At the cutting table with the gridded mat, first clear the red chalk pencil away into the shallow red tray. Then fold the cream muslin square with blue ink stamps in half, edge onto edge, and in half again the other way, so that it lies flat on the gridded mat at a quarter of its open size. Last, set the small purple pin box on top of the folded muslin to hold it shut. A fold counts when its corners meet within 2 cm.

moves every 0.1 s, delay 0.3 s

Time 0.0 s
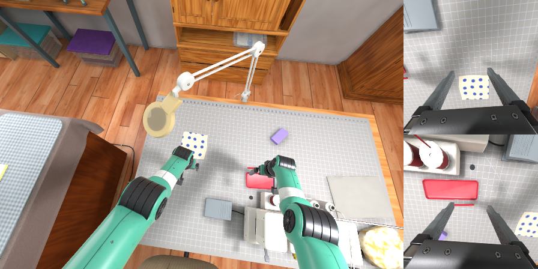C568 R572707277500600500401500513080e560603235 L483707284500600500401500513080e468599248

hold
R496502502501499501500 L496502501501500501500
R489504505503498502500 L490505504503500502500
R477508510507496505500e491516487 L480510507506500504500
R465511516512494508500 L470514511509499505500
R451512521517492510500 L459519515512500507500
R441512526521491512496 L449522519516500508500
R434507530526490513500 L441524522520501510500
R431501533530490513493 L437523523524503509490
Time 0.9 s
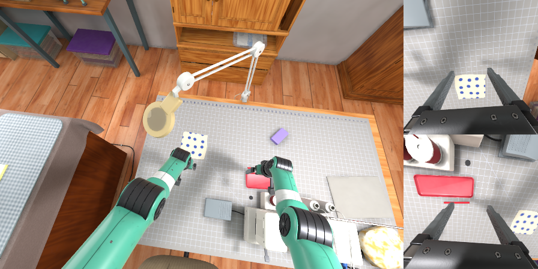C568 R568709278497600504401497510080e558607232 L480709286498600504401497513080e467601248

R438495529530492511500 L443519521524505508500e470538463
R451490523526495509500 L454512516522506505500
R463486518523498506500 L465507512519507503500
R470485516521499505500 L470503509518507503500
R473484514519499505491 L473502509517507502491
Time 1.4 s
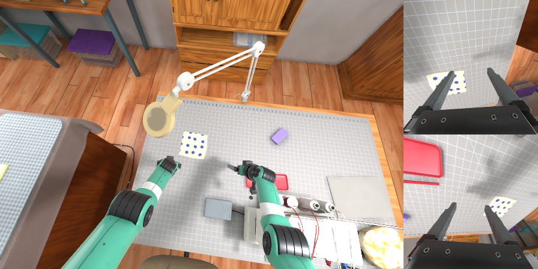C568 R542712290478591536403479492069e550616222 L457719294486594530402482512080e457611241

R480485512517500504500 L481501505515507501500
R486485509514501502500 L488499502512506499500
R491486506512502501500 L494498500510506498500
R493486505511503501500 L496496500508506498500
R494486505510503501500 L496496500508506499500
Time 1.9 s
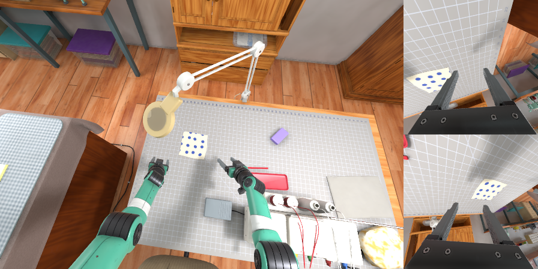C568 R529706297470575559404476483060e546622212 L444721299487584553404475515061e449620229

R494486504510503501500 L497496499508506499500
R494485504510502501500 L495496500509506499500
R494486504510502501500 L493494501509505499500
R495485504510503501490 L495495500509505499488
R498485503510504501500 L499493499508507498500e494505487
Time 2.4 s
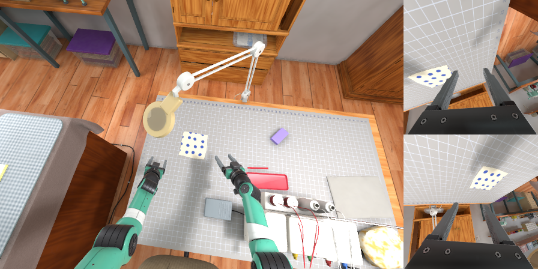C568 R526701299472565570404477483060e544625206 L442720298493577563405475520061e446624221

R501483502509505500500 L503493494507508496500e494507480
R504482501509506500500 L506492491506510495500
R506480501509507500500 L507491487505511495500
R506480501510508500500 L507492486505511495500
R506479501510508499500 L506491488505510496500
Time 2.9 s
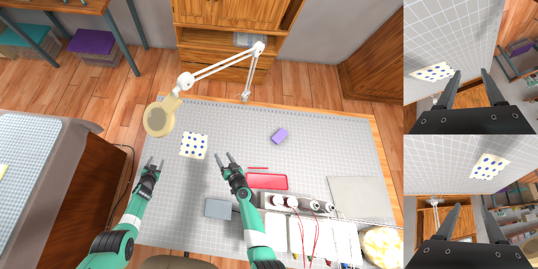C568 R525696300474556579404478484051e543627201 L441718299499570571406474524049e443625218

R506479501510507499500 L506489490506510496500
R508478500510508500491 L506487490506510496487
R511480498509509500500 L506485488506510495500
R515481496508510499500 L505483485505511496500
R517481494507511499500 L504481484504511496500
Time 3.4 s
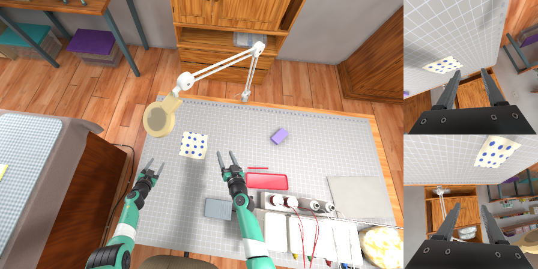C568 R527688301483545588402480491050e542628194 L443714294514563576409478536049e442628209

R518480494506512499500e501502484 L504481482503512496500e502502480
R518480494506513499500 L504480483503512495500
R527478490506517499491 L500476478502513496500
R541472482505524499500 L492465471501515497500
R553470474503530499496 L480456466499516499500
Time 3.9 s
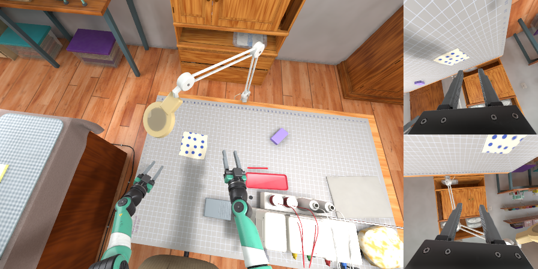C569 R530683299494536593402481501041e540630188 L444710289528558577414480546036e439630201

R561473465500535500500 L468453464497513501500
R563479457496537501500 L459453465495509504500
R562484450492539503500 L453453467494505506500
R557489444489540505500 L450453468494503508500
R551493438485541507500 L449453468494500509500
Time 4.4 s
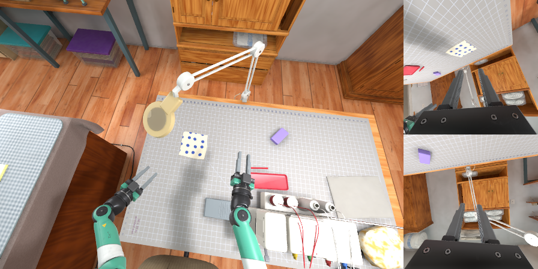C568 R546671294521529593405482527028e544630180 L443695280544555571423482561036e444630193

R543495433483541509500 L453457470494499509500
R534495429482542510500 L460462474495498508500
R523494430482540511500 L469471480496498506500
R513491434483538511500 L478479486498498504500
R505491445486532510500 L487487492499499503500
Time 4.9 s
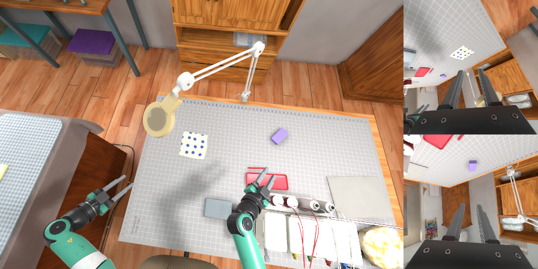C568 R570665271565544562437485576028e545629175 L423675266542565564428480567036e445630192

R501492462491523507500 L493493496
R499495477494515504500
R500497489497508502500
hold
hold
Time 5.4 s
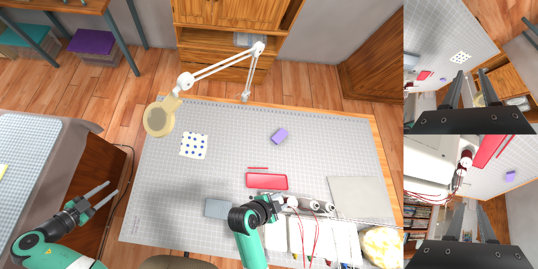C568 R576662248576563518478498598028e544630179 L414667260536569562428478566036e443630193

hold
hold
B503501500
B512503500
B526507500
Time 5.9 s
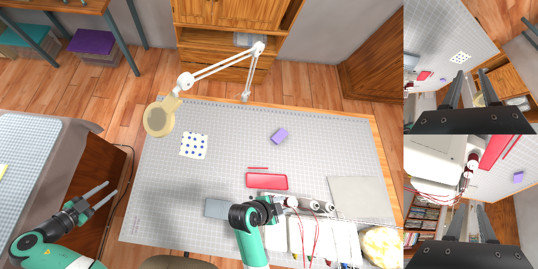C568 R576662245576564511485500599028e543630181 L414667260536569562428478566036e443630193

B539511500
B548514500
B555516500
B559517500
B559517500
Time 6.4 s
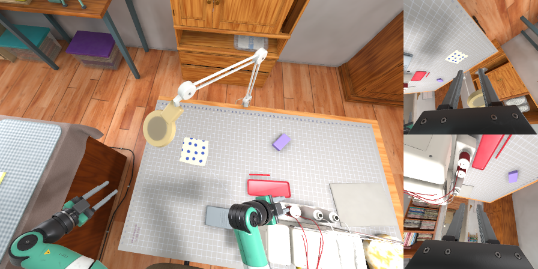C569 R570665244576564511485500599028e537633178 L408670259536569562428478566036e437633190

B555515500
B549513500
B539511500
B527508500
B514504500
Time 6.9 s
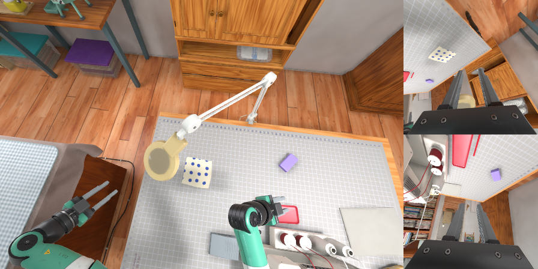C568 R575656249576564510487500599028e542623183 L413661266537569562429478567036e442623196

hold
hold
hold
hold
hold
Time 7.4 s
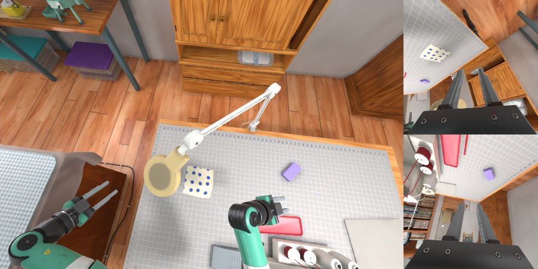C569 R577664249576564512485500599028e544632186 L414669263536570562428478566036e444632197

hold
R500503500 L500503500
R500508500e500508500 L500508500e500508500
R500514500e500515500 L500514500e500515500
R500521500e500523500 L500521500e500523500
R500526500e500526500 L500526500e500526500
R500532500e500528500 L500532500e500528500
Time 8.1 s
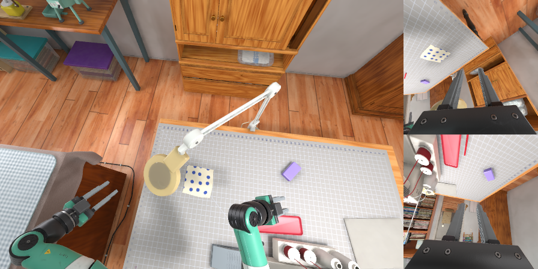C569 R577664250576564512485500599028e544632186 L414670263536569563428478566036e444632197

R500535500e500529499 L500535500e500529500
R500533500e500529499 L500533500e500529500
R500531500e500529500 L500531500e500529500
R500529500e500529500 L500529500e500529500
R500529500e500529500 L500529500e500529500
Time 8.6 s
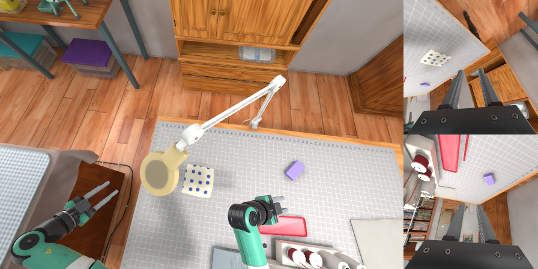C569 R576663246576564511486500599028e543629182 L413669261536569562428478566036e443629194

R500528500e500529500 L500528500e500529500
R500529500e500529500 L500529500e500529500
R500528500e500529500 L500528500e500529500
R500529500e500529500 L500529500e500529500
R500529500e500529500 L500529500e500529500
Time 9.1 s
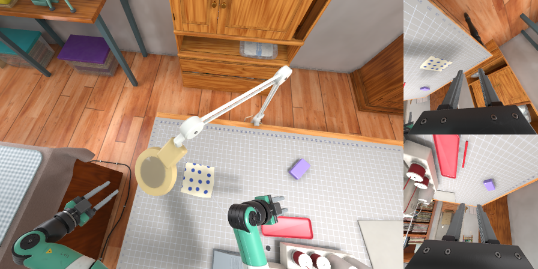C568 R574665249576564512484500599028e541630185 L411670262535569563428478565036e441630196

R500529500e500529500 L500529500e500529500
R500529500e500529500 L500529500e500529500
R500529500e500529500 L500529500e500529500
R500528500e500529500 L500528500e500529500
R500528500e500529500 L500528500e500529500
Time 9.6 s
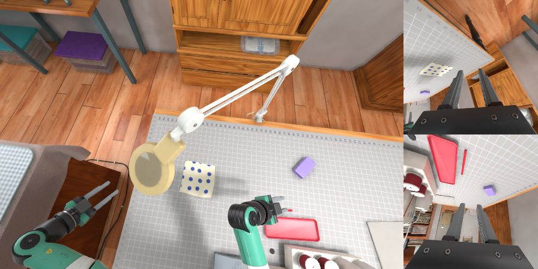C569 R576665247576564511485500599028e543629183 L414670261536569562428478566036e443629195

R500528500e500529500 L500528500e500529500
R500528500e500529500 L500528500e500529500
R500528500e500529500 L500528500e500529500
R500526500e500529501 L500526500e500529500
R500522500e500528501 L500522500e499528500
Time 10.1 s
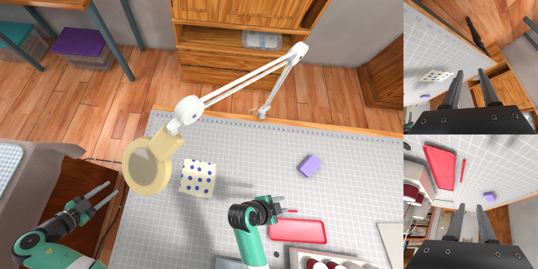C569 R577666246576564511486500599028e544631182 L415671261536569562428478566036e444631194

R500516500e500521501 L500516500e499521500
hold
hold
hold
hold
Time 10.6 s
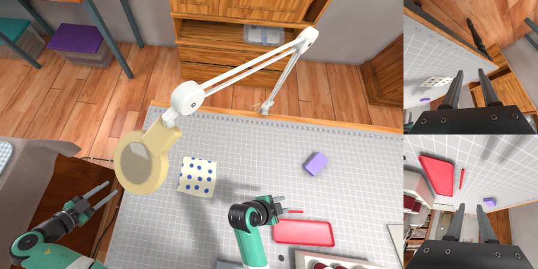C569 R577661244576564510486500599028e543628180 L415666260536569562429478567036e444628193

R508509496500503500497
R518518492500505500495
R529528487500508500500
R535535484500510500500
R538540482500511500500
R536542483500511500500
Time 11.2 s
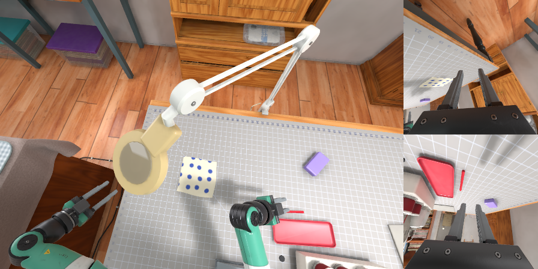C569 R579662243576564509489500599023e544628180 L415665260537569562429478567036e444628193

R526541487
R515538492500504500497
R506532497501502500497
R502524499500501501497
R501515500
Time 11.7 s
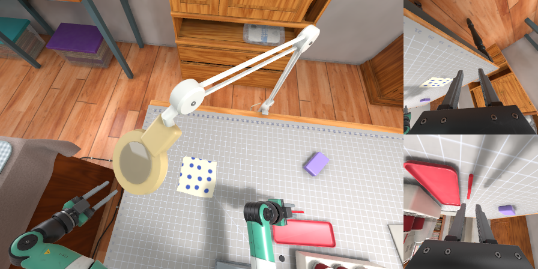C569 R593677237577564498502501600023e544628179 L415665260537569562429478567036e444628193

R500507500
hold
hold
hold
hold
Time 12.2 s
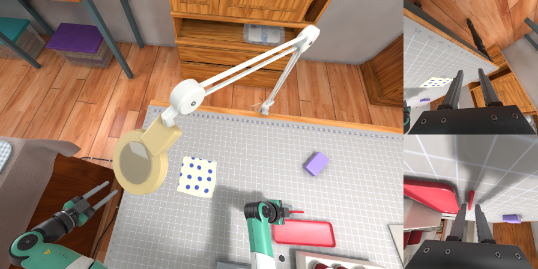C569 R594686236576564497504501600020e544628181 L415665260537569562429478567036e444628193

hold
R500500500500500500493
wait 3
R500500500501500500495
hold
R500500500500500500497
hold
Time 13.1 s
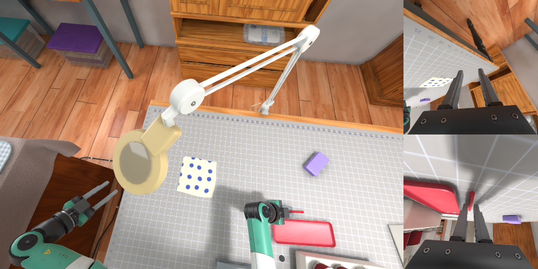C569 R594686236576565497504501600013e544628181 L415665260537569562429478567036e444628193

R500494500500500500497
R500483500
R500474500
R500471500
R500477500
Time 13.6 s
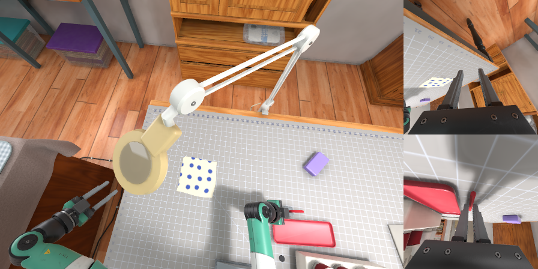C569 R594686236576565497504500600009e544628181 L415665260537569562429478567036e444628193

R500486500
hold
hold
R501499500500500499500
hold
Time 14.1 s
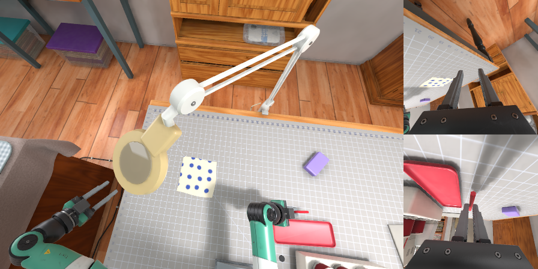C569 R594677236576565497504500600009e544628179 L415665260537569562429478567036e444628193

hold
hold
R500488495
R500475489
R500461479500501500500
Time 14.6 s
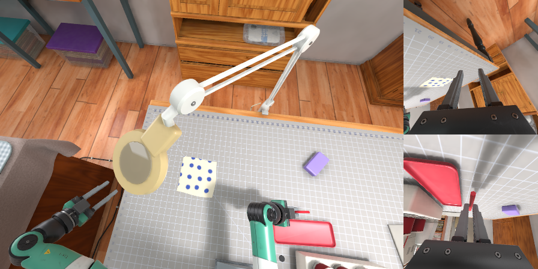C569 R594676236577564497504500600009e544628179 L415665260537569562429478567036e444628193

R500459471
R500480464500502500500
R500508461499502500500
R500533465
R500546473
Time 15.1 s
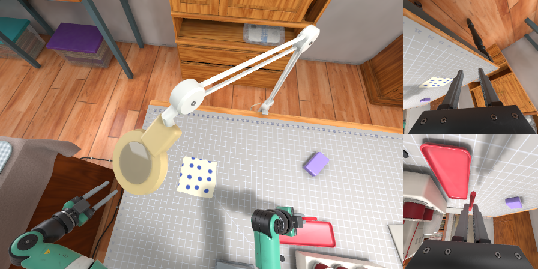C569 R594665230576564497504500600009e544628173 L415665260537569562429478567036e444628193

R500545483500501500500
R499540490
R499531495
R499523497
R500514499
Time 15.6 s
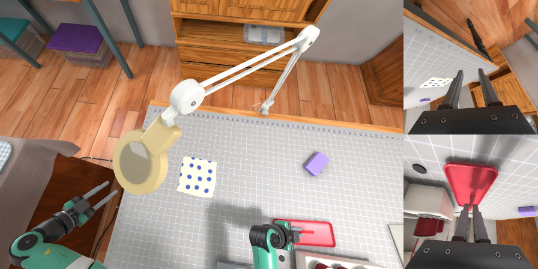C569 R594676219577564495506500600009e543626163 L415665260537570562429478567036e444628193

hold
R500503500
hold
hold
hold
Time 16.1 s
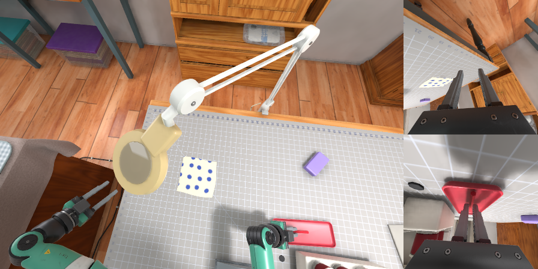C569 R594685218577564495506500600009e543627164 L415665260536569562429478567036e444628193

R500500500500500500519 L502500501500501500500
R501500500 L505500501500502500500
L509500502499504500500
R500498500 L512501503499505499500
R499486501 L515501504499506499500
R500472502501500499500 L518501504499507499500
R508459507505500493500 L520501504498508499500
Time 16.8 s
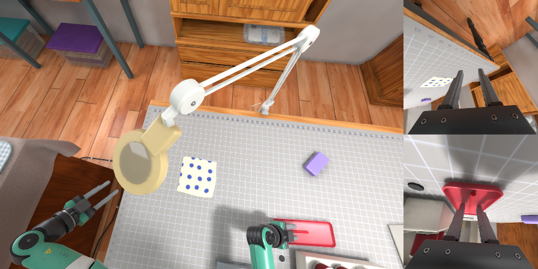C569 R594685218576564495506500600027e543627164 L416665260537570562430478568036e444628193

R517451513510500486500 L522502505498509499500
R525445523516498476500 L523502505498509499500
R528441532522495469500 L523502505498509498500
R524437539526492465500 L523502505498509498500
R516434544528488464500 L523501505498509498500
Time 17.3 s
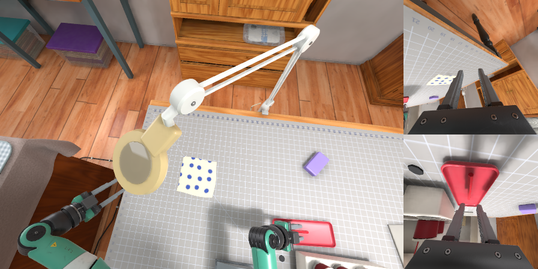C569 R596675219580560498506496600028e543626162 L423666262544570556437480575036e444628193

R505432548528483465500 L523501505498510499500
R493431550527479467500 L523501505498510499500
R480433550525476469500 L523502505499510499500
R470436550523474471503 L523502505499509498500
R460442548521472472500 L523502505498509498500
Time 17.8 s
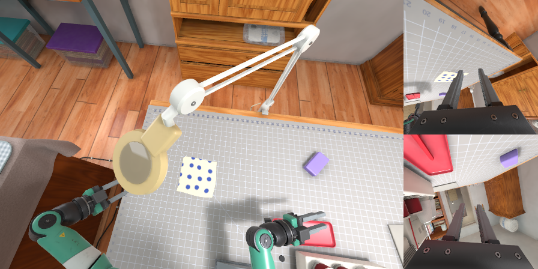C569 R605650234596518520487465593028e544626163 L432667264552571548446484583036e443628194

R451446546519470474500 L523501505498509498500
R443452544516468476500 L522501505498509499500
R437458541514468477500 L522501505498509499500
R432465537512467478500 L522502504498509499500
R428470534510467479500 L523501504498510499500
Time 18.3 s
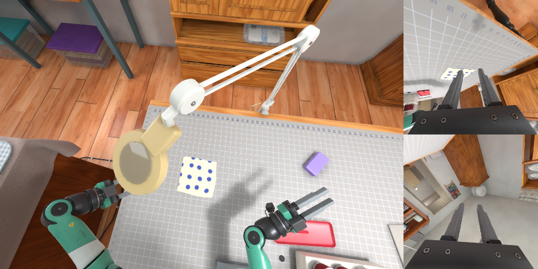C569 R596628251585475546448453571031e545627164 L440667266558571540456486589036e442628196

R424476530507466479500 L523501504499510498500
R421482527506466480503 L523501505499510498500
R418488523504466480500 L522501505498509498500
R417494520502467480500 L522502505498509499500
R416500516501467479500 L522501505498509499500
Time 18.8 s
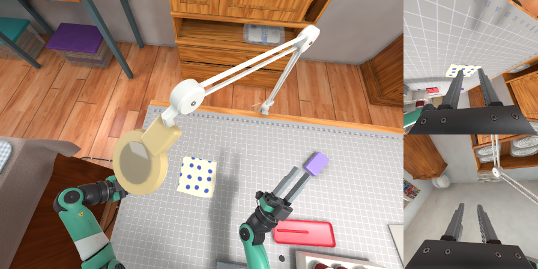C569 R571612266548444568412464532031e545627167 L449668267563571530467489594036e441628199

R415505512499466478500 L522501505498509499500
R415512508498466477500 L522501505498509498500
R416518505496466476500 L522501505498509498500
R418525502494466475500 L522502504498509498500
R420532499492465473500 L522501504499509499500
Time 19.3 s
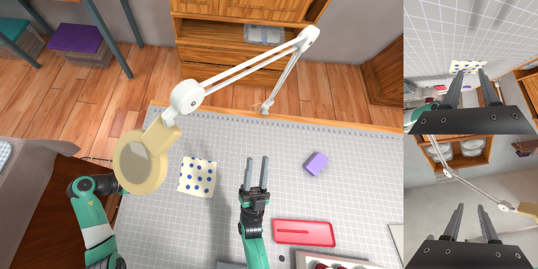C569 R537608275494434575401492485034e544628172 L459668269568571519481493598036e440627204

R425541495490465471500 L522501504499509499500
R433550493487466469500 L522501505499510499500
R445558491485468467500 L522501505498510499500
R458564491482470465500 L522501505498509498500
R473569491480474463500 L522501504498509498500
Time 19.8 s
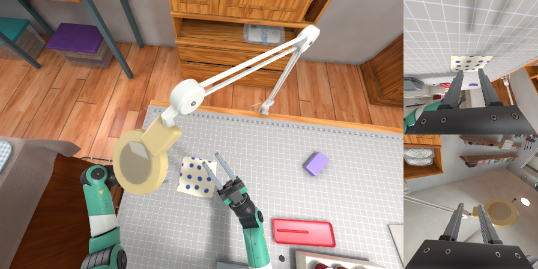C569 R505617276442450564420519443034e544628179 L467669271571570509493495600036e440626209

R489571492477477462500 L522501504498509498500
R506572493475482461500 L521501504498509499500
R522570495474486461500 L519501504498508499500
R538565496473491461500 L516501504499507499500
R549558496473495462500 L514501503499506499500
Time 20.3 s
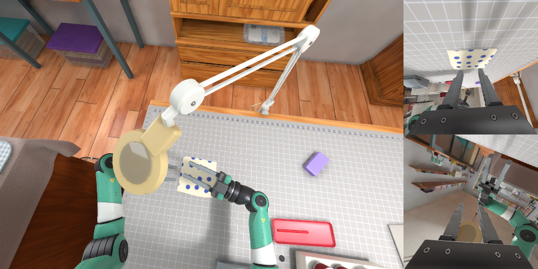C569 R488641272408498540461529413034e544627189 L476670273573568497506498600036e440624216

R548544497477499468500 L510500503
R540530498482501476500 L508500501499503500500
R529519498488502483500 L505500501500502500500
R520512499492501489500 L504500501500502500500
R512506499
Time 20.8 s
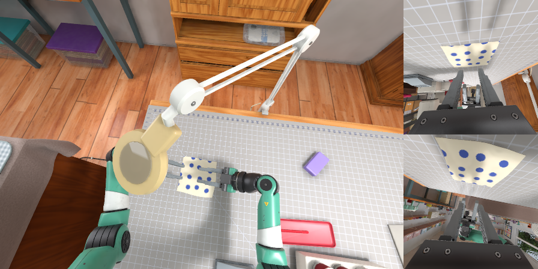C569 R501665270417552519483509402034e547625200 L482670274573567489515500599036e442622222

R506503500498500497500
hold
hold
hold
R502514500500500499500 L500514500
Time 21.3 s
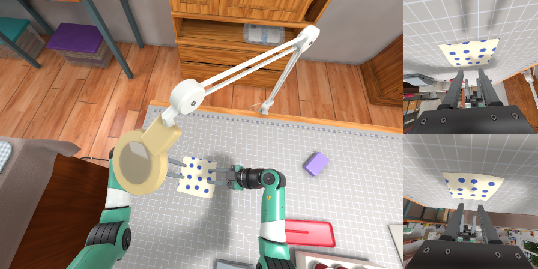C569 R509670270426566513483500402034e547624203 L484670275573567487517500598036e442621224

R504528499 L501528500499501500500
R505539499 L501539500
R504541499 L500541500
R503535500 L500536500
R502527499 L499527500
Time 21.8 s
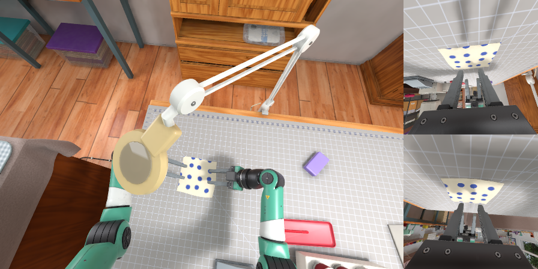C569 R510675270427567513483500402034e548624203 L484675275573567486518500598036e442621225

R501516500 L499517500
hold
hold
hold
hold
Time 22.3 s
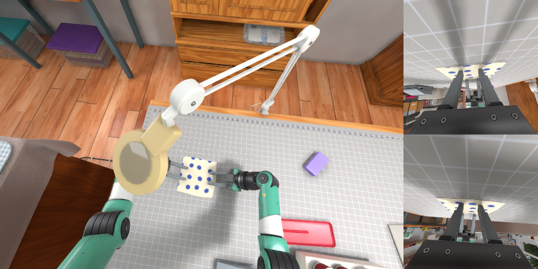C569 R511686270427567513483500402034e548622207 L484686275573567486518501598036e442618231

hold
R499502500499501500495 L501502499500499500492
R499502500500501500490 L501502499500499501490
R499502500500500500490
R500502499500500499490 L500502499500500501490
R500502498499500499493 L500502499500500500490
R499502498499500499490 L500502499500500500494
R500502498
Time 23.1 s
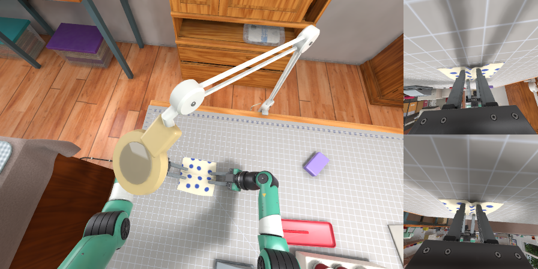C569 R511686270427567513482500402024e548622207 L484686275573567487518500598026e442618230

R500502498500500500494 L500502498500500501494
L500502498500500501495
R499502498 L501502498499500501495
L500502498
R500502498
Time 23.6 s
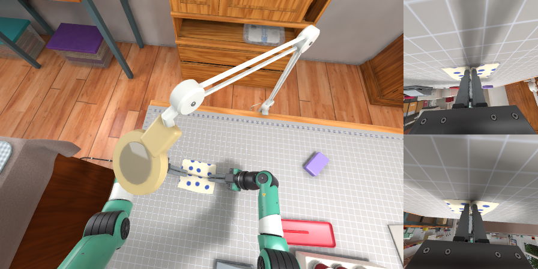C569 R511686270427567513482500402005e548622207 L484686275574566487518500598002e442618230

R500501499499500499495
R499501499 L501501498
hold
hold
R499500499500500500500
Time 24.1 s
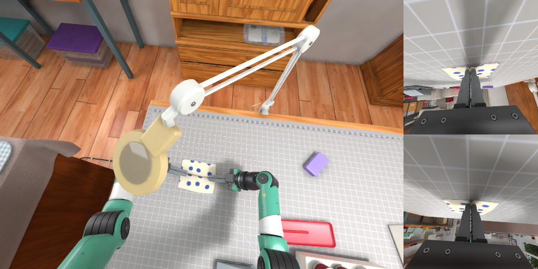C569 R511686270427567513482500402002e548622207 L484686275573567487518500598002e442618230

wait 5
R500501499
hold
hold
R501488498 L500488498
R501476498501500500500 L499476498501500500500
R501464499507500499500 L499464499507500499500
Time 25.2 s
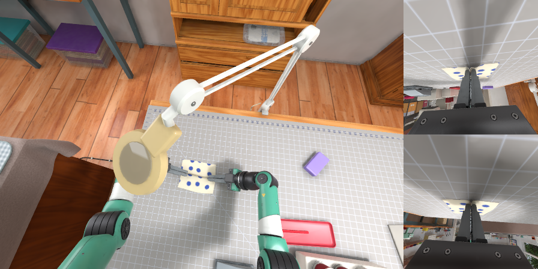C569 R510686270427567513482500402002e548622207 L485686275573567486518500598002e442618230

R500459499513500498500 L499458500514500497500
R500460498521500497500 L499460498521501496500
R499466497526500496500 L500466496526501495500
R499477497530499495500 L500477496530500494500
R499488497532499495500 L500487496532500493500
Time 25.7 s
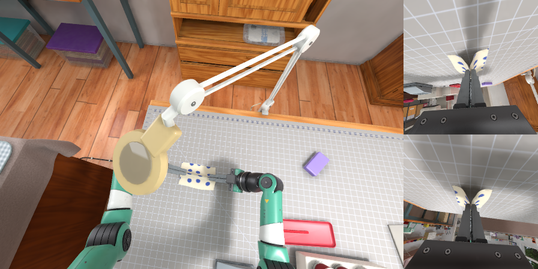C569 R511676270428567519482508402002e547625201 L484676275574567492518492598002e442621223

R499497496534500494500 L499496495534500493500
R499503493534500494500 L499502493534500494500
R498510486531500495500 L497510486530500495500
R497516479526500496500 L496517479525499496500
R496521471517501497500 L495521471517499497500
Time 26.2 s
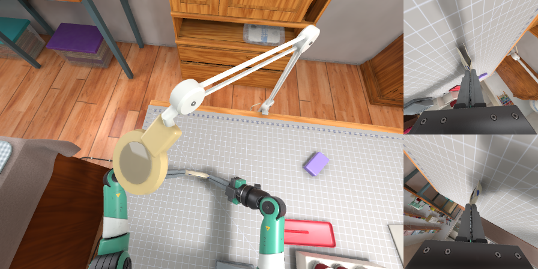C569 R510669268433559544485547413002e545628184 L484669273579559518516452586002e443627206

R496524466 L494523466
R495525465 L494524465
R495524467 L495524468
R495521471 L496521472
R497517476 L496517477
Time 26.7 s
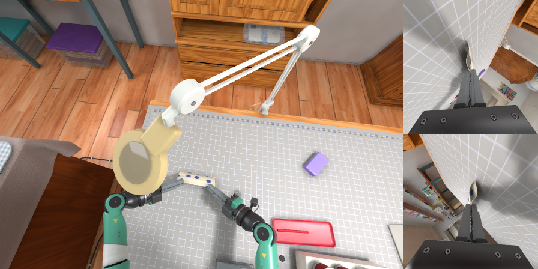C569 R509676259435548559487570430002e542627166 L482676264582548533512430570002e446628190

R498511484 L497511484
R499506492
hold
hold
hold
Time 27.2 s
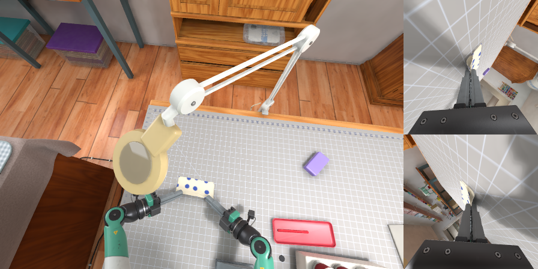C569 R507683249436548560487570430002e541625159 L481683254582547533512430570002e449627184

R499500500500500500517 L501500500500500500517
L501500501
hold
R501499499 L499500500
R505497496 L494497498
R509494492 L488494495
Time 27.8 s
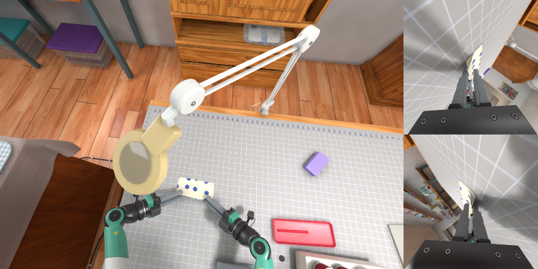C569 R507683249436548560488570430016e542625158 L481683254582548533513430570019e449627183

R513490488 L483490492
R516486486 L480486491
R517476490501501500500 L483477493
R517467499502503501500 L490467497502500498500
R521463522506509505500 L508456509512500493500
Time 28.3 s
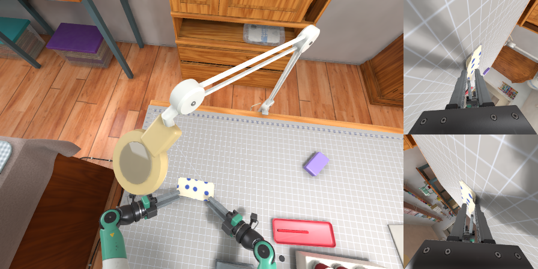C569 R510681246436548560487570430019e540625157 L477681252581548533513430570019e450627183

R527464544510516508503 L525447520522498487500
R535467560512522511500 L537440526530496480500
R541468566513525513510 L540433527532493476507
R547470565512527514500 L534427525531490472500
R552471562511527514508 L525422522529486469514
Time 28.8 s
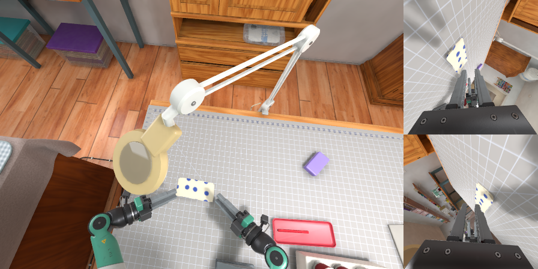C569 R518669252440541569477574437022e535624155 L478666255584536539506420560019e452627180

R556473558510528514500 L511421519525482465500
R560474554509528514507 L498423517519478462509
R564477548508529514500 L483433516511475460500
R567480543506529515508 L471446517503474459509
R568484538505529515500 L463465519494475460500
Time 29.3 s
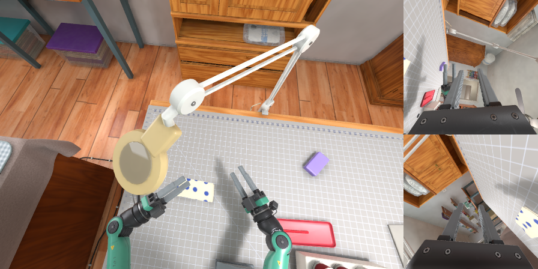C569 R534658274460521589448575459037e539627165 L489640263583490555471408526033e449626174

R569487533504528515508 L460482521487477461509
R570490528503528515500 L462500523480480463500
R570493523502528516509 L467515524475483464500
R571497518501528516500 L475530523470485467500
R570501514500528517509 L484543522466487469500
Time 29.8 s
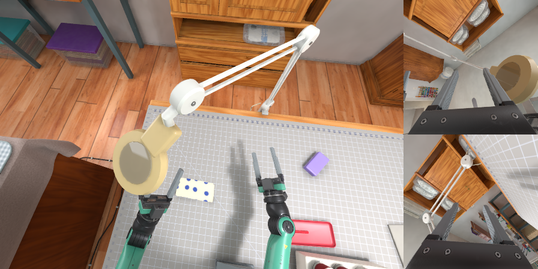C569 R563650292497507600423563493060e543628175 L478618270539450577420440502060e440624169

R571506509499528518500 L496555517462489473500
R571509505498528519500 L507565510458491477500
R570514500496529520500 L518572500455495483500
R568518495495529521500 L528576489453498487500
R565523491493528522500 L537575477453503492500
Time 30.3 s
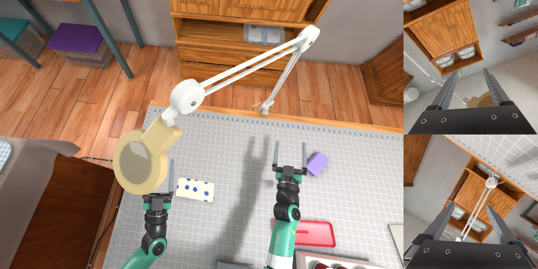C569 R590649299531509595414545524078e547628185 L470629279505477597402479500060e430624174

R562527487492527524500 L543570466454507495500
R557530483491526526500 L547562458457511498500
R550531479490525528500 L546553452461514500500
R542530477489522529500 L539539457470513500500
R533528478490519529500 L527525468479510500500
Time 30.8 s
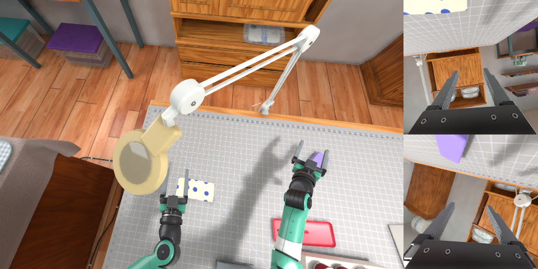C569 R617656296559528576419522554078e552626195 L481657273504535594400495506060e429625181

R523521482491514524500 L517515479487507500500
R515515486494509518500 L510509486491505500500
R508508491496505511500 L506506491
L504503495497502500500
R501502498499501503500
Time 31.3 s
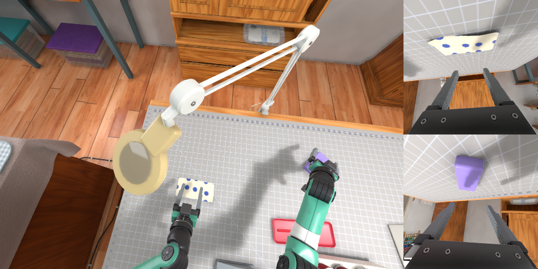C569 R631667288561558554432503573078e560622204 L493669259516564575402499521060e430626184

hold
hold
R500500500
hold
L500510499
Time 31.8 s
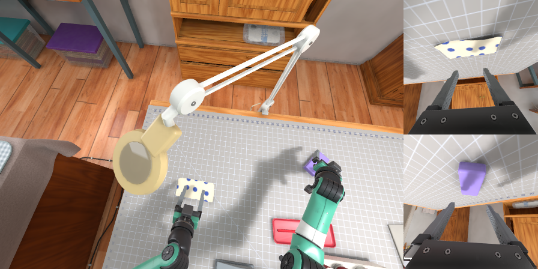C569 R633669286558564551434500575078e562621205 L494670258518567573403500523060e430626185

L500523498499499500500
L501534498
L501539498
L501536499
L500529499
L499519499
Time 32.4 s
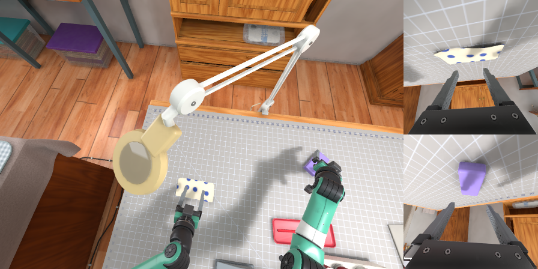C569 R633669286558564551434500575078e563620206 L494676257517567572403500523060e431626185

hold
hold
hold
hold
L500501501500500501492
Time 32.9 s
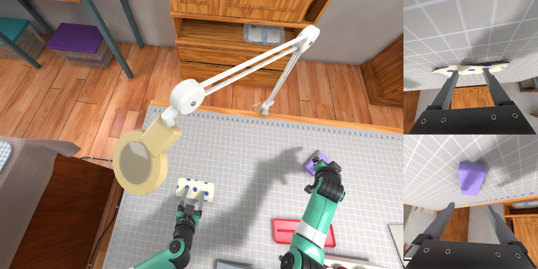C569 R633669286558564551434500575078e563620205 L495686257517567572403500523060e432627186

L500501501500500501490
L500502501500500500490
L500501500
L500501500500500500490
L500501500500500500490
L500501500500500500490
L500501500500500500490
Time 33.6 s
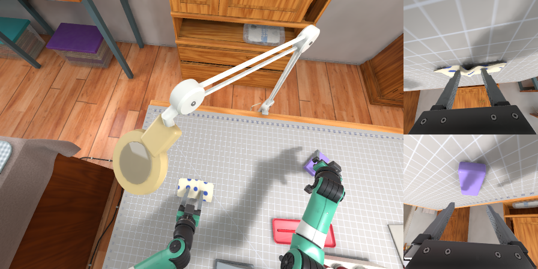C569 R633669286558564551434500575078e563620205 L495686257517567572403500523044e433627186

L500502500500500500490
L500502500499500500490
L500501500499500500490
L499501499499500500490
L499501500500500500494
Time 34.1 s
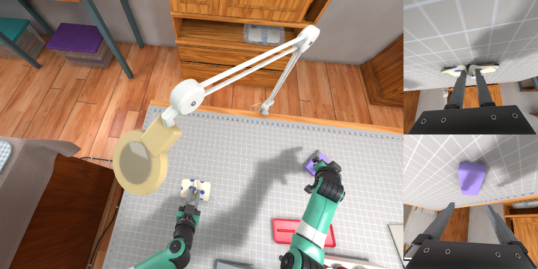C569 R633669286558564551434500575078e563621205 L495686257517567573403500523021e433627186

hold
L500501500500500501497
L499500499
hold
L500500499499499500509
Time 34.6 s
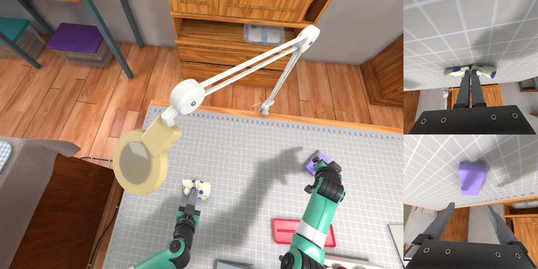C569 R633669286558564551434500575078e562621206 L495686257517567573403500523003e433627186

hold
L500500500500500500500
L500500500
hold
hold
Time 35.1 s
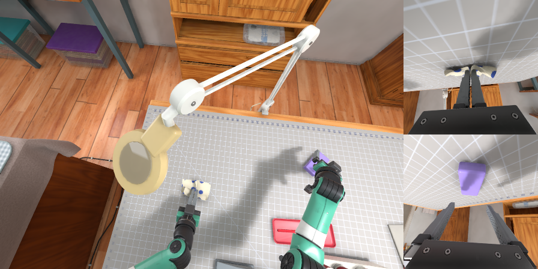C569 R633669286558564551434500575078e563621205 L495686257516567572402500522003e433627186

hold
L500489500
L500477500500500501500
L501466500501500506500
L501462500503500514500
L502465500505500521500
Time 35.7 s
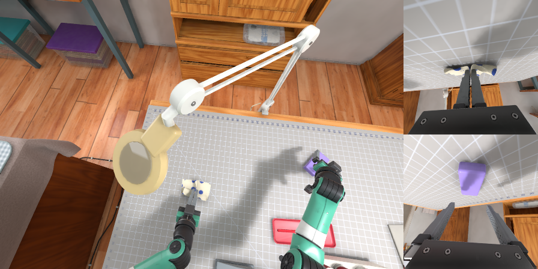C569 R633669286558564551434500575078e563621205 L495685257516567572403500523003e433627186

L502471500506500527500
L502482499507499530500
L503490499507499531500
L504497499507499531500
L506502499507500531500
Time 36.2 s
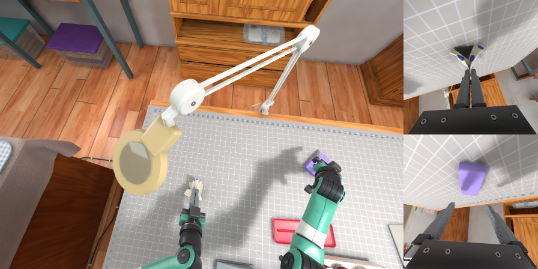C569 R633669286558564551434500575078e563621205 L495673257504566575405481523003e436627189

L512511497506500529500
L518518496505500526500
L525522494503500518500
L529522493502500510500
L529521493
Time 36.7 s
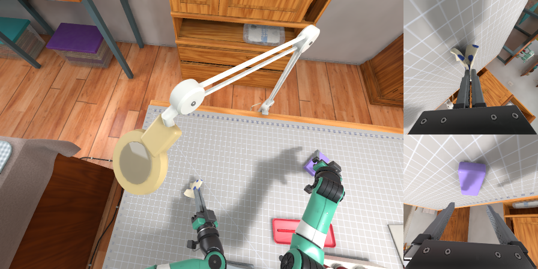C569 R633669286558564551434500575078e563621205 L497673256476553582423438517003e453628194

L527518493
L524515494
L520513495
L514509496
hold
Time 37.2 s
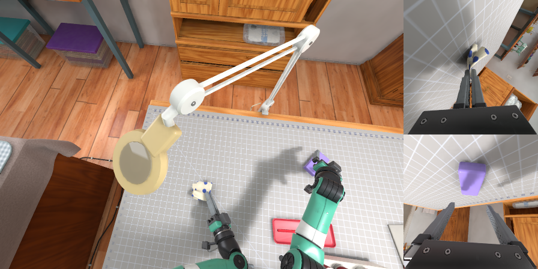C569 R633669286558564551434500575078e562621205 L508680254470547583431429515003e474622195

hold
hold
hold
hold
L500500501500500500516
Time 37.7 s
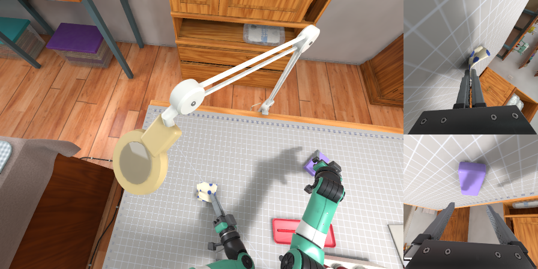C569 R633669286558564551434500575078e562621206 L513683253470547583431429516003e485616196

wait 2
L500499499
L502497494
L504494489
L506490483
L507487480
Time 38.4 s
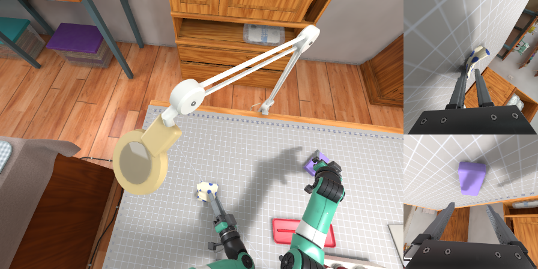C569 R633669286558564551434500575078e563620205 L513683253470547583431429516019e485616196

L506478481
L503468486500500499500
L494461494498498494500
L484458502497495489500
L474456509496493483500
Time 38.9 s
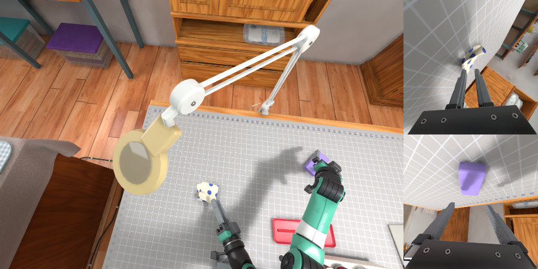C569 R633669286558564551434500575078e563620206 L515678246470547583431429516019e483618193

L465455515495490477500
L457461520493488471500
L449474525492486466500
L446494527492485464500
L447515526492485464500
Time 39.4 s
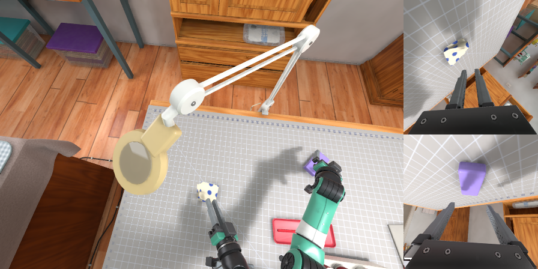C569 R633669286557564551434500575078e563620206 L508662248475558578418445514019e467625194

L454527521493487468500
L465529515495490475500
L477523510497493483500
L488514505
L495507502499498495500
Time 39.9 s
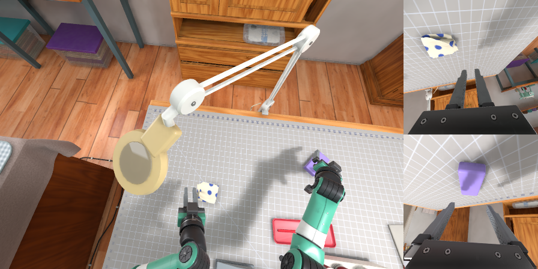C569 R633669286557564551434500575078e563621205 L489663258492575566401489501019e443628191

hold
hold
hold
hold
R491501496497500492500
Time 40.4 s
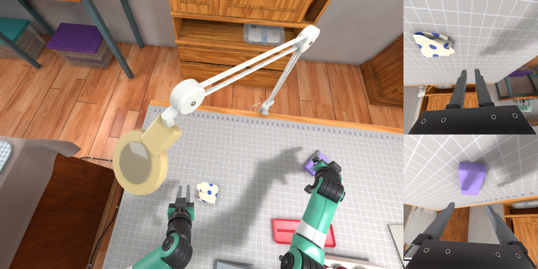C569 R633669286558564551434500575078e563621206 L485668260498577564400500497019e437627187

R482499494495498484492
R471487498497495474500
R464473506502491468489 L499500500
R458460517508485467500
R453454526512481470495
R448454530513477475500
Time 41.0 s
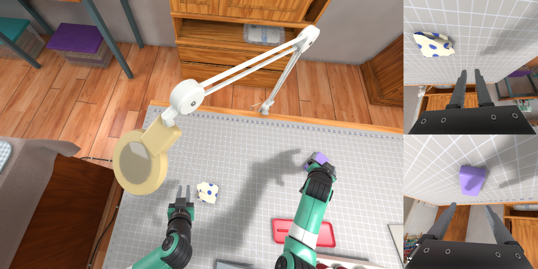C569 R630669285563560549434508575070e558623203 L485668260498577564400501497019e437627187

R444456532513475479495
R440461531512473482500
R436465529511471485495
R432471525509470488500
R428476522507469490496
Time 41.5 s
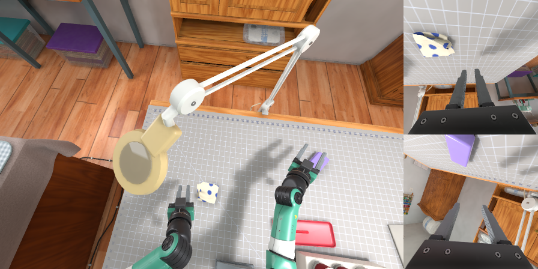C569 R611652294567524571426530560053e549626194 L484668260498577564400500497019e437627187

R425482517505468491500
R423486513504467492500
R421493507501467494500
R421499502498466495500
R420507495494466495500
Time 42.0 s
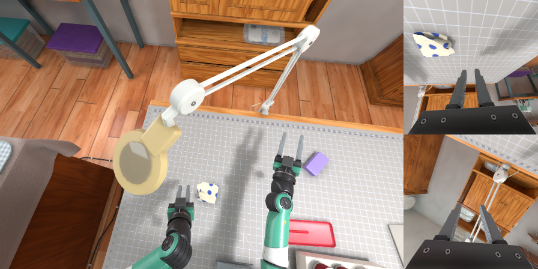C569 R584641304536505593413538532044e546627188 L484668260498577564400501497019e437627187

R422514489491466496500
R424521481488466496500
R428526474486466496500
R433531466483467496500
R438535459480468496500
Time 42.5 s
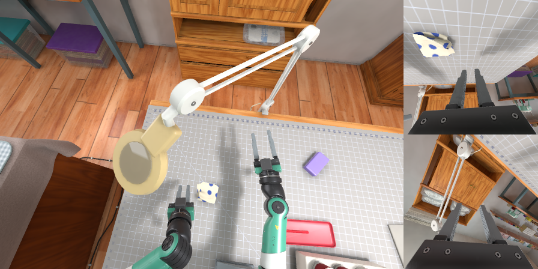C569 R554640305493506600411545491044e545628184 L484668260498577564400501497019e437627186

R446539451477469496500
R453542444474470495500
R463542437472472495500
R471541433470474494500
R481538429469476494500
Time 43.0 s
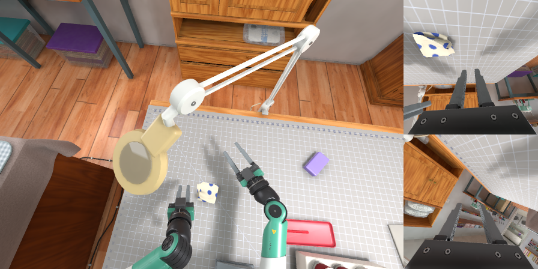C569 R527652293453529583428541445044e545628182 L484668260498577564400501497019e436627187

R489533429469479493500
R496525441474484494500
R499517456481488496500
R501510471487492497500
R501506480491495498500
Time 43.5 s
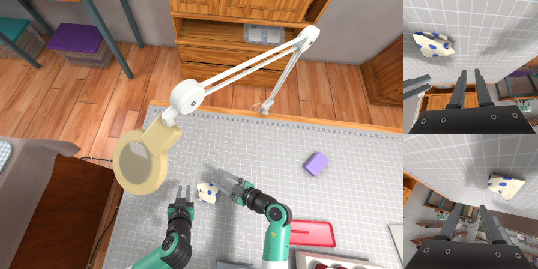C569 R516667270435557550452520415044e544628180 L484668260498577564400501497019e436627186

R501503488494497499500
hold
hold
hold
hold
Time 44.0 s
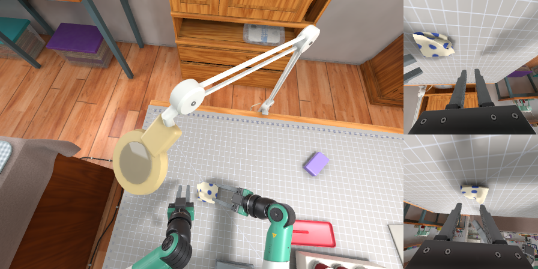C569 R515673254433569526465501406044e544628180 L484668260498577564400501497019e436627186

R498513500
R496525499
R496531499
R498529499
R500524500
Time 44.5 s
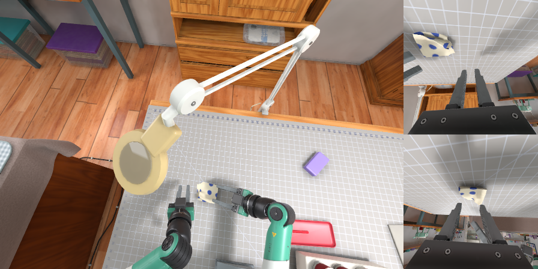C569 R515675254432570525466500406044e544628180 L484668260498577564400501497019e436627186

R500520500
R500514500
hold
hold
hold
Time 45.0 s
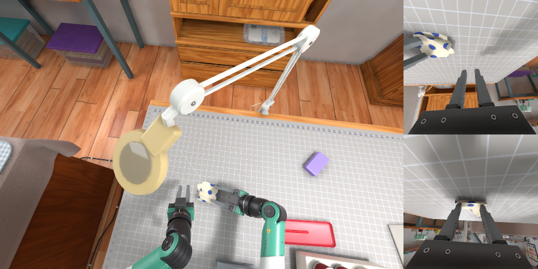C569 R514685253432569524466500406044e545628181 L484668260498577564400501497019e436627186

hold
R500496499 L507506502500499502495
R501493499500502500500 L515512504499499503489
R502492500500505500500 L525519506498498505500
R503495500500509500500 L530525507498498506487
R503498500500513500500 L529530506498498506500
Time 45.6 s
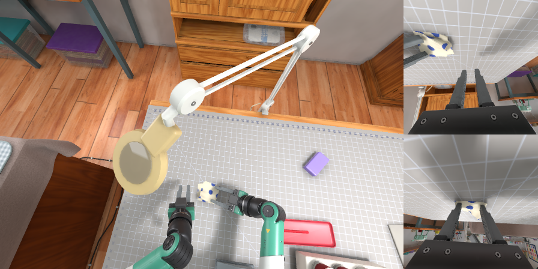C569 R514686253432569525466500406044e545628181 L485668260498577564400500496019e437627187

R503500499500514500500 L525533505498498505500
R502501499500512500500 L516531503
R502503500501509500500 L509527502
R501505500501506500500 L503522501
R500507500 L501516500
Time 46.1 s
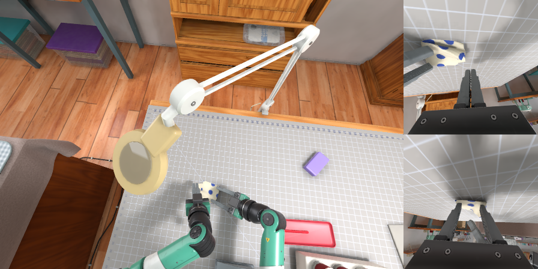C569 R515684253437570533453500412044e543628176 L495679262490578562401492493002e449628194

L501510500
hold
hold
hold
hold
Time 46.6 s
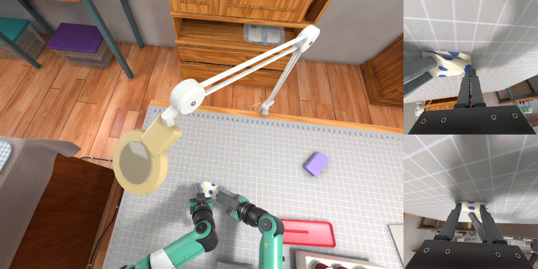C569 R516686253439569538447501415044e543628172 L497686263489578562401491493001e452628196

R500501500500498500500 L500502500499501500500
R499501500500497500500 L501502501499503500500
R499501500500495500500 L502502502499504500500
R499501500500494500500 L502502502500505500500
R499501500500493500500 L503502503500505500500
R498501500500493500500 L503502503500505500500
R498501500500494500500 L503502503499505500500
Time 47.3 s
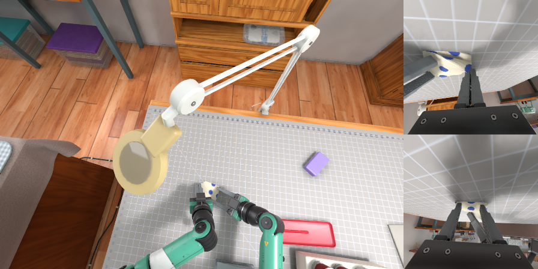C569 R515686253438569536450500413044e543628173 L498687263491578562400492496001e452628196

R498501500500494499500 L502502502499505500500
R499501500500495499500 L502502502
R499501500 L502502501500503500500
R499501500500497500500 L501502501
hold
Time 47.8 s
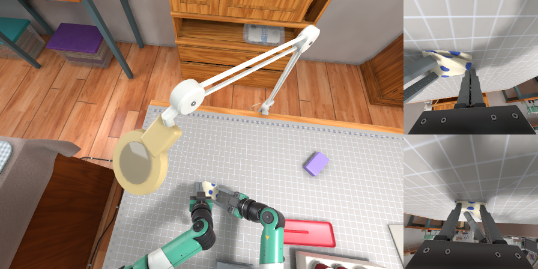C569 R515686253435569531458500409044e544628177 L499687264495578562400492502001e451628196

hold
hold
hold
R500501500500502500500 L501502500499502501500
R501501500500503500500 L502502501499503501500
R501501499500504500500 L502502502499505500500
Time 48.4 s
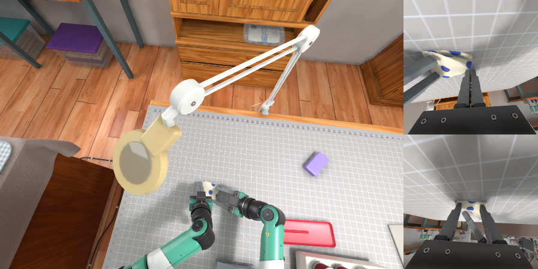C569 R515686253434569528461500408044e544628179 L499687265496578563400492504001e451628195

R501501500500505499500 L503502502500505500500
R501501500500505499500 L503502502500505500500
R501499499 L502502502500504500500
R501493499500503500500
R502485499
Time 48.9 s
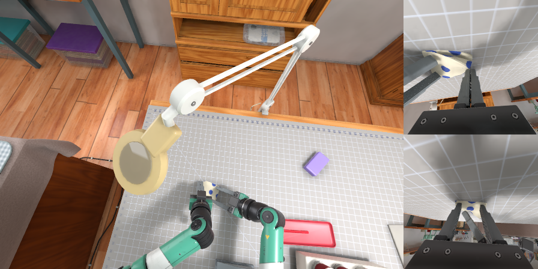C569 R515686253435569531457500410044e544628177 L500686265499578562401492509001e450628195

R505477498 L500502500
R509473497 L500500500
R510475496 L499492500
R508480496 L497483499
R505487497 L489473497500497499500
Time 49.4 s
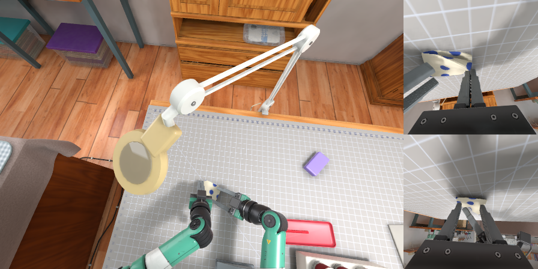C569 R516681253436569533454500411044e543628175 L501686266501578563401492512001e450628195

L478469493501494497500
L468467490502491495500
L462468489502489494500
L464473490502490495500
L471479492502491496500
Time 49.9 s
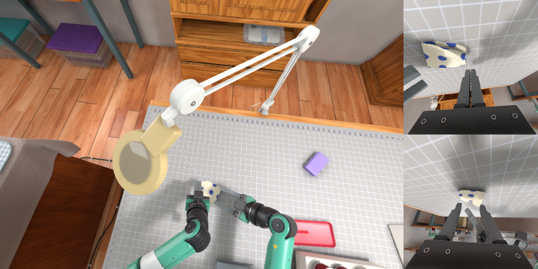C569 R518675251436569533454500411044e542628173 L498680265500578562401493509002e447628194

L482487495
hold
hold
hold
hold
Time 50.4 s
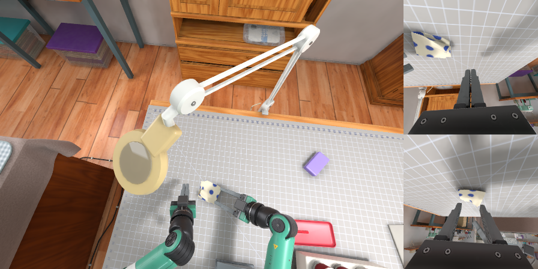C569 R518675251436569533454500411044e542628173 L485670261498577564400500497002e438627187

R499508504499501500491 L511506503499502502500
R498515507498503500486 L524513508499505504500
R498520509498504501500 L537522512498508506500
R498521508 L544527514497509506500
R499520505 L536533511497508505500
R499518503 L524536507
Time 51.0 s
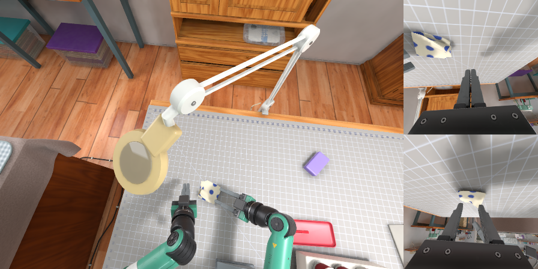C569 R518677252436570533453499412031e543628174 L487671262497577564400498498002e440628189

R500515502500501500500 L512532503
R500513500 L505525501
R500509500 L501515500
L500508500
hold
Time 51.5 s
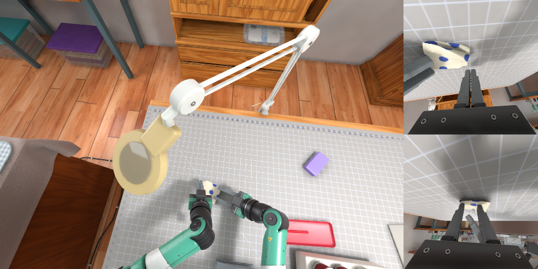C569 R518684254436569534451498413030e543628176 L499682266497578562401492506002e451628195

hold
hold
L501502501500502500500
L503501502500504500500
L504501503500506500500
L505501503500507500500
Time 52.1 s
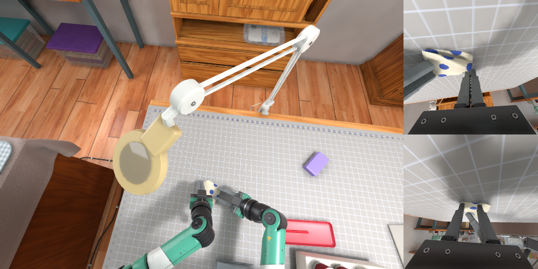C569 R518686255437569535450498413030e543628177 L500687266498578562401492507001e451628196

L506501503500508500500
L506501503500509500500
L506502503499509500500
L506502503499508500500
L505502502499507501500
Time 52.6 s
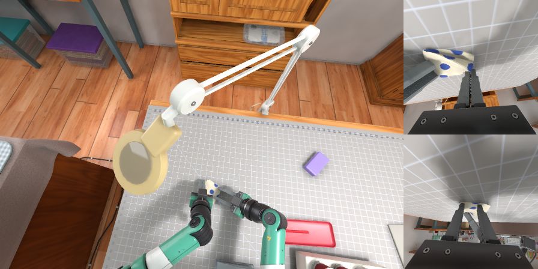C569 R518686255437569535450498413030e543628177 L502686267503578563402492515001e450628196

L504501501500506501500
L503501501
L501502500500502500500
hold
hold
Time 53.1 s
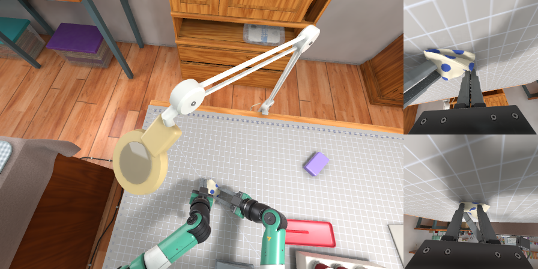C569 R518686255437569535450498413030e543628177 L504686268509578562404491525001e450628195

hold
L498502499499497500500
L496501498499495500500
L493501497500492500500
L491501495500490500500
L491501495500490501500
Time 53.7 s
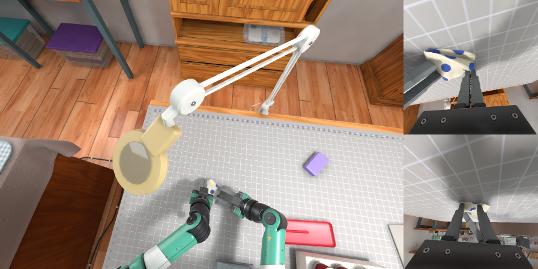C569 R518686255437569535450498413030e543628177 L504686268509578562403492525002e450628195

L491502495500490501500
L492502496499492501500
L494500496499493500500
L496491497
L497481498500498500505
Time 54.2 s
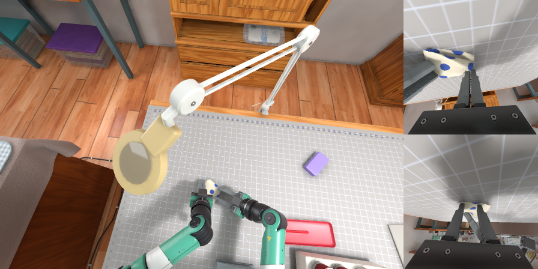C569 R518686255437569535450498413030e543628177 L502686267502578563401492513002e451628196

L500474497501501500500
L502472495502505499510
L506476490504514496500
L509480486507522493507
L510484482509527491500
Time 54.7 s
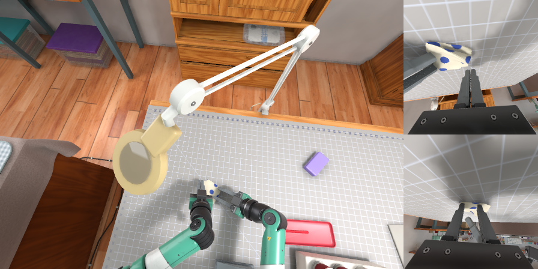C569 R518686255437569535450498413030e543628177 L500682266499578562401492509002e450628195

L510487479510527491500
L506492476508520493500
L502498475505512496500
L500501481
hold
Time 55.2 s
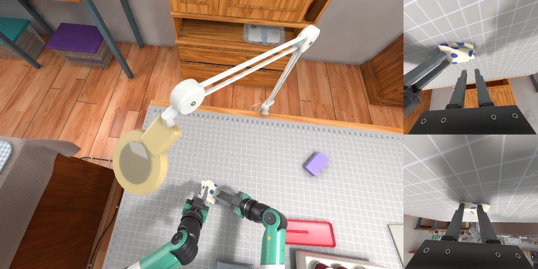C569 R518686255437569535450498413030e543628177 L503674260523572566406498534019e438628188

hold
L500500499
hold
hold
L502508499
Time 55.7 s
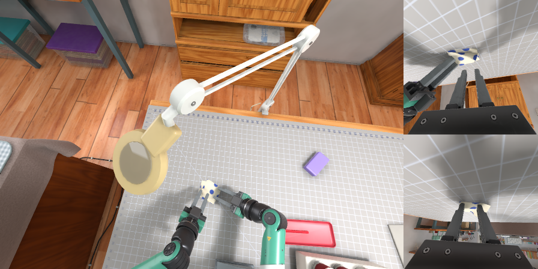C569 R518686255437569535450498413030e543628177 L504674254532568566410500544019e431626185

L503515498
L503519496499500500500
L502519496
L499517496
L498515497
L498513497
L498511497
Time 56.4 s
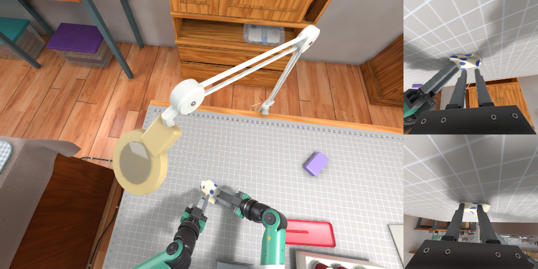C569 R518686255437569535450498413030e543628177 L505679253532568566410500544019e432626186

L498511498
L498510498
L499507499
hold
hold
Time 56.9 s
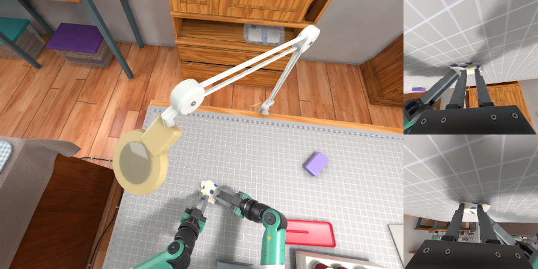C569 R518686255437569535450498413030e543628177 L504684252532568566410500544019e431626186

L500501500
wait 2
R499492501
R497484502499499500490
R490480508500491499490
R483484514501482499477
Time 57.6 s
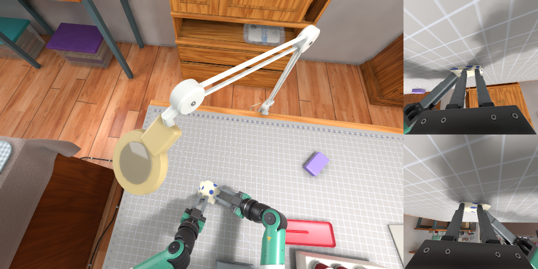C569 R518686255437569535450498413030e543628177 L504686252532569565410500544019e432627186

R476489519502475499500
R471493520502474500500
R467498516501481500500
R465504512
R470510507500495500500
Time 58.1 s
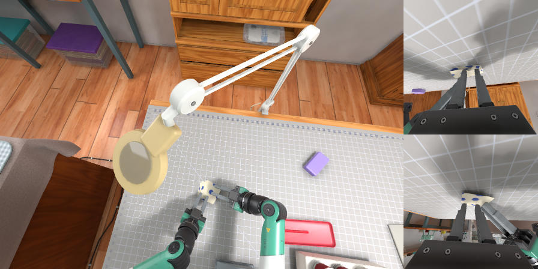C569 R513681258433570526463499407016e545628184 L504686252532568566410500544019e432626186

R477514504
R486516502
R493516501
R497512500
hold
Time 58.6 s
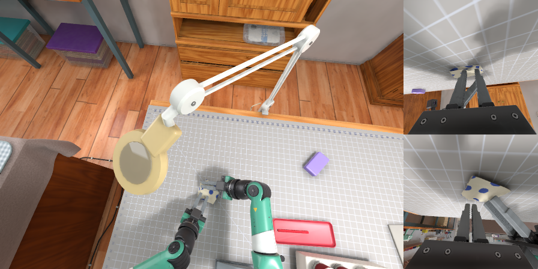C569 R501683263430570514480500402004e544626196 L504686252532569566410500544019e432627186

hold
hold
hold
R501502501500502499500
R502502503500503499500
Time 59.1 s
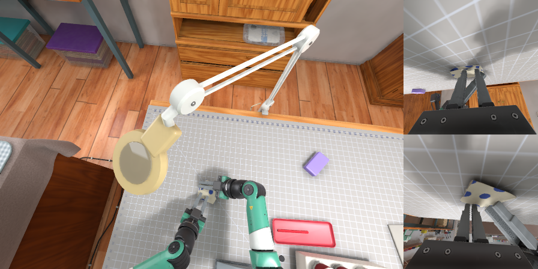C569 R500686263429569514480500402004e544626197 L504686252532569565410500544019e432627186

R503502504500504499500
R505502505500505500500
R505502506500505500500
R505502506500505500500
R505502506500505499500
R505502506500505499500
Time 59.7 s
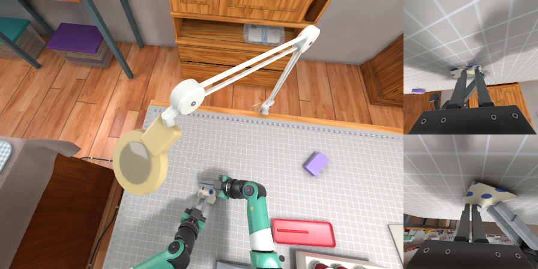C569 R500686265430569517476500403004e544626196 L504686252532569565410500544019e432627186

R504502506500505499500
R504502505500505499500
R503502504500505499500
R503502503
R502502502
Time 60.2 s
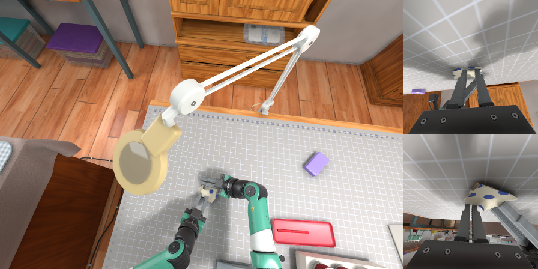C569 R502686267431569522470500405004e544626196 L504686252532569565410500544019e432627186

hold
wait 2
R501493500 L499492496
R501485501 L498484492
R503480504500497500500 L494475492
R506479507500493499500 L489470497
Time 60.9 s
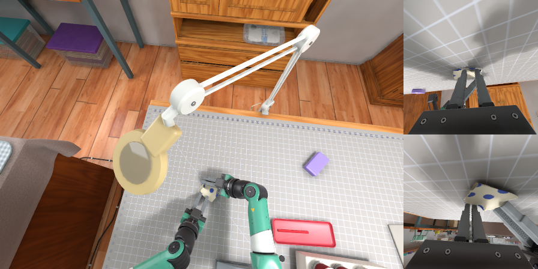C569 R503686268432569524467500406004e544626195 L504686252532569565410500544019e432627186

R510481512500487499500 L482471507497498501500
R513484516499483498500 L476477515495496503500
R514487517499482498500 L476485517494495503500
R515488517499483498500 L479491516494496503500
R512491512500486498500 L486495510
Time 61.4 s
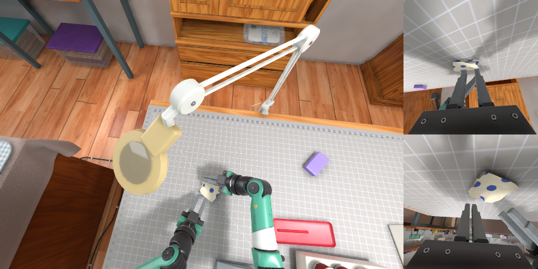C569 R504681269432570522470501405004e545625198 L502678250532569565410500544019e428625184

R508493508500490499500
hold
hold
hold
hold
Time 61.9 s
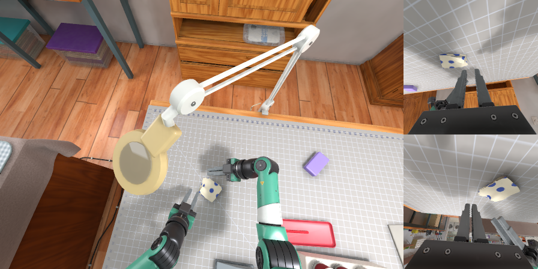C569 R509676275431572505493500400004e547619214 L494673255526575561408500539019e430625180

hold
R504502507500501500500 L507504509500495500500
R508504513499503499500 L515507517499491500503
R511504517 L524510527499486500500
R510503515500503499500 L529512532498483500505
R506502510500502500500 L530515533498482501500
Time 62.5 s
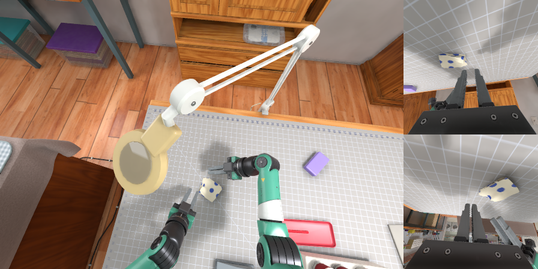C569 R510675276431572504495500400004e548618216 L494673256525575562408500538019e430626181

L528517531498483501500
L521521523499488500500
L512524513499493500500
L505523505
L502519501
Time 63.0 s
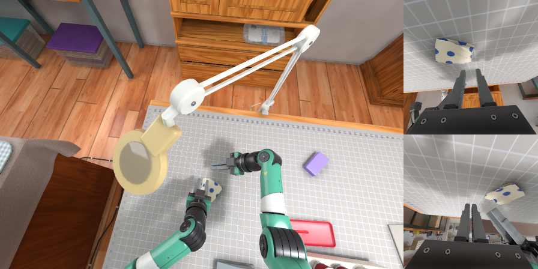C569 R513677281431572505492500400004e549615221 L504678267512576564402500518024e447628194

L501512500
hold
hold
hold
hold
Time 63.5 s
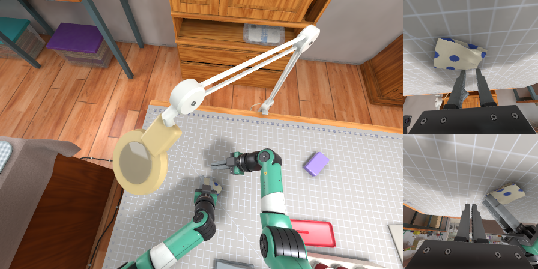C569 R513677281431572506491500400004e549615221 L507686271507577564401500512024e454627198

L499502500500501499495
L498502500500501498490
L497502500499501498490
L496502500499501499497
L496502500
L496502500500500501497
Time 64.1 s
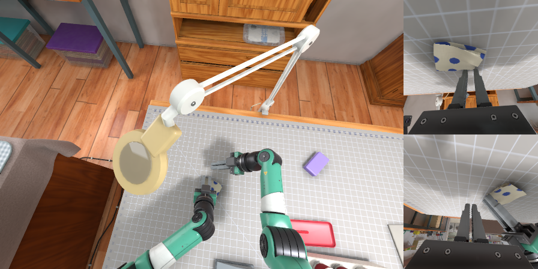C569 R513677281431572506491500400004e549615221 L507686271509576564401502512014e453627197

L496502500500500501500
L496502499500500501503
hold
L497502499499500500500
hold
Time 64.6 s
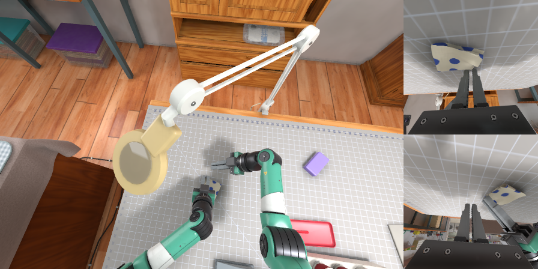C569 R513677281431572506491500400004e549615221 L506686271510576564401502513007e452628197

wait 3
L498502499
hold
hold
L498492499
L497482498
L492474495500501501500
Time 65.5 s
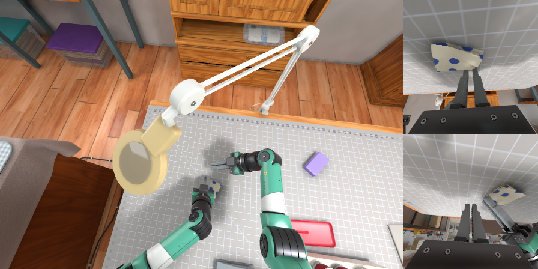C569 R513677281431572506491500400004e549615221 L506686271510576564401502513011e452628197

L485472489501503501500
L476474481502505501500
L469478476503506501500
L470482477503506501500
L474487480503505501500
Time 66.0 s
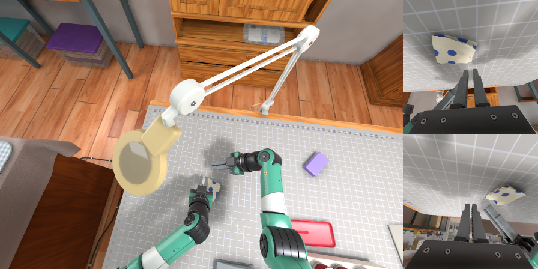C569 R513676281431572506491500400004e549615221 L503679269511576564401502515010e449628195

L483491487
hold
hold
hold
hold
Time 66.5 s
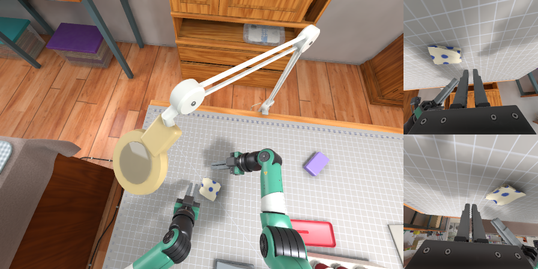C569 R513677281431572506492500400004e549615221 L493673261515574565402500522010e436627186

L510505508499494500503
L521509516498487500506
L533513525497480500500
L539517529496477500505
L532523523497480500500
L522529515498487500500
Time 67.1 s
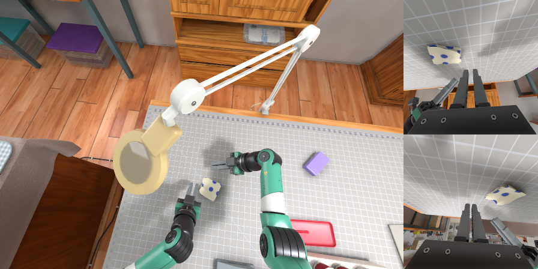C569 R513677281431572506491500400004e549615221 L495674263511575566401500517013e439628188

L510529507
L504524502
L501515501
hold
hold
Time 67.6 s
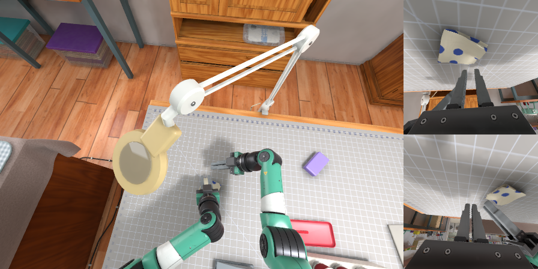C569 R513677281431572506491500400004e549615221 L506683271496577564400500494018e458626200

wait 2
L499502500500500500494
hold
L498502500
L498502499499500500495
L497502499
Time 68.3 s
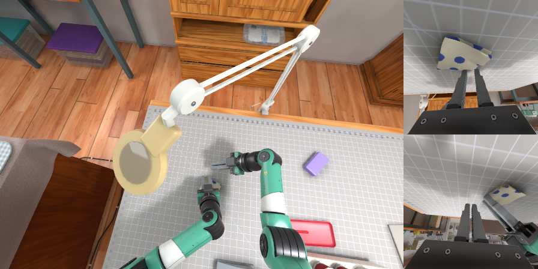C569 R513677281431572506491500400004e549615221 L506687271496577564400500493018e459626201

L497502499499500500504
L497502499
L497502499
L497502499
hold
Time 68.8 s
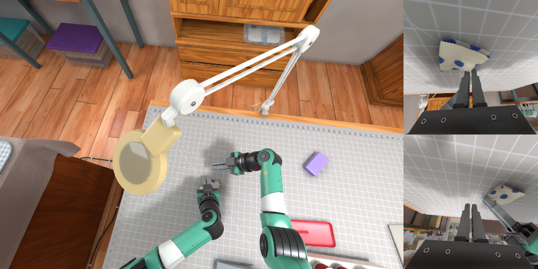C569 R513677281431572506491500400004e549615221 L506687271496577564400500493004e459626200

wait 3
L498497499
L498491499
L497481498500501500500
L495474497500503500500
L487474490501508500500
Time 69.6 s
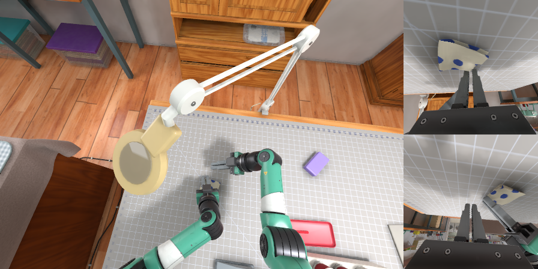C569 R513677281431572506491500400004e549615221 L505686271496577564400500493007e458626200

L478477483502514500500
L472481477503519500500
L470483476503520500500
L475486480503517500500
L482490485502513500500
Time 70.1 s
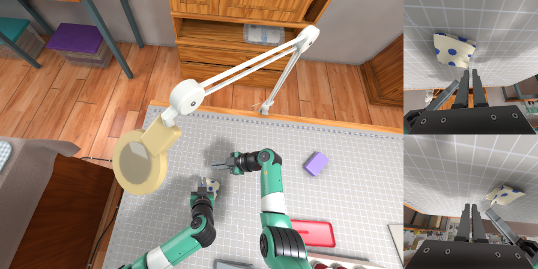C569 R513677281431572506491500400004e549615221 L501678268502576565400501503007e451628196

L490494491
hold
hold
hold
hold
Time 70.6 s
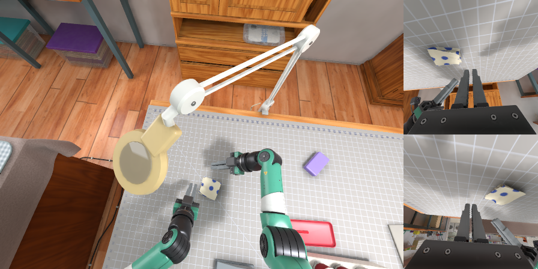C569 R513677281431572506492500400004e549615221 L493673261515575565402500521007e436627185

R496495511505503503500
R492488523511506507504
R490477540519511513500
R491467553525516517513
R498459561528521518500
R507454564529525517510
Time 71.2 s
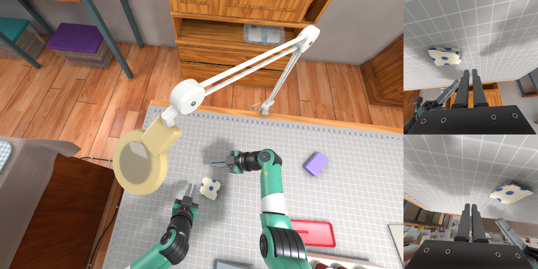C569 R511675285429569513488506401005e549615221 L493673261515575565403500523007e435627185

R520452562528528516500
R532451559526530515510
R544453553523531514500
R553456547520532512510
R561460541518533511500
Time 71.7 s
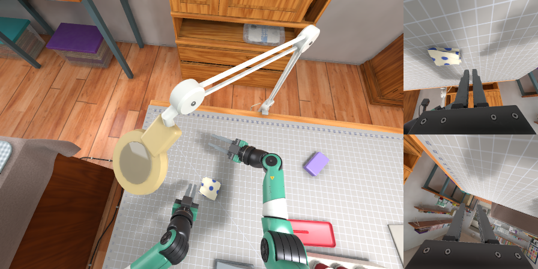C569 R513658308426540554457534417034e550617218 L493673261515575565403500522007e435627185

R567465534515533510509
R573470527512533509500
R577475520510533509509
R580480513507533509500
R582486507505533509509
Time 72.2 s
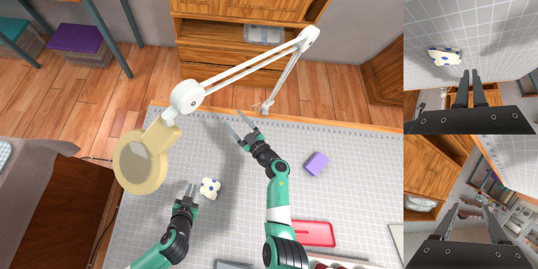C569 R534642326453512587422542453056e552619214 L493673261515575565403500522007e435627185

R583491500502533509500
R584497495501533509506
R584502488499533509500
R580507483497531510500
R565509482496525509500
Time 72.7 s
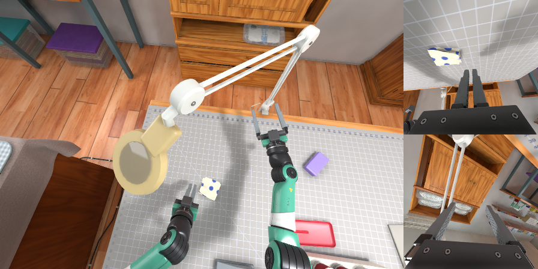C569 R565636330494501600406534494079e553620211 L493673261515575565403500523007e435627185

R548509484496519507500
R535508486497514505500
R528506488498512504500
R526506488498510504500
R525507488497510504500
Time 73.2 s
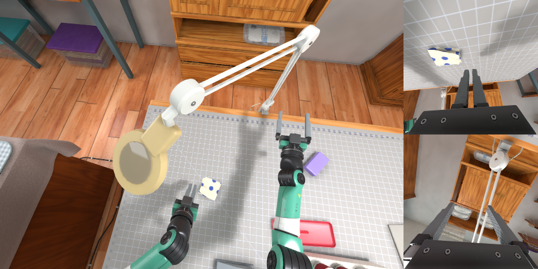C569 R591638324528506596406524526080e554621208 L493673261515575565403500522007e435627185

R535513481495514507500
R547521471492519511500
R555529460489523515500
R556535452487525517500
R550541446485524519500
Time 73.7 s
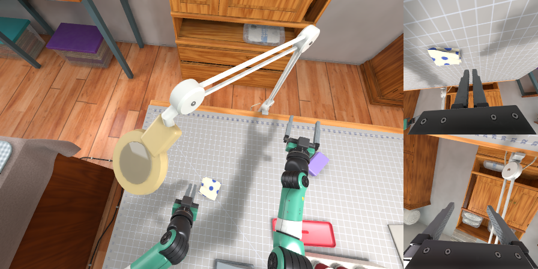C569 R603642318542512590410519540080e555621207 L493673261515575565403500522007e435627185

R544545442484524522500
R534546439484522524500
R523546440484519525500
R513538450486514522500
R505527464490509517500
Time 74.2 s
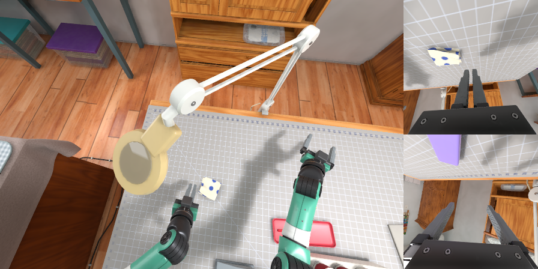C569 R623656299562540568424508565080e557623204 L493673261515575565403500523007e435627185

R502515479494505510500
R500508490
hold
hold
hold
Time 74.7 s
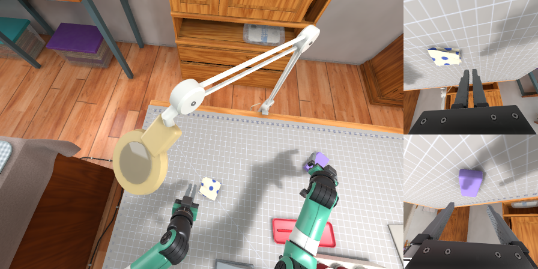C569 R628668283559563551434501575080e558623201 L493673261515575565403500522007e435627185

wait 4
R500499501
hold
hold
R500500500
hold
hold
R502514500500501501500
R504528500
R504539500
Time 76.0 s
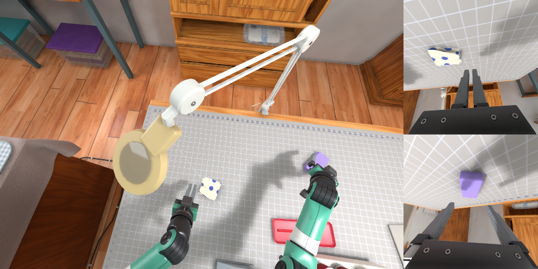C569 R628668282558564550434501576080e558623201 L493673261515575565403500522007e435627185

R502541500
R501535500
R500527499
R500516500
hold
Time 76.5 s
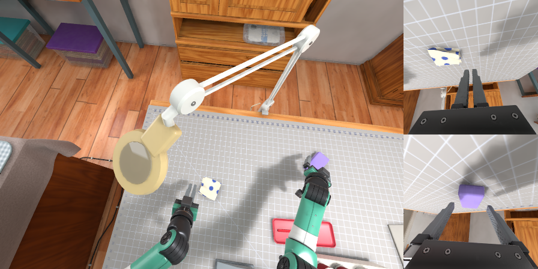C569 R629678282558564550435500576080e560622203 L493673261515575565403500522007e435627185

hold
hold
hold
hold
R500500500500500500493
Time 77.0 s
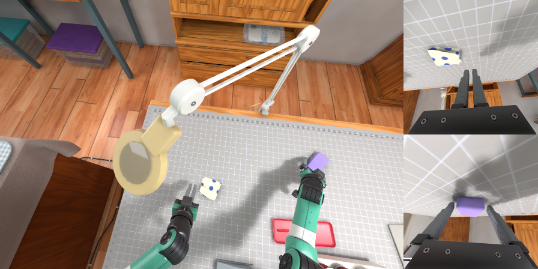C569 R629685282558564550435500576080e562621205 L493673261515575565403500522007e435627185

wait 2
R500500500500500500493
hold
R500500500500500500493
hold
R500500500500500500493
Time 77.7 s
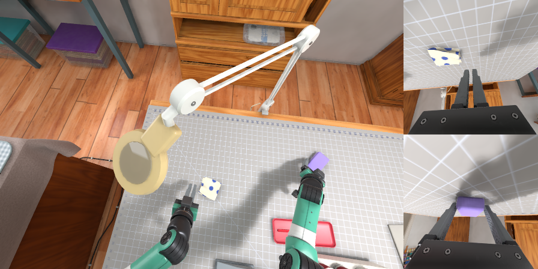C569 R629685282558564550435500576066e562621205 L493673261515575565403500522007e435627185

hold
R500500500500500500493
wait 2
R500493500500500500504
R500482500
R500473500
R500471500
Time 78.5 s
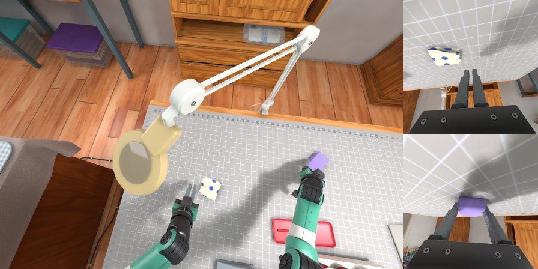C569 R629685282558564550435500576056e562621205 L493673261515575565403500522007e435627185

R500477500
R500485500
hold
hold
R500499500
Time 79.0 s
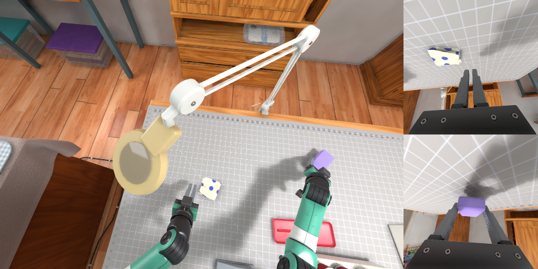C569 R629677282558565550435500576056e560622203 L493673261515575565403500522007e435627185

hold
hold
R513492504502500493500
R525483510505499486500
R531469521508494477500
R527458531511489472500
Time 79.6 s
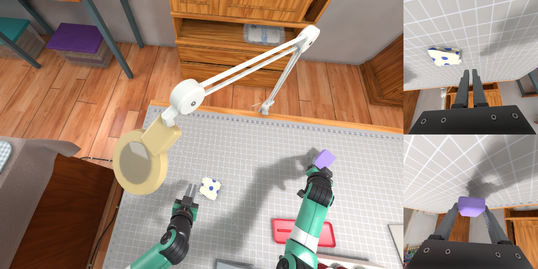C569 R629675282558564550435500576056e560622202 L493673261515575565403500522007e435627185

R512452540512482470500
R496452544512477472500
R484462539510477478500
R480472530507480484500
R479482522505484489500
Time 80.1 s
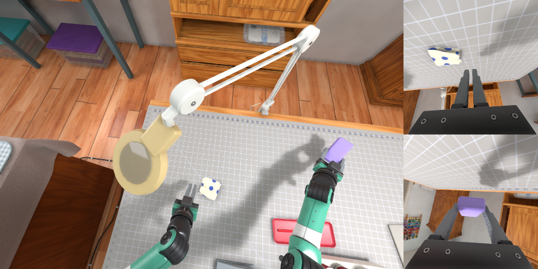C569 R639662292568537563429514569056e562621205 L493673261515575565403500522007e435627185

R479486519503486491500
R479487518503486492500
R469486521503481491500
R453485525503474489500
R437487526502468487500
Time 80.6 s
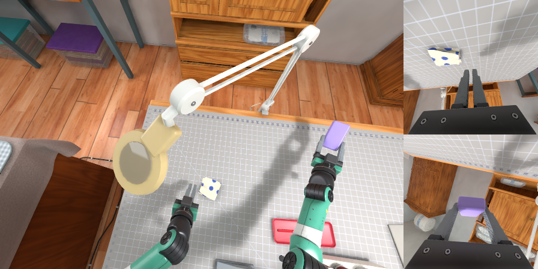C569 R631652303555519581417524551056e563620206 L493673261515575565403500522007e435627185

R426493523501464487500
R421499515499463488500
R418506507497462490500
R418512499494463491500
R419518491492463493500
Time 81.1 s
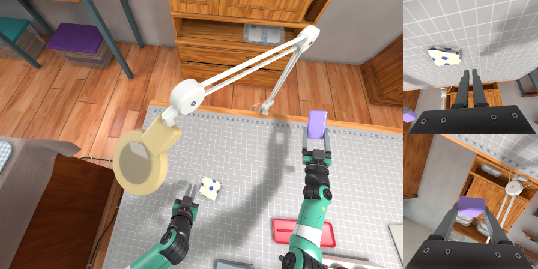C569 R611647313524509597409537519056e563620206 L493673261515575565403500522007e435627185

R422522483491464493500
R425525475489465494500
R429528468488466495500
R433531461486467495500
R439533454484468495500
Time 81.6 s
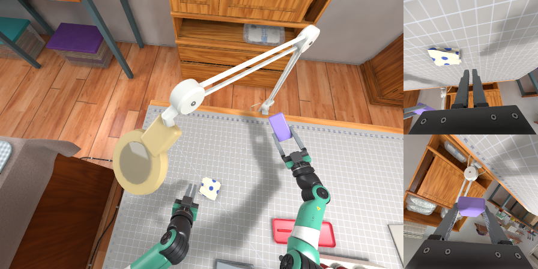C569 R583651312482516597414546476056e562621204 L493673261515575565403500522007e435627185

R445533448483468495500
R451533442481469496500
R457532438480470496500 L501500500500500500505
R463530433478471496500 L504502503498498500500
R469528429477472495500 L510505508495494500506
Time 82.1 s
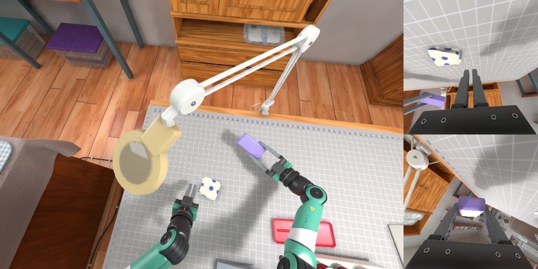C569 R555665295442538572441541431056e560622203 L493673261515575565403500522007e435627185

R476525427476474495500 L518509515491489501500
R482521426476476495500 L525511520488485501503
R488515438480480496500 L529513523485482501500
R493509456485486497500 L530514523484481501500
R496505472490491499500 L525518519487484501500
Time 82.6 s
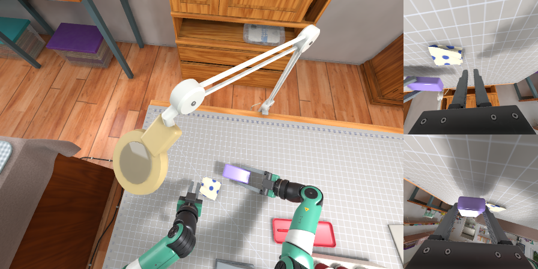C569 R542675272426556537470522407056e558623201 L495674263512577562402501517013e440628188

R498503481493494499500 L517524513491489501500
R499502487 L509525507
R499501492 L504523503
R500500497499499500500 L502516501499499500500
hold
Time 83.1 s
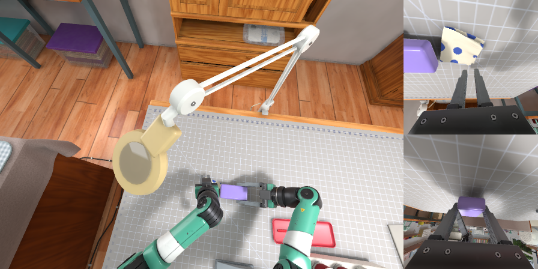C569 R539680253424564509490502401056e557624199 L506682271497588548400500494016e460626203

hold
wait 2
L501502500500500500497
L502502500500500500492
L502502500500500500492
L502502499
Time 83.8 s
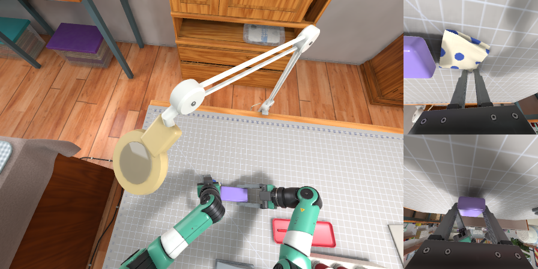C569 R539680252424564507491500400056e557624199 L507687272496588547400500493016e462625206

L502502499
L503502499
hold
L502502499
hold
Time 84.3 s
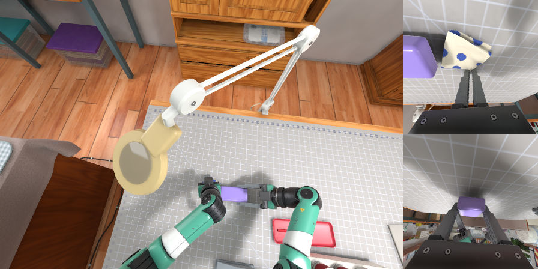C569 R538680252424564507491500400056e557624199 L507687272496588547400500492007e463625206

hold
hold
R488500500
R476500501
R463501501
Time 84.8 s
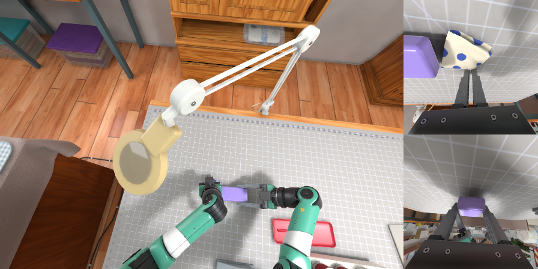C569 R539680252424564507491500400056e557624199 L508687272496588547400500492007e463624206

R456501502
R453501502
R453501503500500501500
R462504504
R473507506
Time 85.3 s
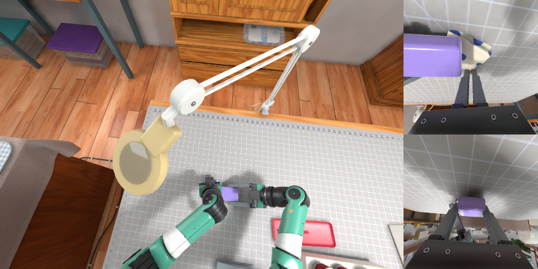C569 R527680253424565507492500400056e553625197 L508687272496588547400500492007e463624206

R485509506
R494509506
hold
R500505501
hold
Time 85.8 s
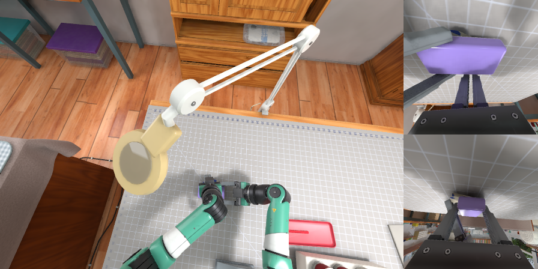C569 R515682255423564507492500400056e549626195 L508687272496588547400500492007e463624206

hold
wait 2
R500500500500500500514
R499501500
R500501500
hold
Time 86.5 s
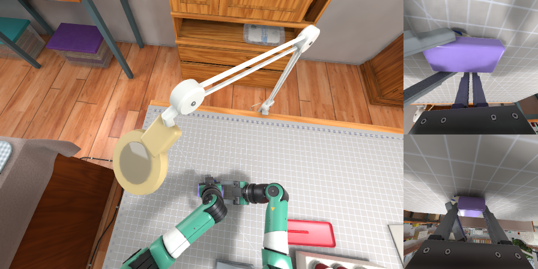C569 R515684256423564507491500400056e549626197 L508687272496588547400500492007e463624206

hold
R501499500
R508492499
R517483499 L499501499
R525476502500500499500 L499497499
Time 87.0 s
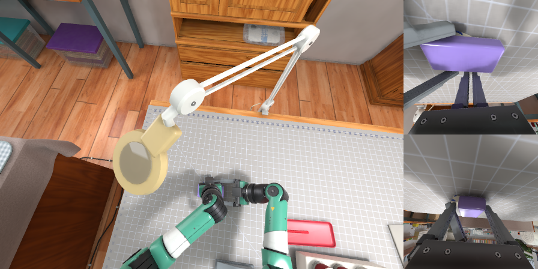C569 R515684256423564507491500400070e549626197 L508687272496588547400500492007e463624206

R529472507500499498505 L499491499499501500504
R529472521500498496500 L499480500
R528473535499497494509 L497470500500501500524
R527475546499497492500 L486465497503503500500
R525477549499496491500 L473464494505506500531
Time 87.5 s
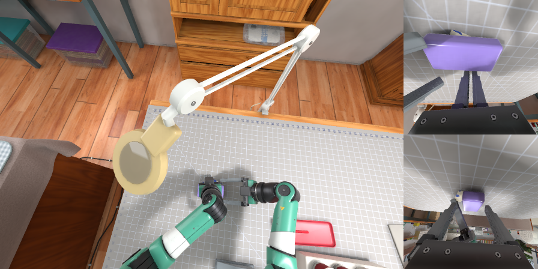C569 R522677257424565507492501400074e550625197 L508685272497588547400500493006e463624206

R520481543499497492500 L461466490508509500500
R515485533500498493500 L453468488509510500528
R509491520 L450469487510511500500
L450470487510511500515
R501498504500500499500 L458475489509509501500
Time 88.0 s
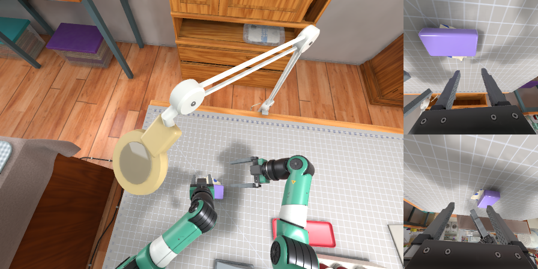C569 R532668273431572502496500400079e556618214 L500672270501586551400501500058e456627201

L468481492507507501500
L481488496
hold
hold
hold
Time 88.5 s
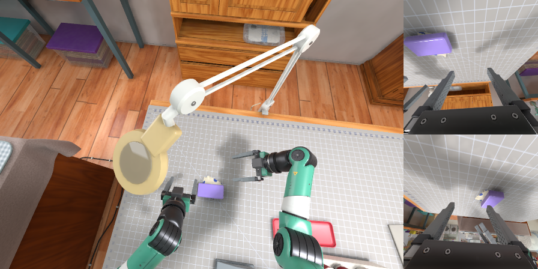C569 R534666277433574502497500400079e558615219 L484662266508579560401500513080e440628187

hold
hold
R493506497500504500493
R484511494500509499500
R473518490500514499500
R465523488500518498500
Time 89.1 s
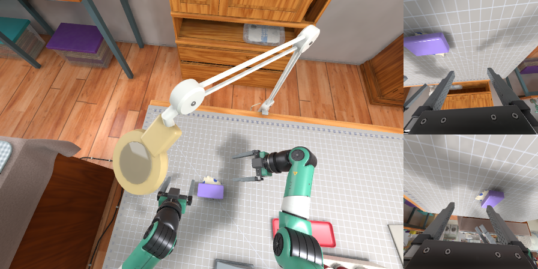C569 R534666277433574502497500400079e558615219 L482661266508579561401500514080e438627185

R461525487500521498493
R460526486499521498500
R463524491500517499493
R468523497500512500500
R474520503500507500493
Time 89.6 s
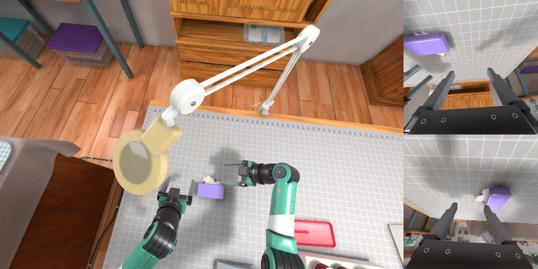C569 R524673274436576514479500402065e551622207 L482661266508579561401500514080e438627185

R479519506 L500500500
R484519505500501500493
R485519504
R489513505501500500493
R492510505
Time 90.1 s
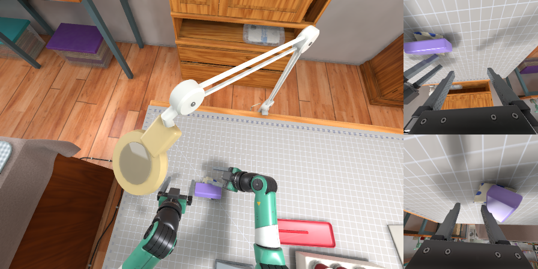C569 R512681273440576523463499407051e545625199 L482661266508579561401500514080e438627184

R494506503500500500493
hold
R499502501500500499493
hold
R500502500500500499493
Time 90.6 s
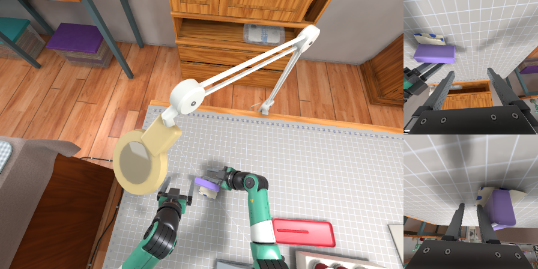C569 R507686275440576524463500407030e544624202 L482661266508579561401500514080e438627185

hold
R500502500500500500494
R501502500
R501502500501500499496
hold
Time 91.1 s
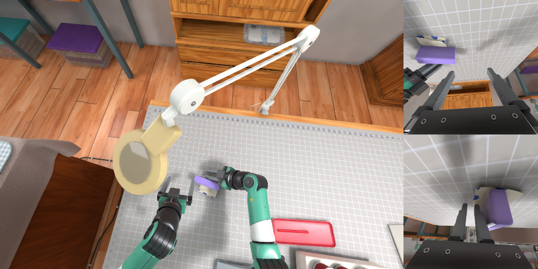C569 R507686275440576523463499407012e544624202 L482662266508579561401500514080e438627185

R501502499500500499497
hold
hold
hold
hold
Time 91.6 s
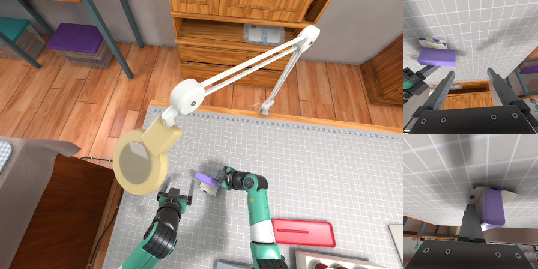C569 R507686275440576524463500407000e544624202 L482661266508579561401500514080e438627185

hold
R501497500
R501490499500500499508
R505480498
R510472497500499500524
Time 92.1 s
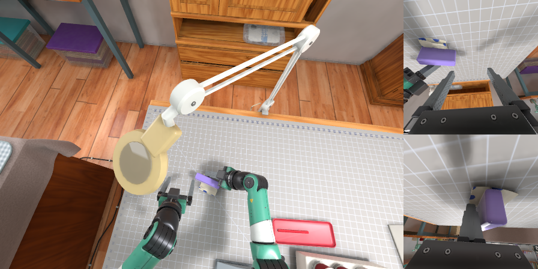C569 R507686275440576524463500407000e544624202 L482661266508579561401500514080e438627185

R520469497500496501500
R529469499500491501529
R539472503500486502500
R545475506500482502534
R548478508501480502500
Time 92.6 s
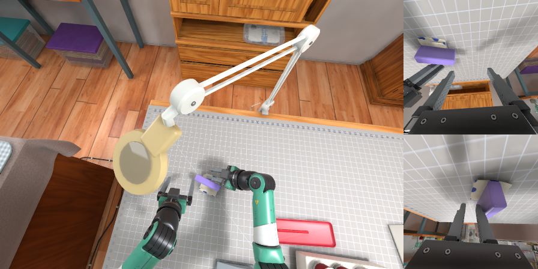C569 R511678274440576523465500406031e545625200 L482661265508579561401500514080e438627185

R548480508501479502517
R539483506500483502500
R529487504500487501500
R517492502
hold
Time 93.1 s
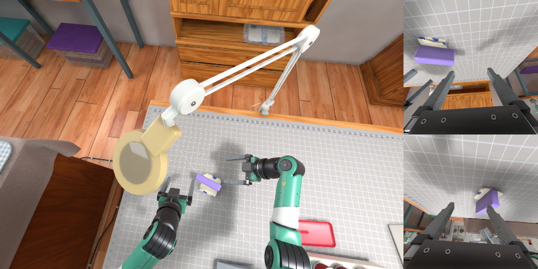C569 R528669276434575508488500401080e553619212 L482661265508579561401500514080e438627184

hold
hold
hold
R490501496500505501495
R478502492501510503500
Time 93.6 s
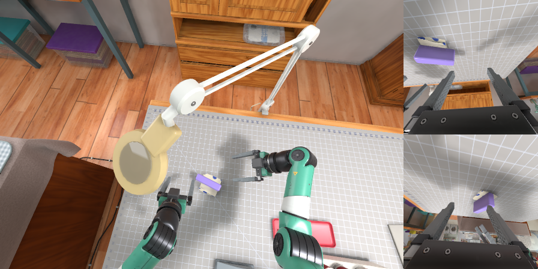C569 R534666277433574502497500400080e558615219 L482661266508579561401500514080e438627184

R464504486501515505493
R455504482502519506500
R450503480502522508493
R449503479502523508500
R453504480501522508493
R460506483501519507500
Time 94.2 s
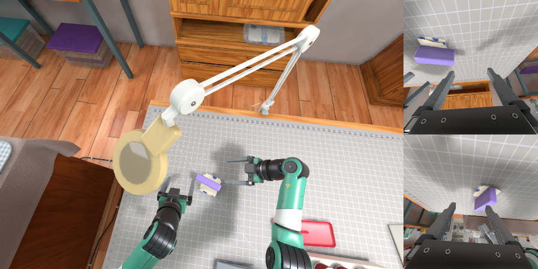C569 R527667274432572510486501401073e553621209 L482661266508579561401500514080e438627185

R471512489501513505493
R482518494
R490521499501503501494
R494521500
R497515501
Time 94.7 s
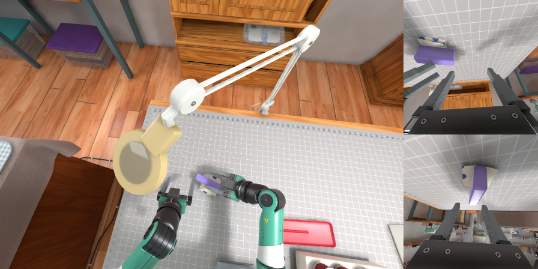C569 R507669267432565532457500410052e545627187 L482661265508579561401500514080e438627185

hold
hold
R500501500
hold
hold
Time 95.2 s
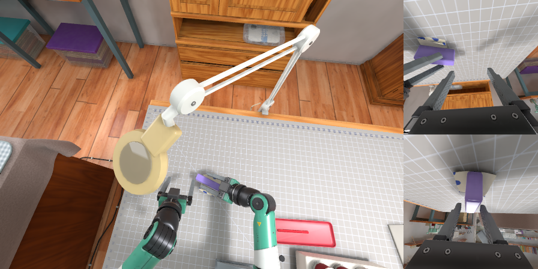C569 R505676267432564535455500411046e544628186 L482661266508579561401500514080e438627185

R499500500500500500493
hold
R500500500500500500493
R500500500500500500493
R500500500500500500495
hold
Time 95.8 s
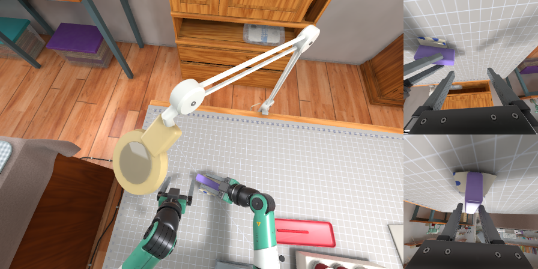C569 R504676267432565535455500411035e544628186 L482661266508579561401500514080e438627185

R499500499503500499500
R499500497507500497500
R498499495512500494500
R497499493516499492500
R496499492519499490500
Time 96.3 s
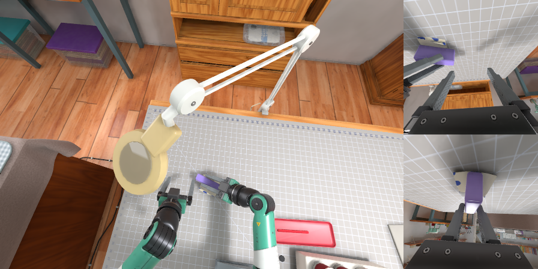C569 R504676267432564536455502411030e544628186 L482661266508579561401500514080e438627185

R496499491522500490500
R496499491523500489500
R496500491523500489500
R496500491522500489500
R497501492521500490500
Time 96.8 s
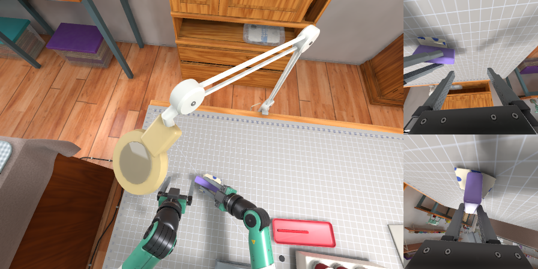C569 R503676264439562550457527414030e544628175 L482661266508579561401500514080e438627185

R497501493518500492500
R498502494515500493500
hold
hold
R500500499502500499500
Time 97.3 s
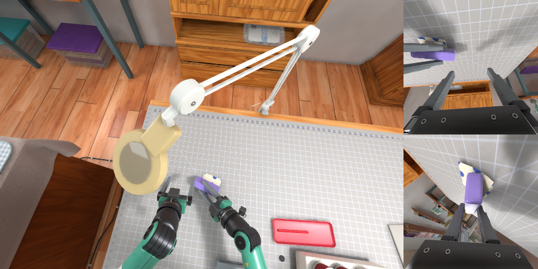C569 R502676261447554566463556426030e547626164 L482661265508579561401500514080e438627185

hold
hold
hold
hold
R499500501500500500508
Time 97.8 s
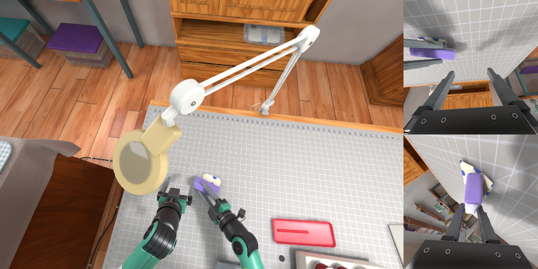C569 R501677260449551569465561429030e549626161 L482661266508579561401500514080e438627185

R499500501500500500518
hold
R500500500500500500528
hold
R500500500500500500512
hold
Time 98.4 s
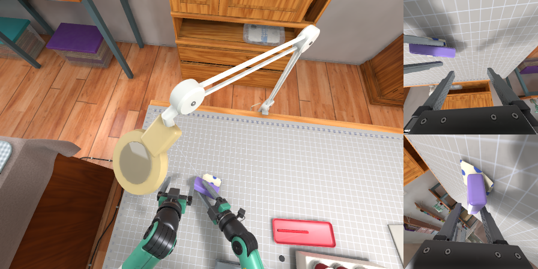C569 R501677260449551569465561429052e549626162 L482661266508579561401500514080e438627185

R500500500500500500510
hold
hold
R500502498498500501500
R499504496497500502500
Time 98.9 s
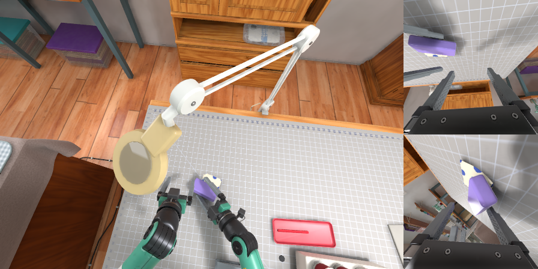C569 R501677260449551569465561429080e549626162 L482661266508579561401500514080e438627185

R498505495494500503500
R498505494493500504500
R497505495491500504500
R497505495490500505500
R497505495487500506500
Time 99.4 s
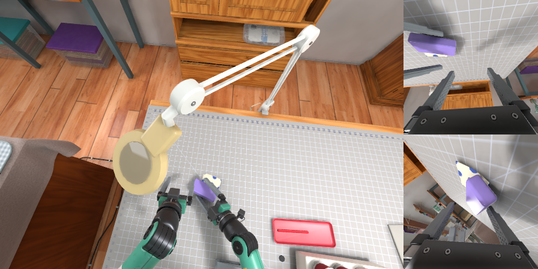C569 R501678259448553567464558427080e548626162 L482661265508579561401500514080e438627185

R498505495485500507500
R498505496484500508500
R499504497484500508500
R499503498488500506500
hold
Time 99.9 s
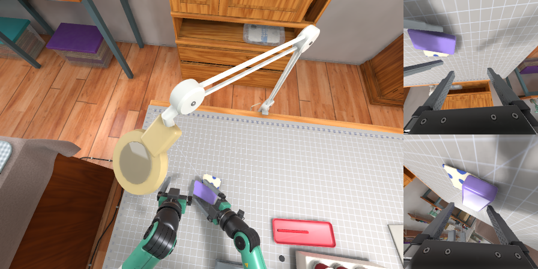C569 R500680257444558559460543419080e547626163 L482661266508579561401500514080e438627185

hold
hold
hold
hold
R504502499497500501500
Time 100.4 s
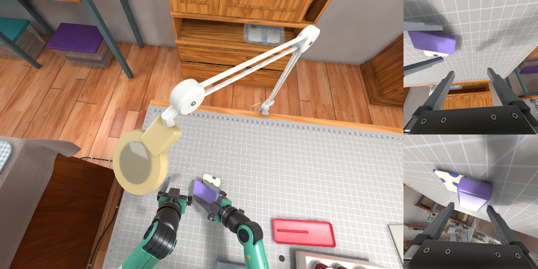C569 R499681256440561551457529415080e545627167 L482661265508579561401500514080e438627185

R508503497493501503500
R514505495488502506500
R517506492485502508500
R519507491484502509500
R518506492485502508500
R515505494488501506500
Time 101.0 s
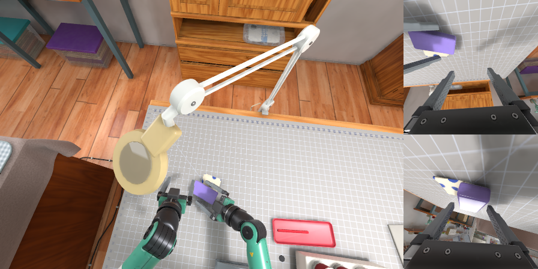C569 R502682255438563547455521413080e545627168 L482661266508579561401500514080e438627185

R510503495491501504500
hold
hold
hold
R500501500500500500493
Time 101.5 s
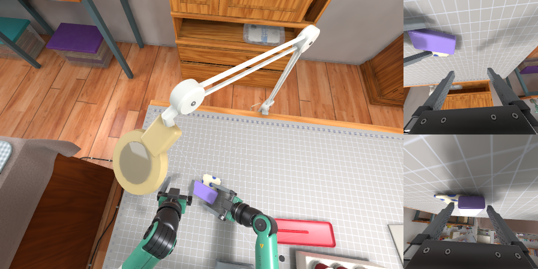C569 R508684253433564537452501412080e543628172 L482661266508579561401500514080e438627184

hold
R500500500500500500493
R500500500500500500493
R500500500500500500493
R500500500500500500493
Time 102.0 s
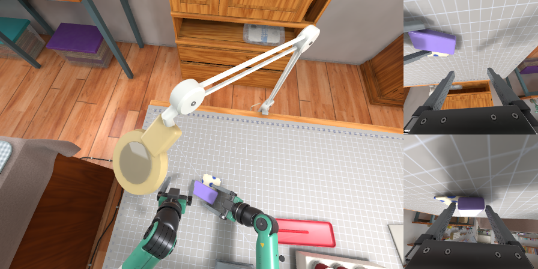C569 R508684253433564537452500412070e543628172 L482661266508579561401500514080e438627185

R500500500500500500493
R500500500500500500493
hold
hold
R500500500500500500493
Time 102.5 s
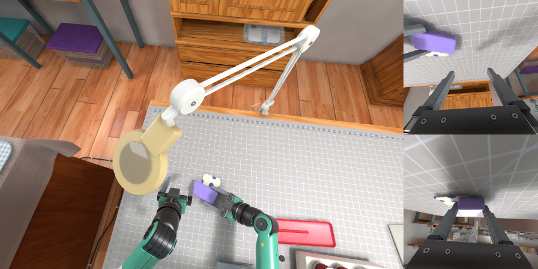C569 R508684253433564537452500412057e543628172 L482661266508579561401500514080e438627185

R500500500500500500504
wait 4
L508503504499500500460
L517505509499499500460
L524508513498499500460
L528509515498499500460
L529510516498499500460
L530510516498499500471
L530510515498499500500
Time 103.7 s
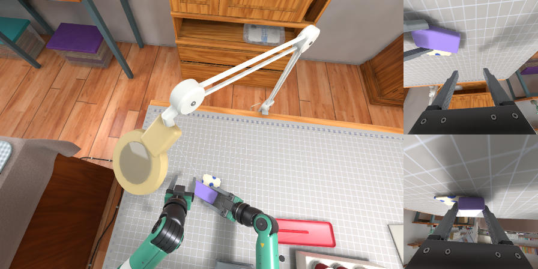C569 R508684253433564537452500412057e543628172 L486663268508579560401500513060e441628188

L529512514497499500500
L527518511
L525524508
L522530504
L519534501
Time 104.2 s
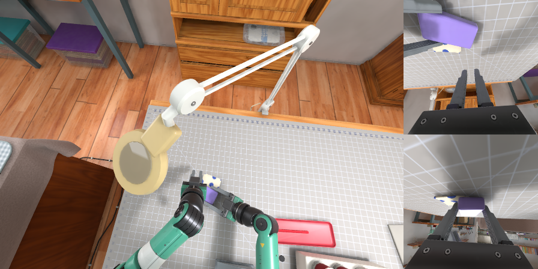C569 R508684253433564537452500412057e543628172 L498668274506581558401500511017e450628197

L514535499
L509534498
L505529498
L503523499
hold
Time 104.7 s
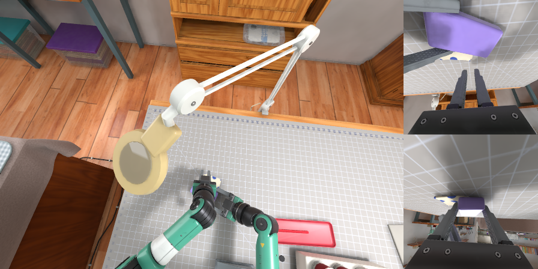C569 R508684253433564537452500412057e543628172 L506680276506582557401500511017e456627201

L500507500
hold
hold
hold
L501501500500499500494
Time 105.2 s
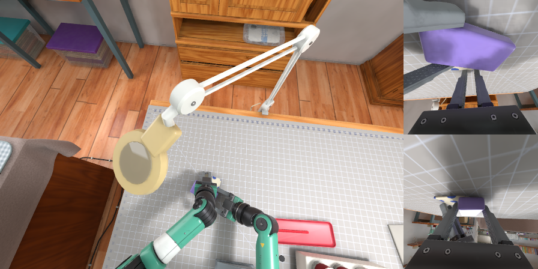C569 R508684253433564537452500412057e543628172 L507687275506582557401500511017e457626202

R500499500
R501496500500499500500 L502501500
R502494501500497500500
R506494503500492500500
R509495506500488500500
R512497507500484500500
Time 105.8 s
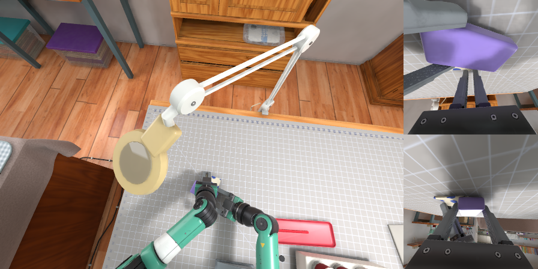C569 R508684253433564537452500412057e543628172 L507687275506582557401500510011e458626202

R513497508500483500500 L500501499499500500503
R514498508500482500500
R514498507500483500500
R512500506500486500500
R509501506500490500500 L499501500500500500497
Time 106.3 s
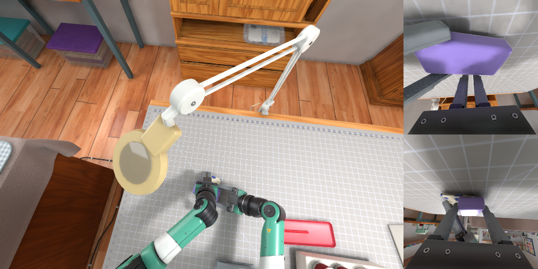C569 R512682255427564524469500405057e545628182 L508687275506582557401500510012e458626202

R505504506
R503505505
R501505504
hold
R500501501
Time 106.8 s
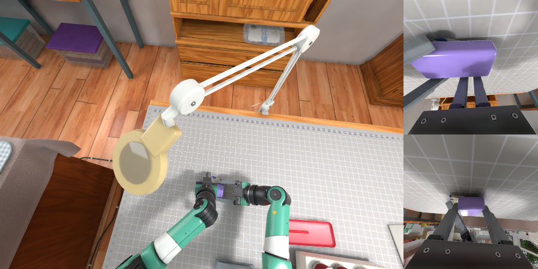C569 R516683257424564512484500401057e548626194 L508687275506582557401500510011e458626202

hold
L500501500500500500503
hold
hold
L500501499499500500497
hold
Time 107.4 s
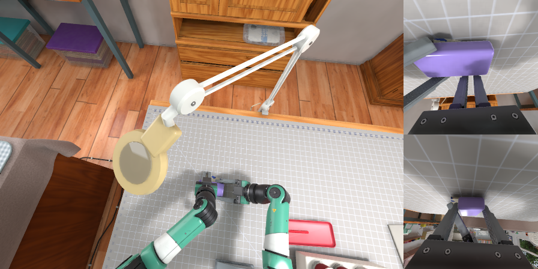C569 R516683258424564512484500401057e549626195 L508687275506582557401501510012e458626202

hold
hold
R499501500500500500515
hold
hold
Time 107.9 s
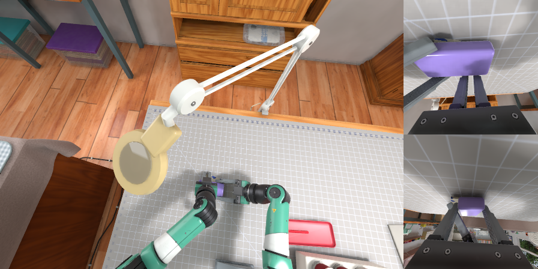C569 R516683258424564512484500401057e549626195 L508687275507582557401501510011e458626202

L499501500500500501503
hold
R501499499
R508492498 L500501500500500500497
R517483498
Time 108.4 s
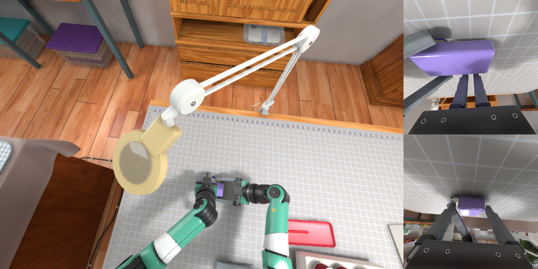C569 R516684258424564512484500401072e549626195 L508687275506582557401500510014e458626202

R525475501499499499500 L500496499
R530471506499498498504 L500489499
R530470520499496496500 L499478500
R529470533499494494507 L498467500500500500516
R527471544499492492500 L489461497501500500500
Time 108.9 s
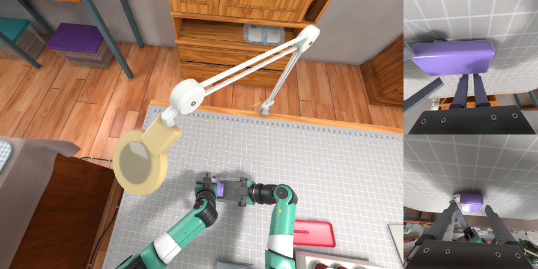C569 R521678258425565512485500401072e549626195 L508686275506582557401500510011e458626202

R525473548499492491500 L478460493502501500537
R521477542500493492500 L465464487503501500500
R516482532500495494500 L454469483503501500531
R510489520500497496500 L448472481504501500500
L446475481504501500517
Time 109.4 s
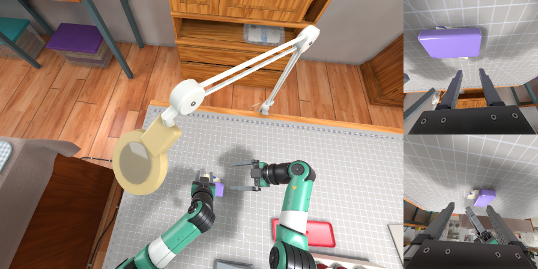C569 R532667271430571505493500400079e556620211 L504673274507581558401501511047e455627200

L454479483504500500500
L464484487503500500500
L478490492
hold
hold
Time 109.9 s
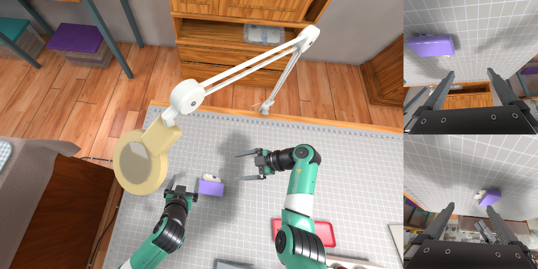C569 R535664278433574502497500400079e559613221 L485663267508578561401501512080e441628188

hold
hold
hold
hold
hold
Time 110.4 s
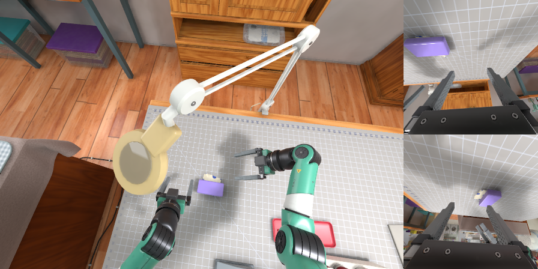C569 R535664278433574502497500400079e559613221 L481661266508578562401500512080e437627184

hold
hold
hold
hold
hold
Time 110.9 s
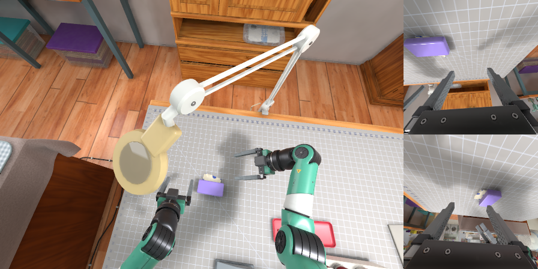C569 R535664278433574502497500400079e559613221 L481661266508578562401500512080e437627184

done
